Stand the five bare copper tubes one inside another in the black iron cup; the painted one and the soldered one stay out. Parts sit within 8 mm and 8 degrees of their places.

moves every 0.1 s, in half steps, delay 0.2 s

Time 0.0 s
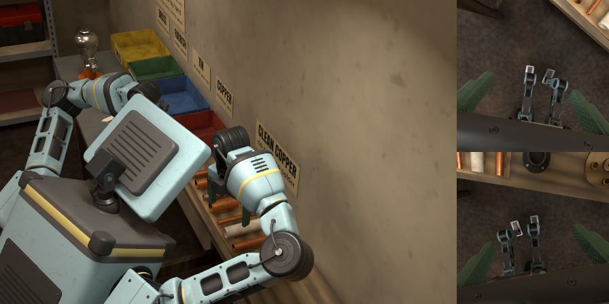C535 R503755545500600499570499429110e533727479 L445758607500600500570500429110e380728641

hold
B505498495
B517492484
B529486472
B535483466
B532485470
B519491482
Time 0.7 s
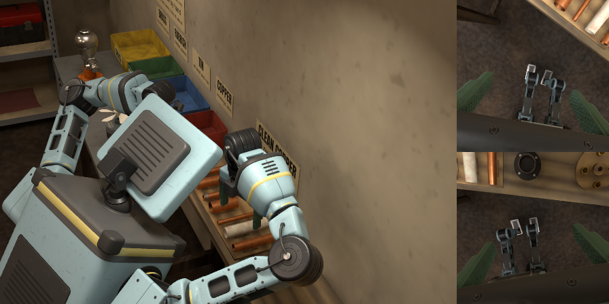C535 R517755541500600499565499424110e541727474 L463759608500600500565500424110e401728646

hold
hold
hold
hold
hold
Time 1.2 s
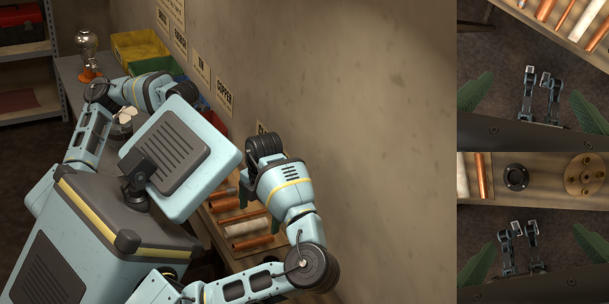C535 R522754539500600499562499422110e545727471 L470758607500600500562500422110e410728648

hold
hold
hold
hold
R508508498506494499500 L510516511503504495500
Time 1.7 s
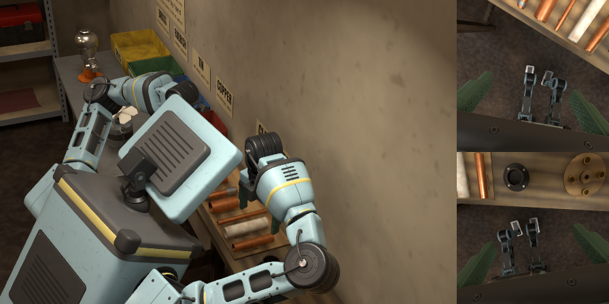C535 R522755539500600499562499422110e545727471 L471758607500600500562500422110e410728648

R516518494514488497500 L521536523506506490481
R527528491519482496500 L533560533509510486500
R533534490524476496500 L540576537511514483460
R535538489527474496500 L539586539513516480471
R534536488528474494500 L534590536514516478500e482546521
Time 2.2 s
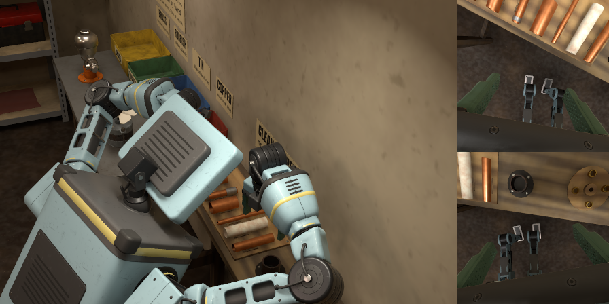C535 R527760538502599513572508431110e548734462 L477770614510599505556499417078e410735651

R534536488526474493500 L529594533514514478500e478546519
R534536488526474493500 L525592528513514480500e478550519
R534536488528474494500 L521594523513514480500e479552518
R535536486528474494500 L518592516511514479500e479552515
R532534487525474494500 L509574508508512484500
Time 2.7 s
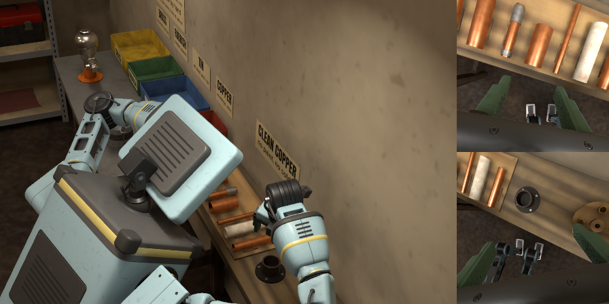C535 R536770534501592538587518455110e547750443 L485796622531594514544499410063e405748657

R531534489525476494500 L504554505506508490500
R525528490522480495500 L501530503504504493500
R520520491517484496500
R510510495
hold
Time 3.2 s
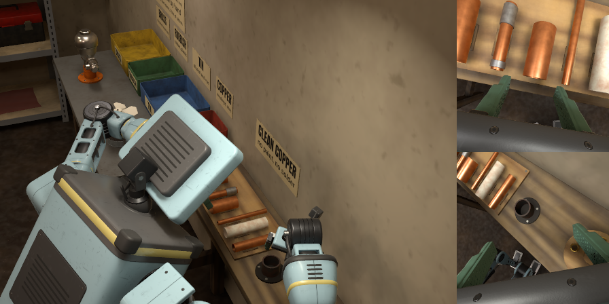C535 R544778531496582556595520478110e540760429 L487808623540590516538500407063e402756659

R500500500500500500500
hold
R500500500
L502502501
L508506503504500493500
L516514505507500485500
L523528508509500478500
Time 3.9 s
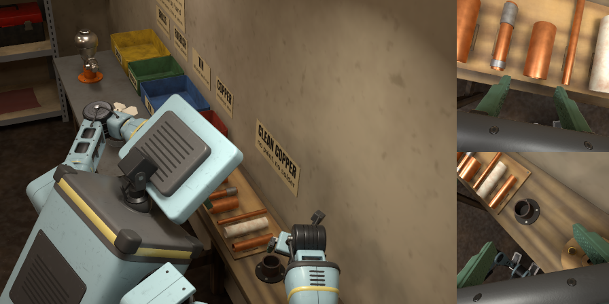C535 R544779531495582557596520479110e540761428 L487808623541590517538500408063e402756659

L527538510513500473490
L523534508511500476500
L516524505505502484500
L508514503503502492500
hold
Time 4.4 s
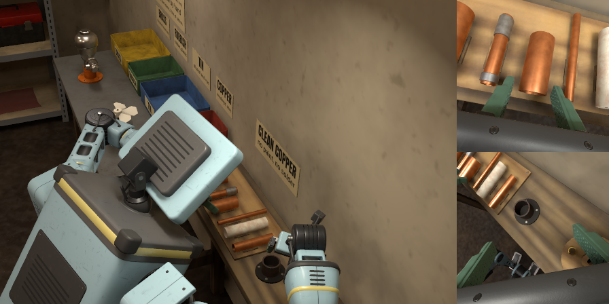C535 R544779531495582557596520479110e540761428 L493816625558578524538500407053e401765659

hold
L500498500500500500460
L500500500500500500460
L500500500500500500460
L500500500500500500490
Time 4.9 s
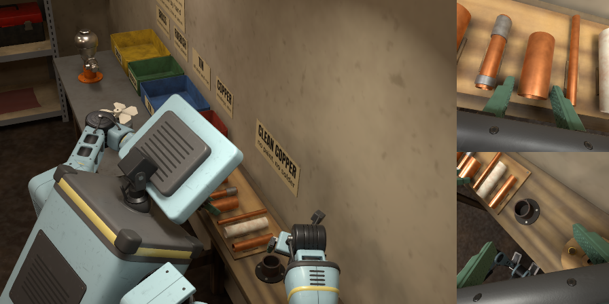C535 R544779531495582557596520479110e540761428 L494817625560577524537500407042e401765659

L500500500500500500490
L500500500500500500490
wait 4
L502486497495496504500e511482498
L504470493489492507500e514468497
L509454482482486510500
L514446471475482513500
L517446461473482516500
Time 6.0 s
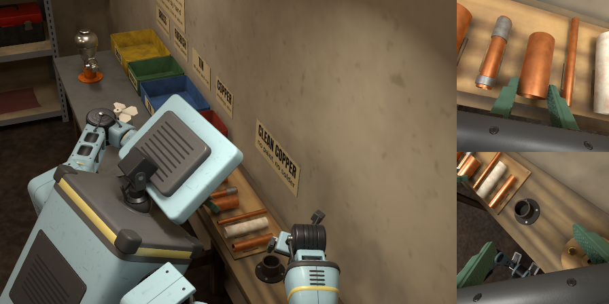C535 R544778531495582557596520479110e540760428 L494813624556580522541496409041e404760659

L521450456473482516500
L524454451473482513500
L526458448473480513500
L529462447473480516500e559476478
L530464446473482516500e558478475
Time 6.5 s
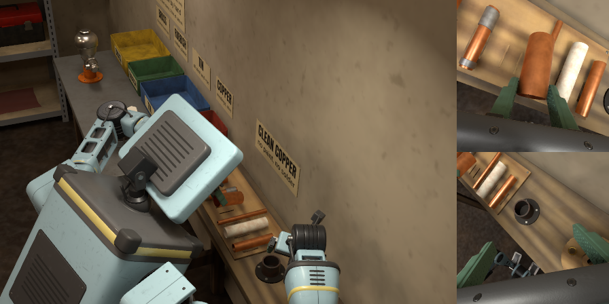C535 R544779531495582557596520479110e540760428 L499799613540591509558482421041e418752655

L530468446473482513500e555482473
L532470447471480515500e552488474
L533472445471480515500e553492472
L534476446473482513500e550498473
L533480448474482514500e549500472
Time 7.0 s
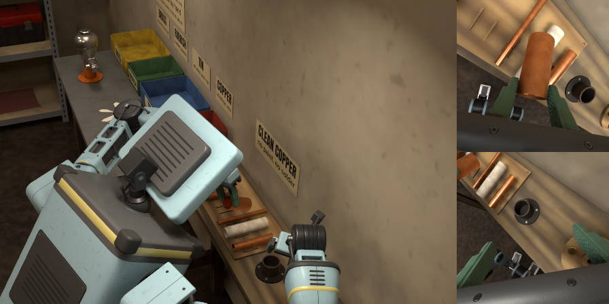C535 R544779531495582557596520479110e540761428 L507790598525596490575474439041e434748647

L533482448473480516500e546506472
L535484449471480515500e544504471
L534486450473482513500
L536488451473480513500
L534492453473480516500
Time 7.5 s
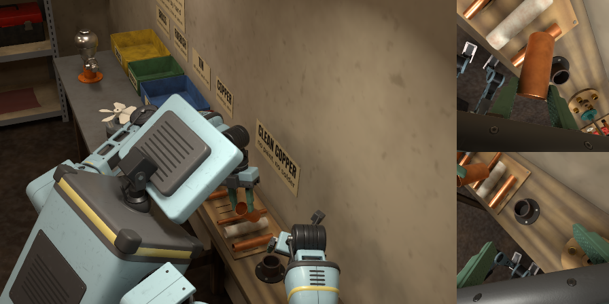C535 R544778531495582557596520479110e540760428 L517785583514594469588474460041e446749639

L533494455473482516500
L534496458473482513500
L533500459473480513500
L532504461473480516500
L531506465473480516500
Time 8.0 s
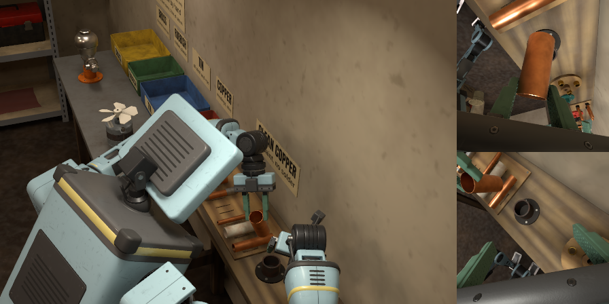C535 R544779531495582557596520479110e540760428 L526783571508585448597480483041e455755632

L529510469473482513500
L527514472473482513500e514530490
L526518478474482514500
L520518484480484513500
L512516489486490508500
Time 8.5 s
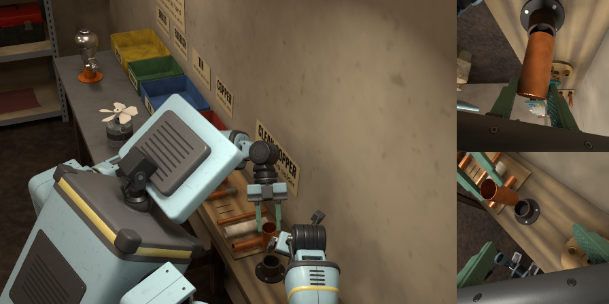C535 R544779531495582557596520479110e540761428 L534786562507571430600494504041e460763628

L506512494492494505500
L503506499497498501500
L500504500
hold
hold
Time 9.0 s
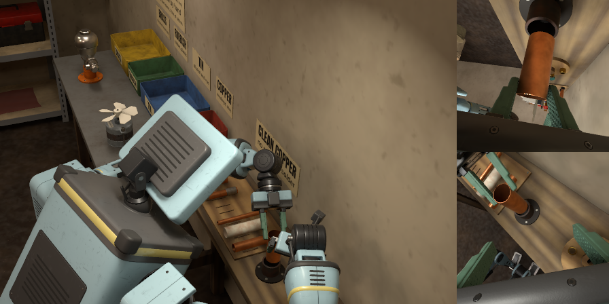C535 R544779531495582557596520479110e540761428 L536789560508564424599500511041e460767628

hold
L496500502
L495502504
L495506504
L496508502
L497510501
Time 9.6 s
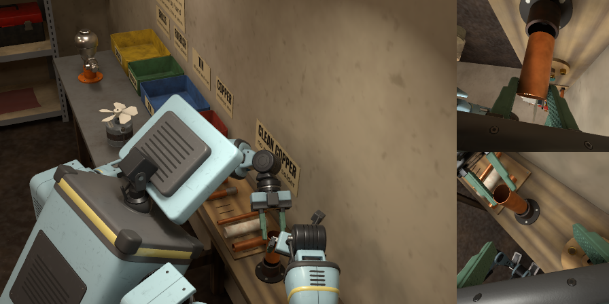C535 R544779531495582557596520479110e540761428 L535790561508564424599500511041e460768629

L498510499
L500514500
L500516500
hold
hold
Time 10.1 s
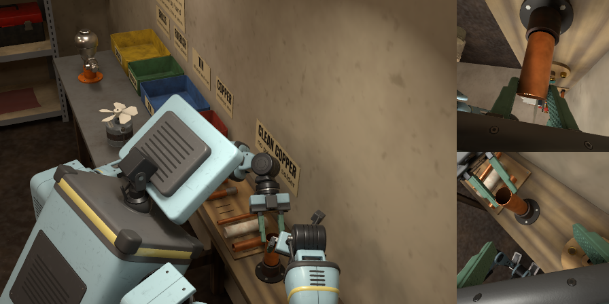C535 R544779531495582557596520479110e540761428 L535793561508564424599500511041e459770629

hold
L500516500
L500534500
L500542500
L500536500500500500515
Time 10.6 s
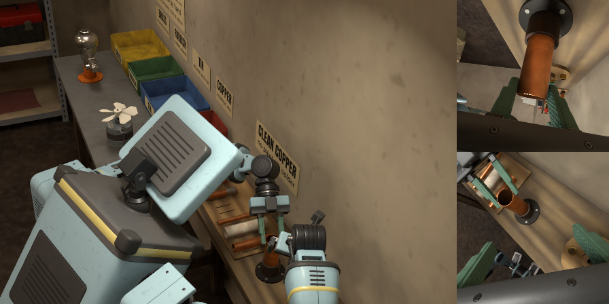C535 R544779531495582557596520479110e540761428 L535797560508564424599500511041e459772629

L500522500
hold
hold
hold
hold
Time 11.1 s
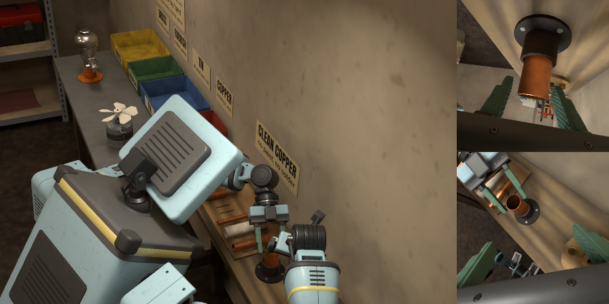C535 R544779531495582557596520479110e540761428 L535803561508564424599500511056e459775629

L494492517504504498500e496484507
L487484535508508495500
L477482554515514491500
L468484562522520488500
L460484570526522486500
L459488571526524486500
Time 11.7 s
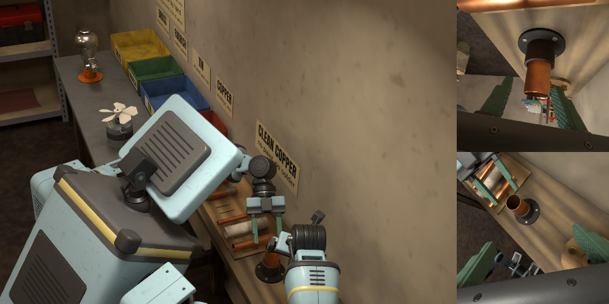C535 R544779531495582557596520479110e540761428 L531799571506572430600493501056e455770634

L458492570526524486500e464470531
L456492569526522486500e461468532
L454494568525522487500e456474531
L453496570525524487500
L453498570526524486500
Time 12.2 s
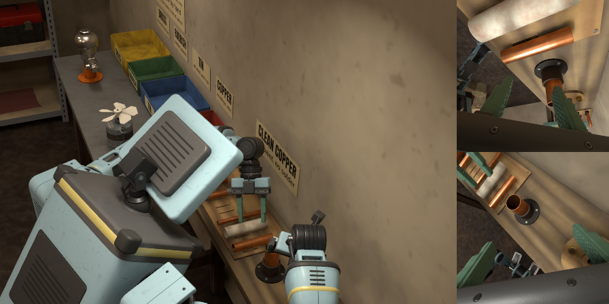C535 R544778531495582557596520479110e540761428 L519797590504585448595481477056e445762643

L454498568526522486500
L453498567525522487500
L453498567525522487500e442484527
L452500569526524486500e438488527
L453502567526524486500e437492524
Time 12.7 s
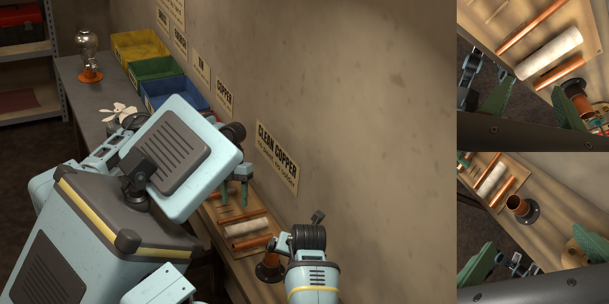C535 R544779531495582557596521479110e540761428 L507797609508595468585477452056e431759651

L453504567525522487500e437496521
L452506569525522487500e433496519
L453508567526522486500
L451508566526522486500
L451510566525522487500
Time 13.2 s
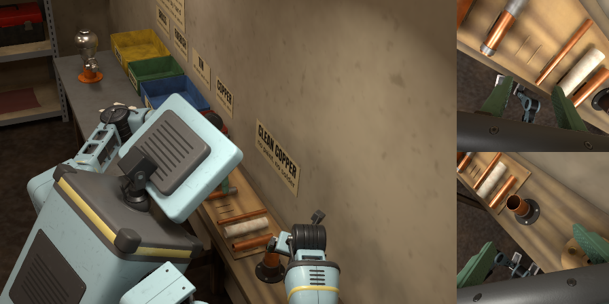C535 R544778531495582557596520479110e539760428 L494798627517598489569480430056e413758657

L451512566525522487500
L452516564526524486500
L452520564526522486500
L453528563525522487500
L457534556523522486500
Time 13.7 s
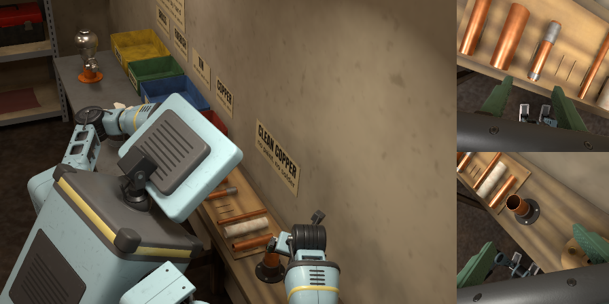C535 R544779531495582557596521479110e539760428 L481802645530595507550490414056e391762659

L471536538519518488500
L483534523514512492500
L495520508508506495500
L499508502
hold
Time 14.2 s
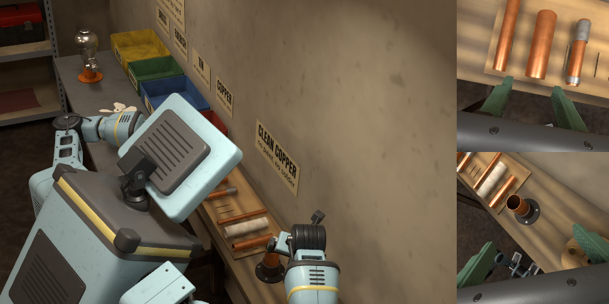C535 R544779531495582557596520479110e539760427 L474810654540590516537500407056e376767658

hold
L506506502504500493500
L513512501507498485500
L519524503509498478500
L525532506511498471490
L520530506509498478500
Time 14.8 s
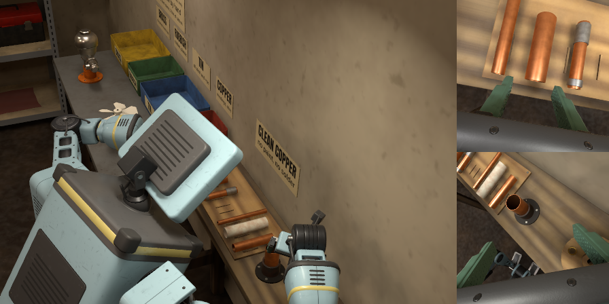C535 R544779531495582557596520479110e539760428 L476812655547586519537500407056e374769657

L514522504507500485500
L508510503503500492500
L502504501
hold
L500500500500500500460
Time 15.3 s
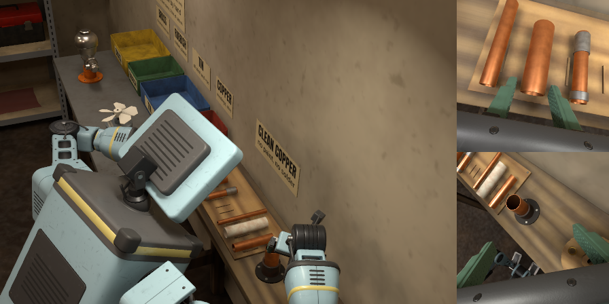C535 R544779531495582557596520479110e539760428 L480818656559577524538500408046e372772656

L500500500500500500460
L500500500500500500462
hold
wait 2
L502482494495496504500e511484505
L505462489489492507500e519478507
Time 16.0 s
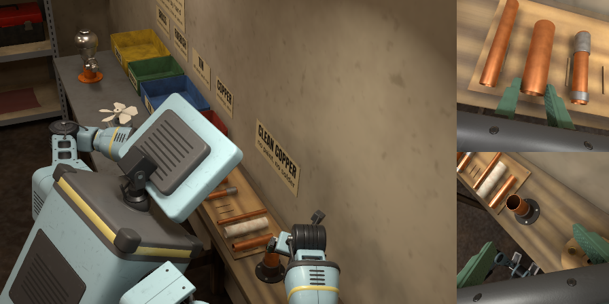C535 R544779531495582557596520479110e539760428 L480818656559577524538500408034e372772656

L512442474482488510500
L519432460475482513500
L524432444474480514500
L529436436474482514500
L532442430471482515500
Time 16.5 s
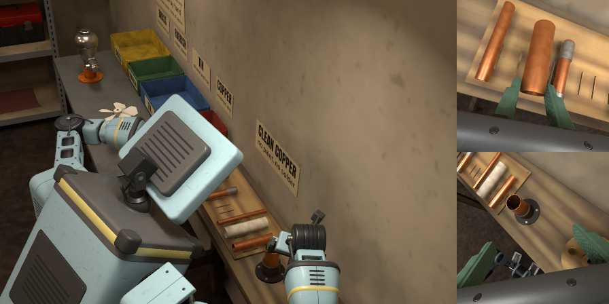C535 R544778531495582557596520479110e540761428 L483805649549585518549490413034e384765659

L534446427471482515500e585460500
L538450425473482513500
L539454423474480514500
L539458423473480516500
L542460422471482515500
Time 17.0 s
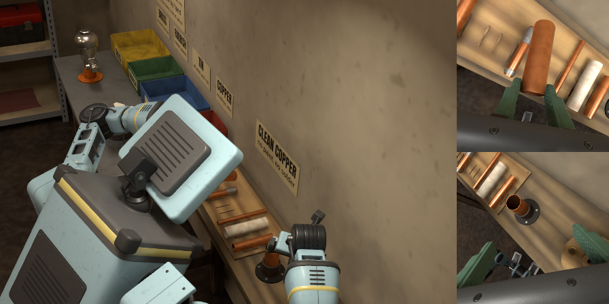C535 R544779531495582557596520479110e540761428 L492790629534594502565478428034e407756658

L542464423473482513500e575472474
L542466422473482513500
L544466424473480513500
L544470426473480513500
L546472427474482514500
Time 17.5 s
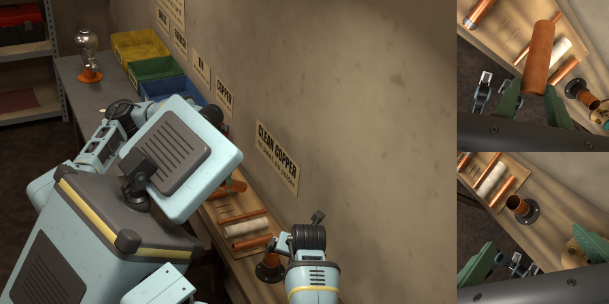C535 R544779531495582557596520479110e540761428 L502780608520596482581473447034e428750651

L545476429473482516500e559488464
L545478429471482515500
L546480432473480513500
L545482434473480513500
L542486437471480515500
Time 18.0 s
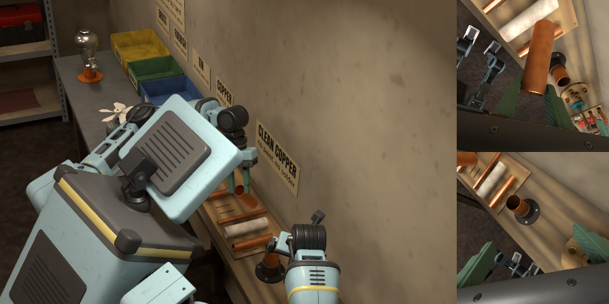C535 R544779531495582557596520479110e540761428 L515773588511591461592476469034e444748640

L543488440471480515500
L543490444474482514500
L540492448474482514500
L539496449471480515500e526516474
L538498455471480515500
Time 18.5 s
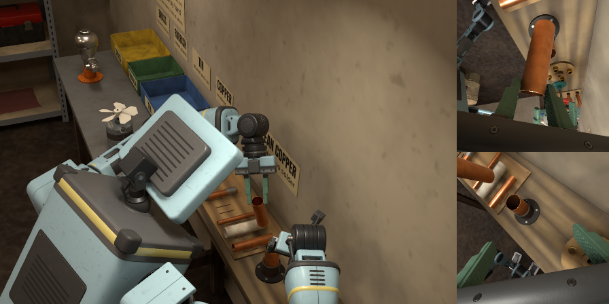C535 R544779531495582557596520479110e540761428 L526770572507580441599486492034e456752631

L534502465474482514500
L527504472479486510500
L517504480486490508500
L509504489492494505500
L502504497497498501500
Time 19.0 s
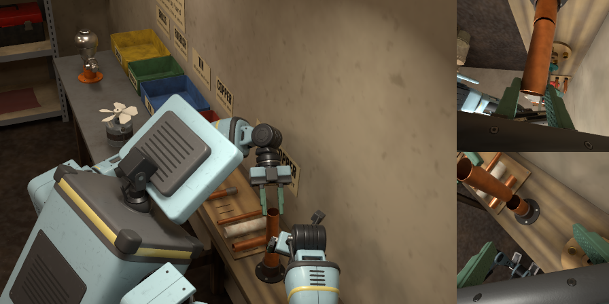C535 R544779531495582557596520479110e540761428 L535770562508566425600499509034e461757626

hold
hold
hold
L497504498
L496510495
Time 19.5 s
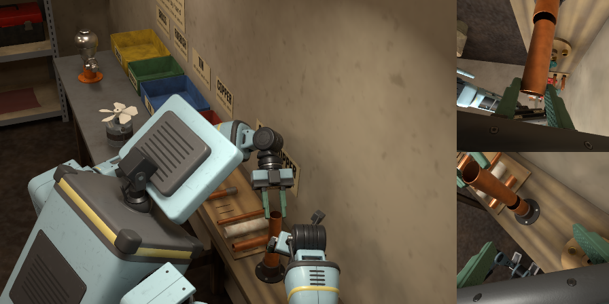C535 R544779531495582557596520479110e540761428 L535771561508564424599500511034e461758626

L497512498
L500512500
L500514500
L500516500
L500510500
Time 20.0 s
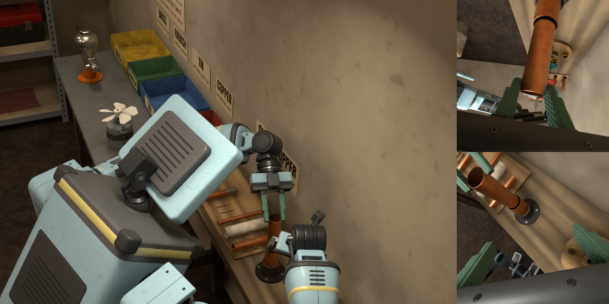C535 R544779531495582557596520479110e540761428 L535774560508564424599500511034e461760627

hold
hold
L500522500
L500546500
L499572502e494538510
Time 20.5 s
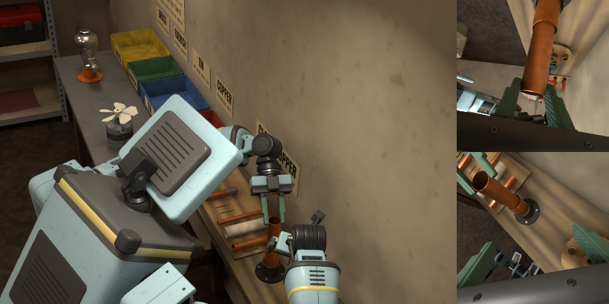C535 R544778531495582557596520479110e540761428 L535777560508564424599500511034e460762627

L499586502e494540510
L500576500
L501552498500500500515
L500526500
hold
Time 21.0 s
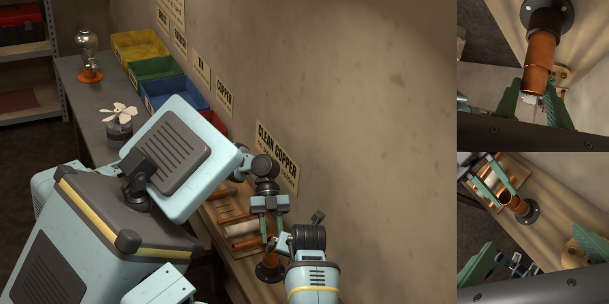C535 R544779531495582557596520479110e540761428 L535795560508564424599500511034e459772629

hold
hold
L500500500
hold
hold
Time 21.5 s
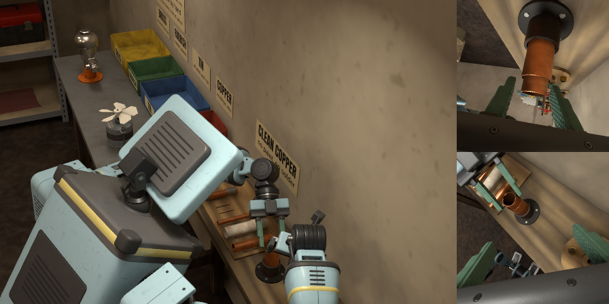C535 R544779531495582557596520479110e540761428 L535797560508564424599500511049e459772629

hold
hold
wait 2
L498496506507504497500
L495490516511510493500
L492486523518516490500
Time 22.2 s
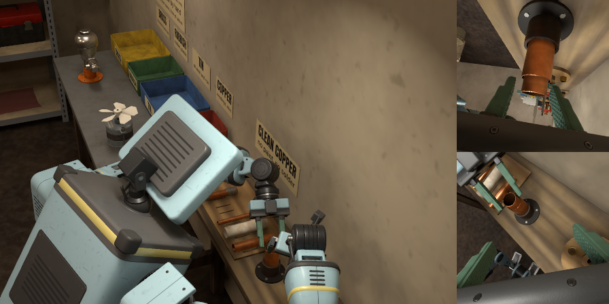C535 R544779531495582557596520479110e540761428 L535797560508564424599500511049e459771629

L488488526525522487500
L482492524527524484500
L478494524527524484500
L475496524529524485500
L474498522527524487500
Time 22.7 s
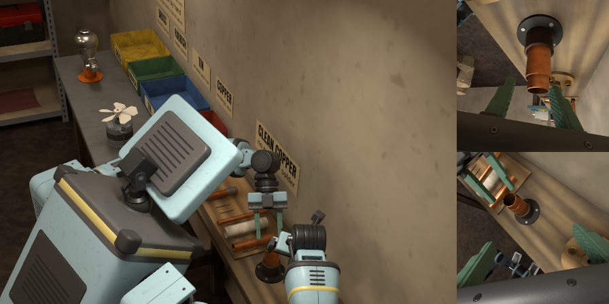C535 R544779531495582557596520479110e540761428 L532794566505578437599487492049e459764630

L473502521526524486500e485472512
L472506518527524484500e485470512
L470506517529524485500
L470508514527524487500
L471510512526524486500
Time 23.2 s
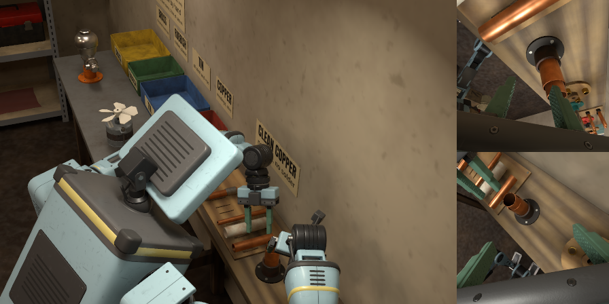C535 R544778531495582557596520479110e540761428 L524794572505590458591479465049e455756633

L471512512526524486500
L472514511527524484500
L472514511529524485500
L473516509527522487500
L474518507526522486500
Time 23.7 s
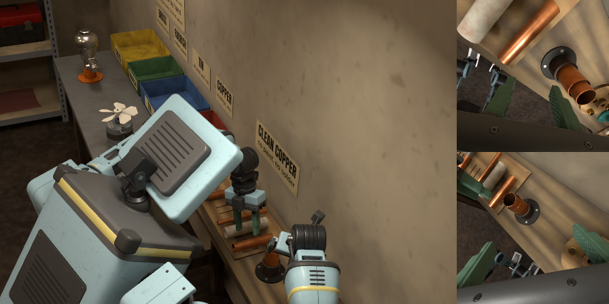C535 R544779531495582557596520479110e540761428 L516798576512597480577478440049e451752636

L474520507526524486500
L475522506527524484500e488480504
L476524504527524484500
L479526503527524487500
L485528502527524487500
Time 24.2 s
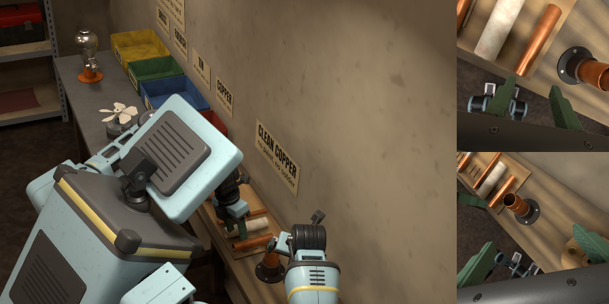C535 R544779531495582557596521479110e540761428 L509803578525597500559485421049e448748638

L489530502526522486500
L492524502520518487500
L496518500515514491500
L498510499
L500504500503502499500
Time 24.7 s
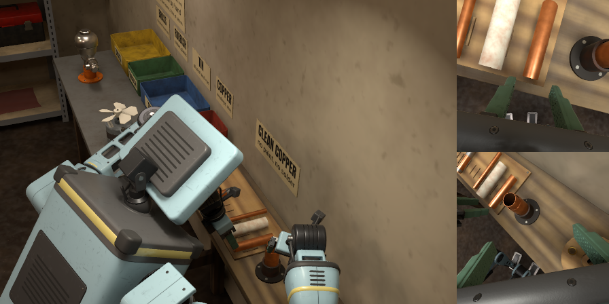C535 R544779531495582557596520479110e540761428 L506810578539591515541498409049e449747636

hold
hold
L505506503503500492500
L509512508507500485500
L516524512509500478500
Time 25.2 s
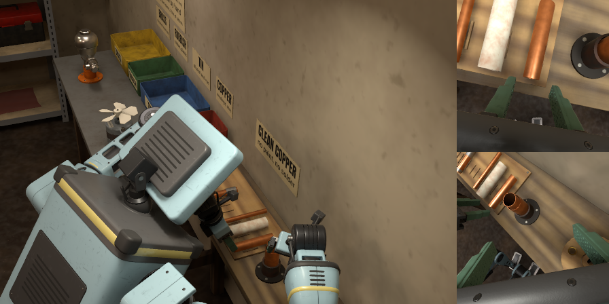C535 R544779531495582557596520479110e540761428 L506811579540590517539500408049e449748636

L520532513513502473490
L518532509511502476500e511522498
L513524506506500483500e508516498
L508514503e506510499
L502506501e502502497
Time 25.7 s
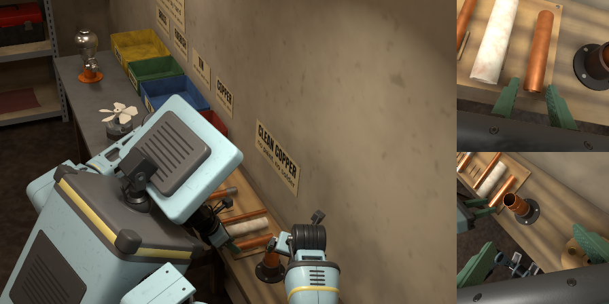C535 R544778531495582557596520479110e540760428 L510818581558578524538500408039e451752636

Le499498502
L498500499500500500461
L500498500
hold
hold
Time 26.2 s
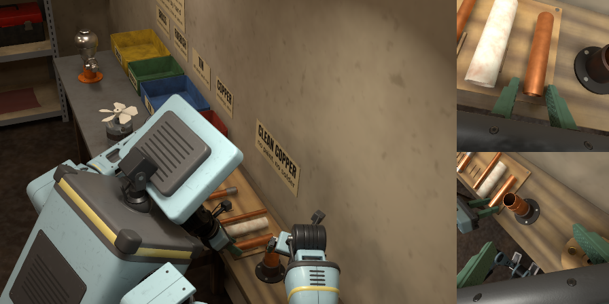C535 R544778531495582557596520479110e540761428 L511819581559577524538500408031e451753636

hold
hold
L502484497495496504500
L503466492489492507500
L506448487482488510500
L508438484475484513500e492470497
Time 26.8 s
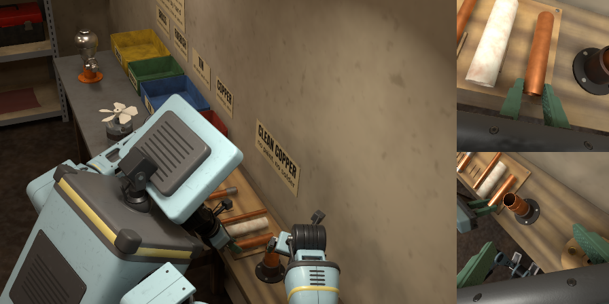C535 R544779531495582557596520479110e540761428 L511816581556579523541497409027e451751636

L510432480474482514500
L511432479473480516500
L514436478471480515500
L516434479473482513500
L513438480474482514500
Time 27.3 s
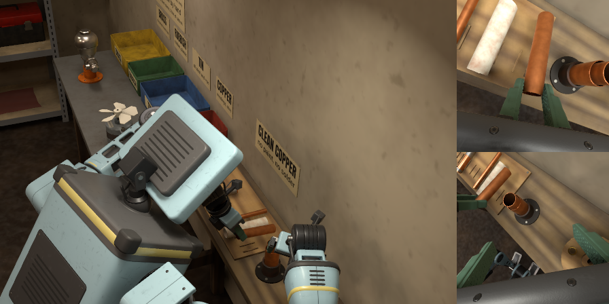C535 R544779531495582557596520479110e540761428 L514798575541591510558483420027e450745634

L516440479474482514500e508480484
L518442479471482515500
L518444479471480515500
L517448480473480516500
L517450480474482514500
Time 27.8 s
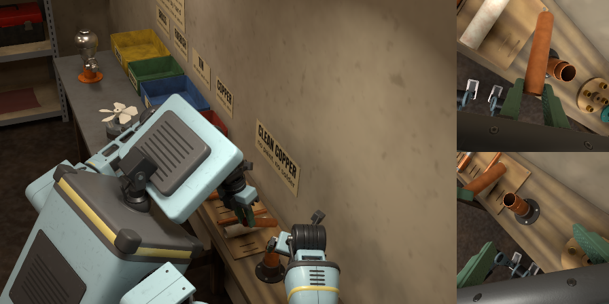C535 R544779531495582557596520479110e540760428 L518782569526596492574475437027e453742630

L517454480474482514500
L519458481474480514500
L521462482473480513500
L520466484473482513500
L519468486473482516500
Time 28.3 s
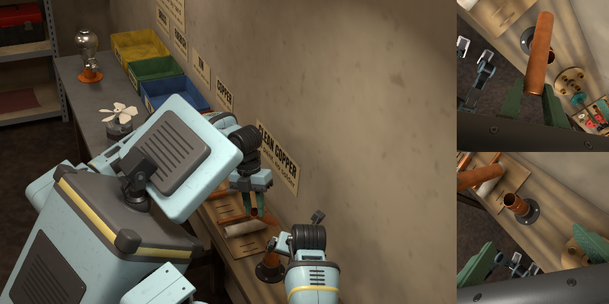C535 R544779531495582557596520479110e540760428 L523770564515595472587473458027e457742625

L519470486473480516500
L520476487474480514500
L521478490473482513500
L520482491471482515500e506508494
L518486495473480516500e507514497
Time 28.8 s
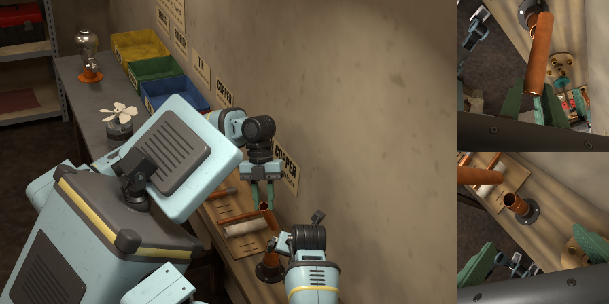C535 R544779531495582557596520479110e540760428 L528762560509586450596479481027e461745621

L517490496474480514500e506520502
L518494497473482513500e504524505
L518496502471482515500e503524507
L516500505473482516500
L513502506481484512500
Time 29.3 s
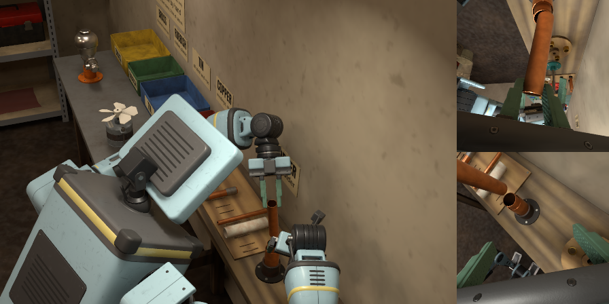C535 R544778531495582557596520479110e540760428 L533760559507572431600492502027e462750621

L510504504486490508500
L503506502492494505500
L500506500
L500502500500500500500
hold
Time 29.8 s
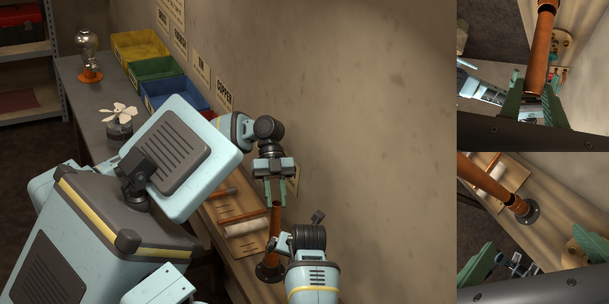C535 R544779531495582557596520479110e540761428 L535761560508564424599500511027e462754623

L500500500
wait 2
L498504499
L499510497
L499512497
L500512500
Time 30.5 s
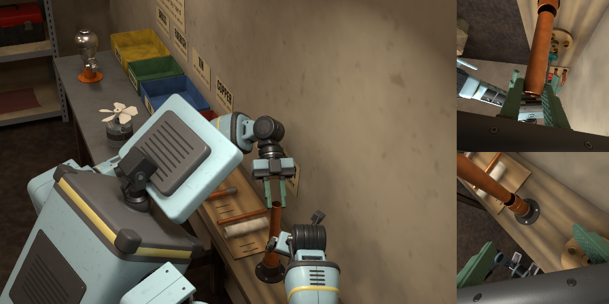C535 R544779531495582557596520479110e540760428 L535762560508564424599500511027e462755624

L500514500
L500516500
L500510500
L500504500
hold
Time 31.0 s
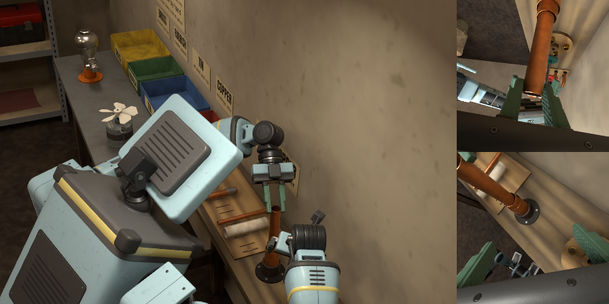C535 R544779531495582557596520479110e540761428 L535765560508564424599500511027e462757624

hold
L500516500
L500536500
L500558500
L500574500
L499582502e494542513
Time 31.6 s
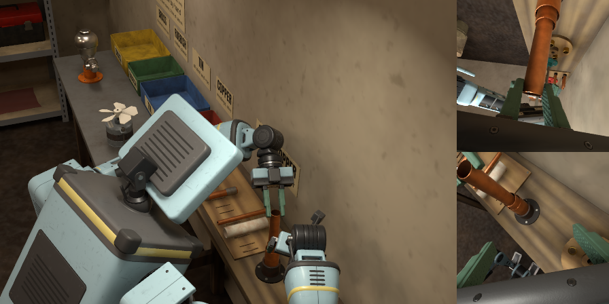C535 R544779531495582557596520479110e540760428 L535771559508564424599500511027e462762626

L500578500e494538510
L500560500e493530507
L502540501500500500515
L500520500
hold
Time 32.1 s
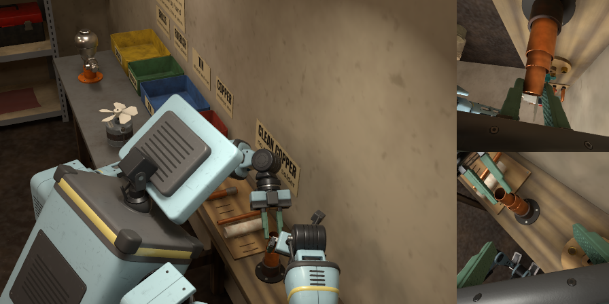C535 R544778531495582557596520479110e540761428 L535790560508564424599500511027e460771628

hold
hold
hold
hold
hold
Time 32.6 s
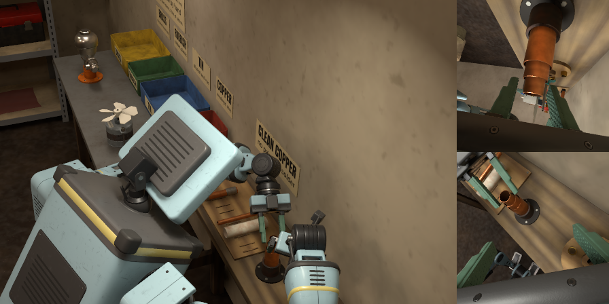C535 R544779531495582557596520479110e540761428 L535792560508564424599500511042e460772628

hold
hold
hold
hold
hold
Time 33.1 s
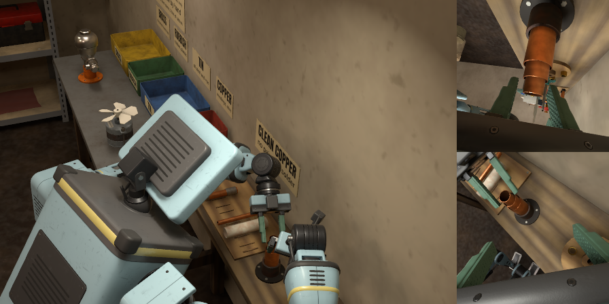C535 R544779531495582557596520479110e540761428 L535792560508564424599500511042e460772628

L494494517504504498500
L485488538508508495500
L473486561515514491500
L463488576522520488500
L457492582524522484500
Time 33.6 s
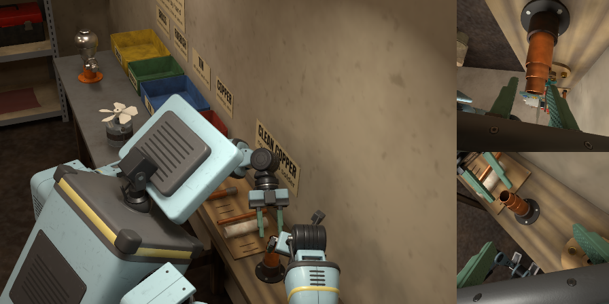C535 R544779531495582557596520479110e540761428 L532790567506569427600496505042e458770631

L453498581526522486500e459476538
L450500582526522486500e456474539
L451500580525524487500
L451504580525522487500
L450504579526522486500
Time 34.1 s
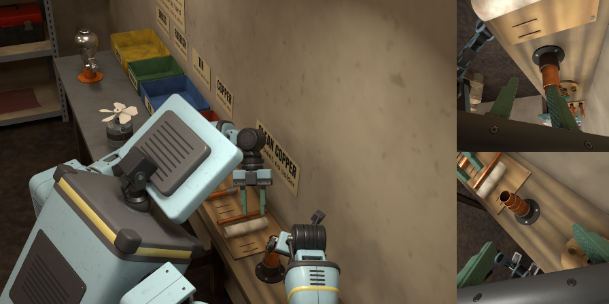C535 R544779531495582557596520479110e540761428 L520789589504583444597483482042e447764641

L449508581526522486500
L449508581525524487500e445486531
L450508579525524487500
L448510578526522486500
L448512578526522486500
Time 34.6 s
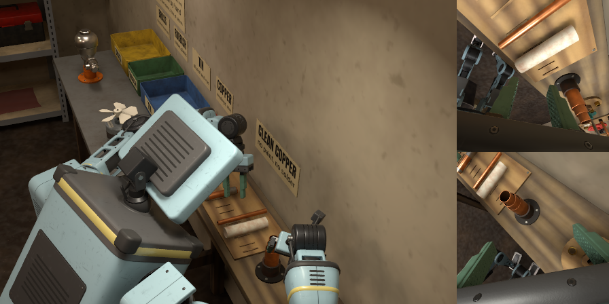C535 R544778531495582557596520479110e540761428 L506791611506593464587477457042e432761651

L448512578526522486500
L449514577525522487500
L449516577525522487500e424500518
L448516578526522486500
L446516577526522486500
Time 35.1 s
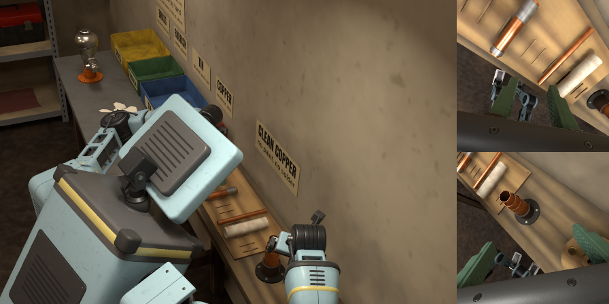C535 R544779531495582557596521479110e540760428 L493795633515598484573479435042e412762658

L447520576525522487500
L447522576525522487500
L447526576526522486500
L448530574526522486500
L451536570526522486500
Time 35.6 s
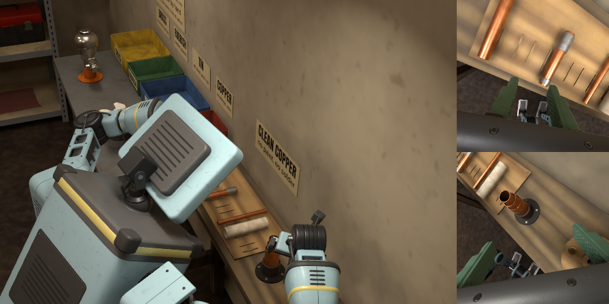C535 R544779531495582557596521479110e539760428 L479800654527596503555487417042e389766659

L456542565525522487500
L467542548521518490500
L481538526514512492500
L491524511508506495500
hold
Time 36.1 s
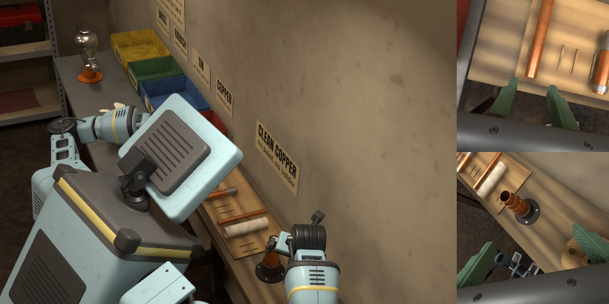C535 R544778531495582557596520479110e539760428 L469811668540590516538499408042e371770656

hold
hold
L507506500503500492500
L515514502507500485500
L520524506509500478500
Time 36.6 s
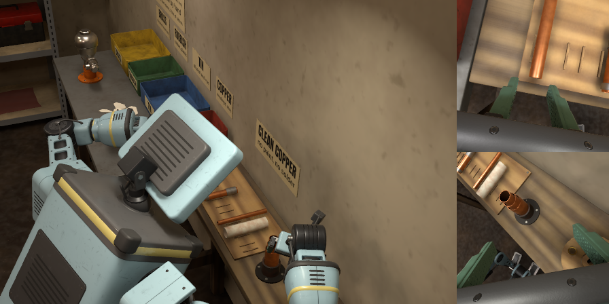C535 R544779531495582557596520479110e540760428 L469812669542589517537500407042e369771656

L526530507511498471491
L522528507509500478500
L514520504507500485500
L507512504503500492500
L502504501
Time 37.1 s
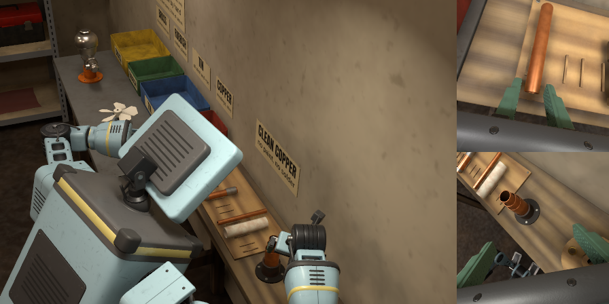C535 R544779531495582557596520479110e540760428 L475819670558577524538500407033e366774654

hold
L500500500500500500467
L500500500
hold
hold
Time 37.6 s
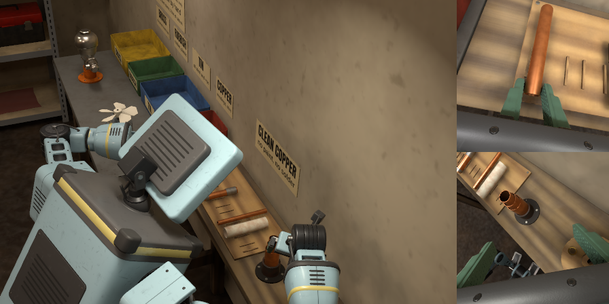C535 R544779531495582557596520479110e540760428 L475819670560577524538500407021e365774654

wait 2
L503478495496496502500
L506452487490492505500e516482508
L514426471482488510500
L519410455475484513500
L523408441474482514500
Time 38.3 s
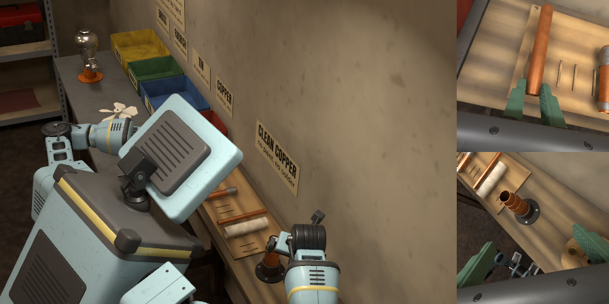C535 R544779531495582557596520479110e540761428 L476811667555581521543495410021e369771656

L526414433475482513500
L531420425475482513500
L535426423474484514500e589460509
L538430418474484514500e588456504
Re500500500 L539434416474482514500e588458496
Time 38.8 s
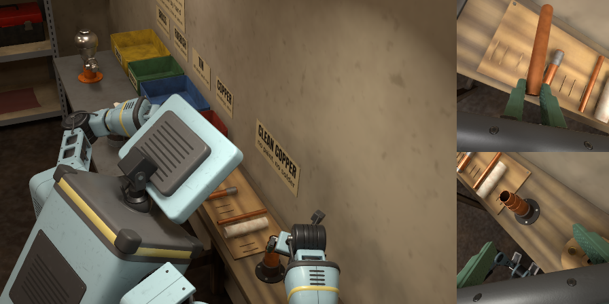C535 R544779531495582557596520479110e540761428 L483788649540591508559482421021e390763659

L541438413474482514500e592460490
L542444411473482513500e589460483
Re498498499 L545446410473482513500
L545448410474482514500
L549450408473482513500
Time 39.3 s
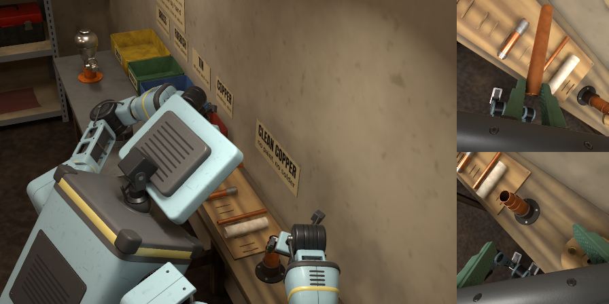C535 R544779531495582557596521479110e540761428 L494772625526596491574474438021e414751656

L551456409471480515500
L552456410471480515500
L551460412471480515500
L552464415471480515500
L553468417471480515500e562482451
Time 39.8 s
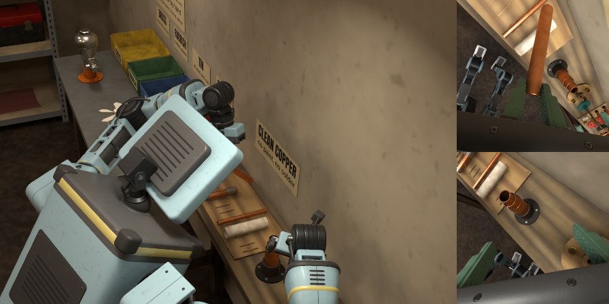C535 R544779531495582557596520479110e540760428 L507759600514594469588474460021e437744644

L551472419471480515500e557484451
L552476422471480515500
L551480428471480515500
L549482430470480517500
L548488436471480515500
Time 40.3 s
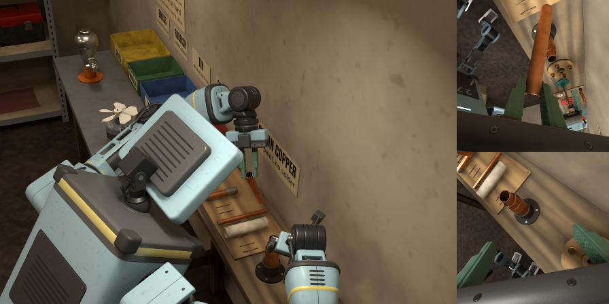C535 R544779531495582557596520479110e540760428 L521752579508585447597481484021e452742631

L546492442471480515500
L542496449471480515500
L540498456471480515500e524516477
L532502468478484512500e514516485
L520504480486490508500e507512493
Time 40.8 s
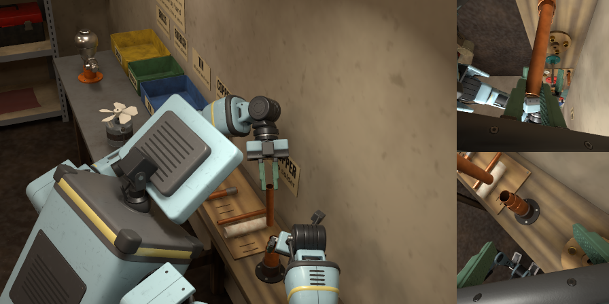C535 R544778531495582557596520479110e540760428 L532750563507569428600496506021e462746621

L510506488492494505500
L504504498
hold
hold
hold
L499506497
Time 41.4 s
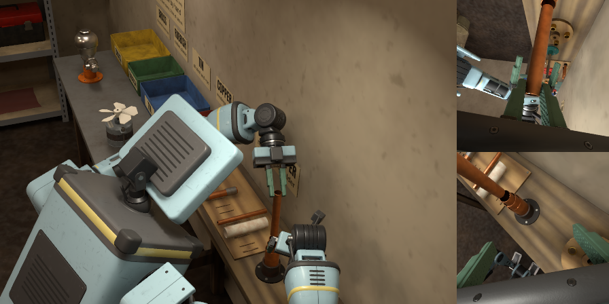C535 R544779531495582557596520479110e540760428 L535751560508564424599500511021e463748620

L500510496
L501512498
L500512500
L500514500
L500516500
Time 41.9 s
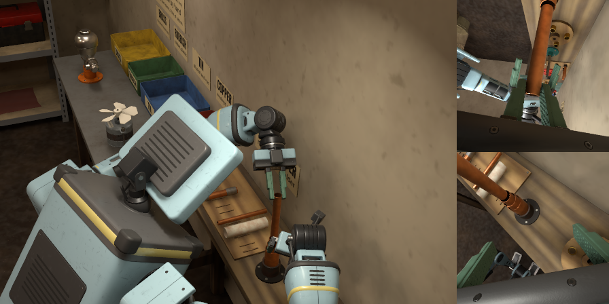C535 R544779531495582557596520479110e540760428 L535754560508564424599500511021e463749621

hold
hold
hold
L500520500
L500544500
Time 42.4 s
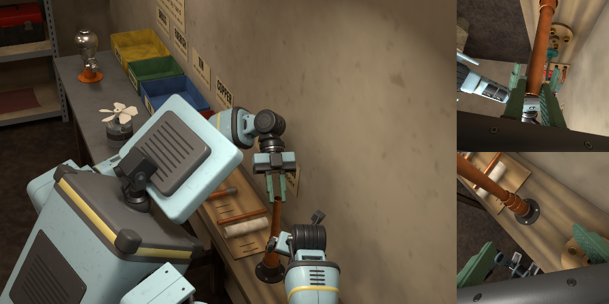C535 R544779531495582557596520479110e540760428 L535756560508564424599500511021e463751621

L502570501
L500590500
L500596500e493556519
L500592500e489548517
L499572502e492536512
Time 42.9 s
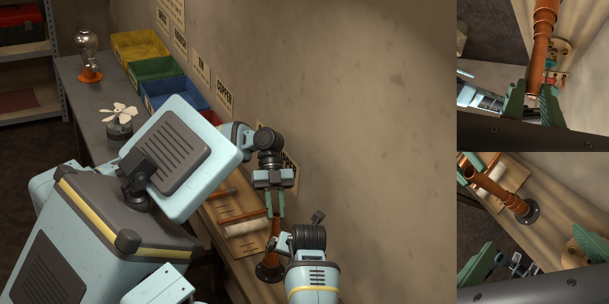C535 R544779531495582557596520479110e540760428 L536775560508564424599500511021e462763626

L500552500500500500515e493528507
L500526500
hold
hold
hold
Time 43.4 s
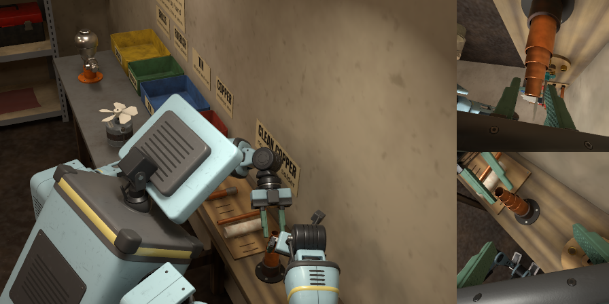C535 R544779531495582557596520479110e540760428 L536787560508564424599500511036e460769628

hold
hold
hold
L497494512505506496500
L491488525510510492500
L483488539518516490500
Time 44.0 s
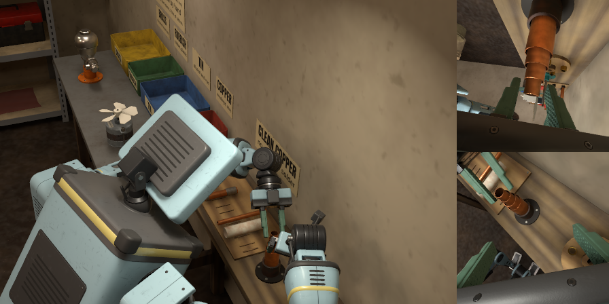C535 R544779531495582557596520479110e540760428 L535787561508565424600499509036e460768628

L474490545525522487500
L471494546526524486500
L468500546527524484500
L464506546527524484500
L462508545527524484500e471474527
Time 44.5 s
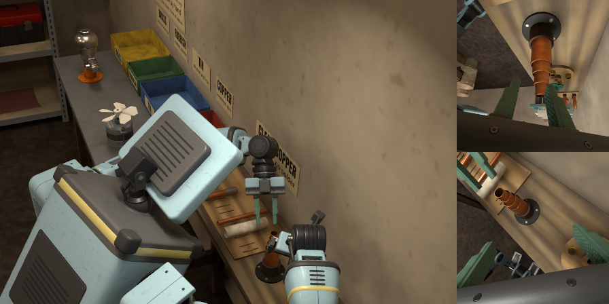C535 R544779531495582557596520479110e540760428 L529785572504579438598486489036e457762632

L463510543529524485500e469476526
L463510540529524485500
L463514540527524487500
L462514542526524486500
L461516539527524484500
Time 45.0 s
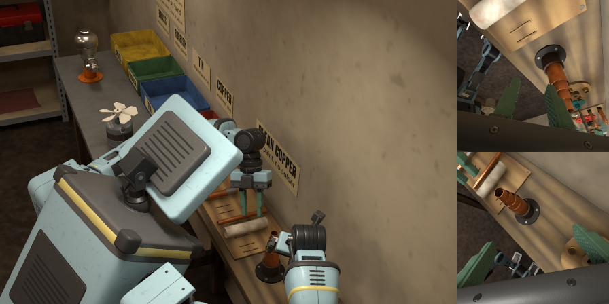C535 R544779531495582557596521479110e540760428 L519788584506591459590478463036e449757639

L462516537529524485500
L462520537529524485500
L462522537527524487500
L463524536526524486500e455494526
L462524533526524486500
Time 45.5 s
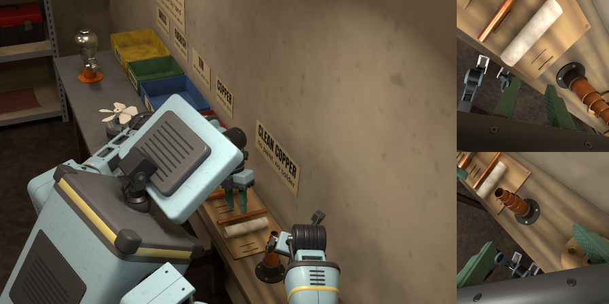C535 R544779531495582557596521479110e540760428 L509793595513597482575478438036e439756646

L462526533527524484500
L464530534529524485500
L466534531527522487500
L468536527526522486500
L472542525527524484500
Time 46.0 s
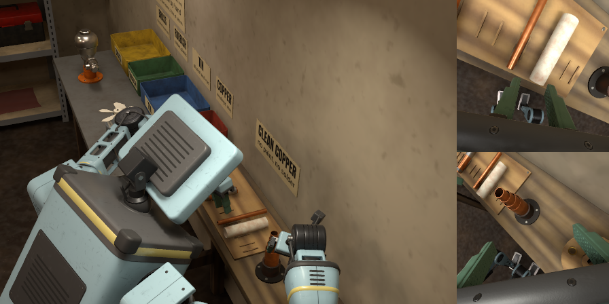C535 R544779531495582557596521479110e540760428 L499801604526597502556487419036e427757652

L477544521526524486500
L485540512522518488500
L491532506515514491500
L496518502508508495500
hold
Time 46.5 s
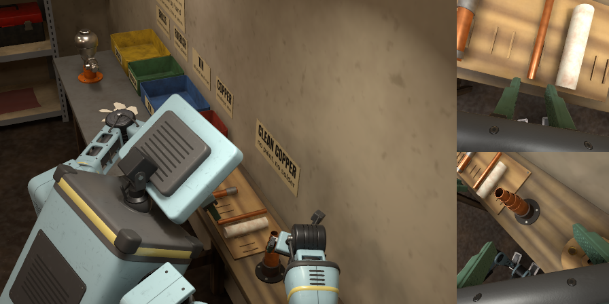C535 R544779531495582557596520479110e540760428 L494811608540590515539499408036e419762656

hold
L506506502504500493500
L513514506508500484500
L520526510509498478500e497520501
L524534511512498474490
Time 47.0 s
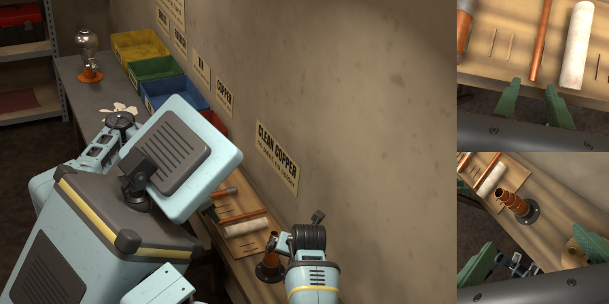C535 R544779531495582557596520479110e540760428 L495813609546587518538500407036e418764656

L521530508511500476500
L513522506506500483500
L505512503503500492500
L502504501
hold
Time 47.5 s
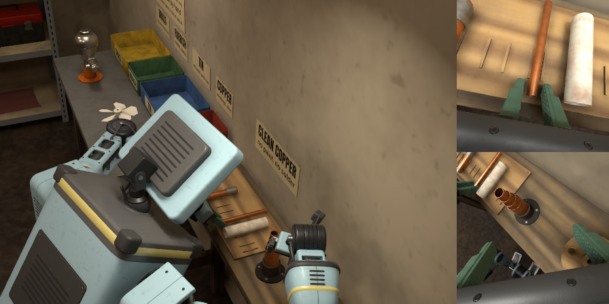C535 R544779531495582557596520479110e540760428 L499820611560576524538500408026e418771656

L502502501500500500474
hold
hold
hold
hold
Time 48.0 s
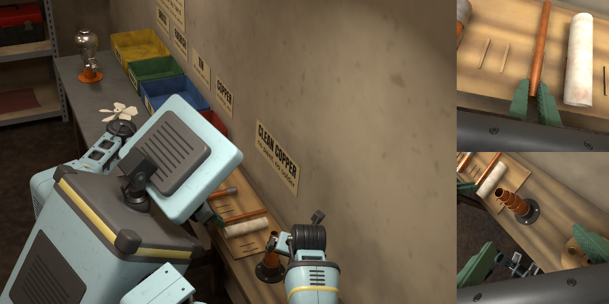C535 R544779531495582557596520479110e540760428 L499820611560576524538500407014e418771656

hold
L502480497495496504500
L506454490489492507500
L511426479482488510500e527452491
L514410471476484511500e532440487
L515400465474482514500e537436483
L516404463473482516500
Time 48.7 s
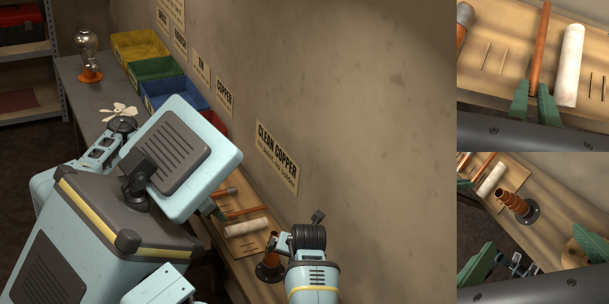C535 R544779531495582557596520479110e540760428 L501809608553582520545493411014e422762655

L519408460471482515500
L520410458471480515500
L521416456473480516500
L525418454471482515500e545454462
L525424454473482513500
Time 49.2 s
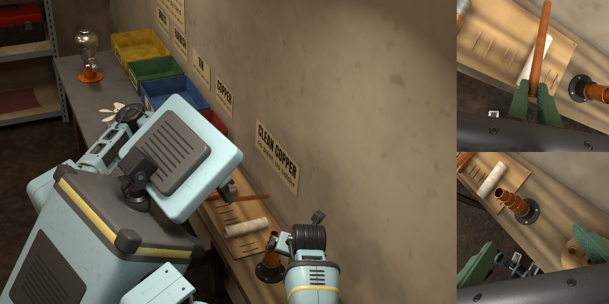C535 R544779531495582557596520479110e540760428 L505783597537593506562480424014e434749647

L524428454474480514500
L526434455473480516500
L529440454471482515500
L528444456473482513500
L528446456474482514500
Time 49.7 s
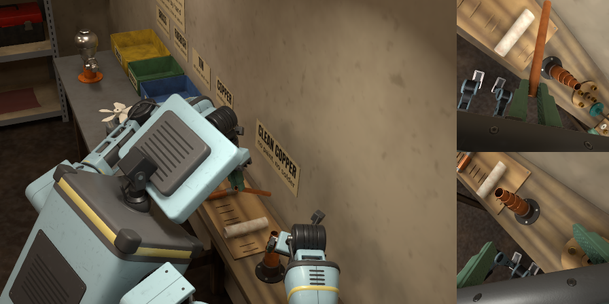C535 R544779531495582557596520479110e540760428 L512764585523596487578474443014e446740636

L530450457474480514500
L530456460473480513500
L528462463471482515500
L529466466471482515500
L530470467473480516500
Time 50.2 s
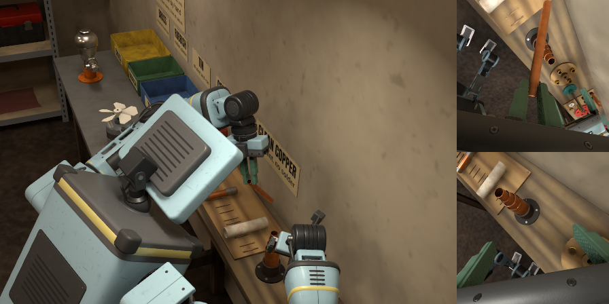C535 R544779531495582557596520479110e540760428 L520750573513593465590474465014e455737625

L529472469474480514500
L528478471474480514500
L528484475471482515500
L529488480471482515500
L527492484474480514500e508510491
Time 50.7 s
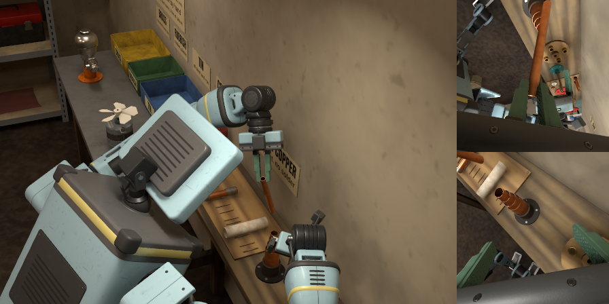C535 R544779531495582557596520479110e540760428 L527742564508583445598483488014e461737616

L525494487474480514500e504512498
L523498493474482514500
L518502497478486512500
L513504499485490509500
L506504499492494505500
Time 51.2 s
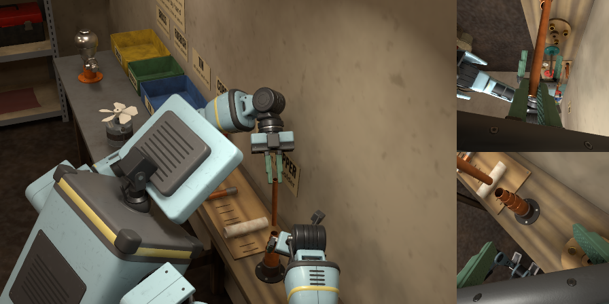C535 R544779531495582557596520479110e540760428 L534741561508568427600497507014e464742614

L501506498497498501500
hold
hold
hold
L502502501
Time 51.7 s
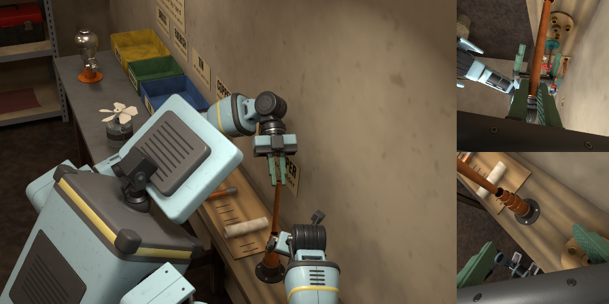C535 R544779531495582557596520479110e540760428 L535742560508564424599500511014e464743615

L502506501
L502510501
L502512501
L500516500
L500516500
L500510500
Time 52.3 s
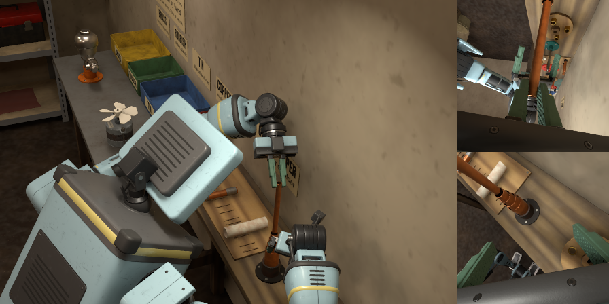C535 R544779531495582557596520479110e540760428 L536744561508564424599500511014e464745616

hold
hold
hold
L500516500
L500536500
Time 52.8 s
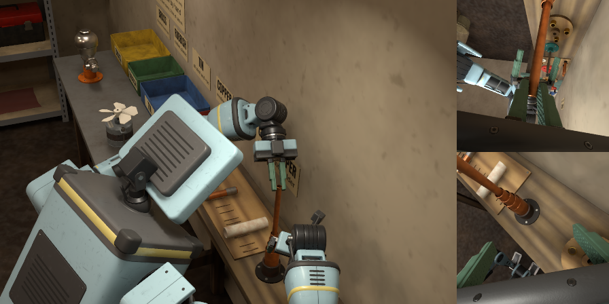C535 R544779531495582557596520479110e540760428 L536746561508564424599500511014e464746617

L500560500
L499574502
L497586501e491548530
L497588501
L498586499
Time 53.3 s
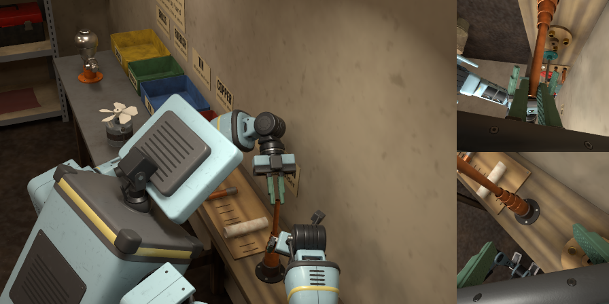C535 R544779531495582557596520479110e540761428 L536763561508564424599500511014e463757623

L500576500
L500560500
L500542500500500500515
L500520500
hold
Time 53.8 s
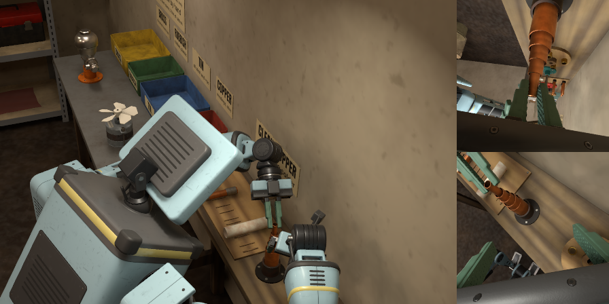C535 R544778531495582557596520479110e540761428 L535781561508564424599500511022e461768627

hold
hold
hold
L497488512
L492474528
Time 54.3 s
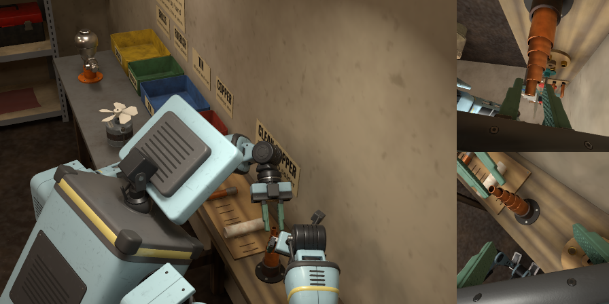C535 R544779531495582557596520479110e540761428 L535782561508564424599500511029e461769627

L478458543
L463450550e466476535
L447448547e459476543
L438454539e452482545
L442466525
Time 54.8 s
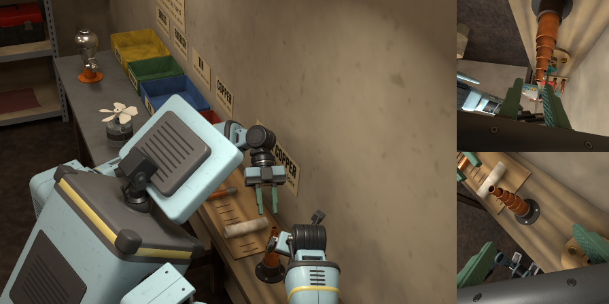C535 R544778531495582557596520479110e540760428 L528771571509564424599500511029e454764634

L455476514
L477490507
L493498503
hold
L500500500
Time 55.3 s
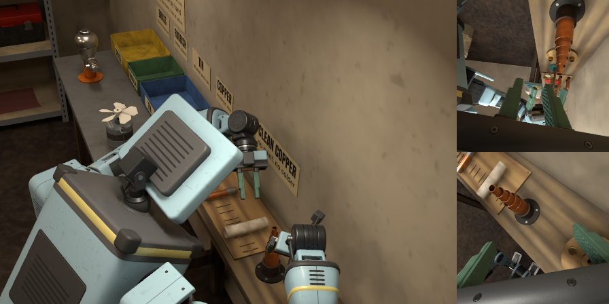C535 R544779531495582557596521479110e540760428 L518766575508564424599500511029e447762641

hold
hold
hold
hold
hold
hold
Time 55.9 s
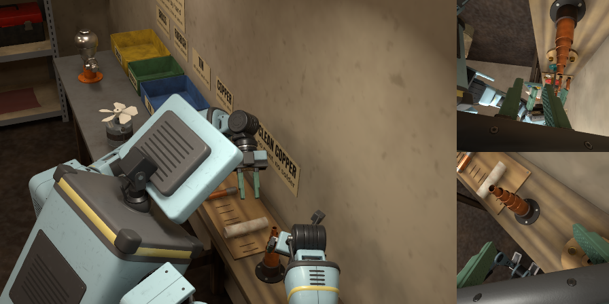C535 R544779531495582557596520479110e540760428 L518766575508564424599500511029e447762641

hold
hold
hold
hold
hold
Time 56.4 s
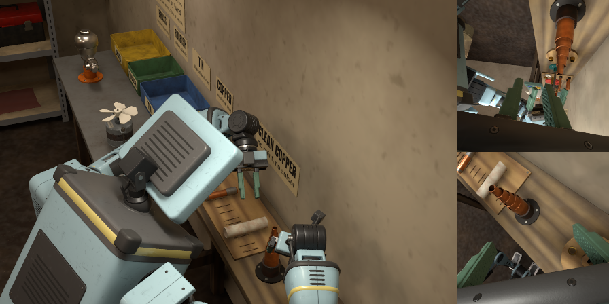C535 R544779531495582557596520479110e540760428 L518766575508564424599500511029e447762641

done
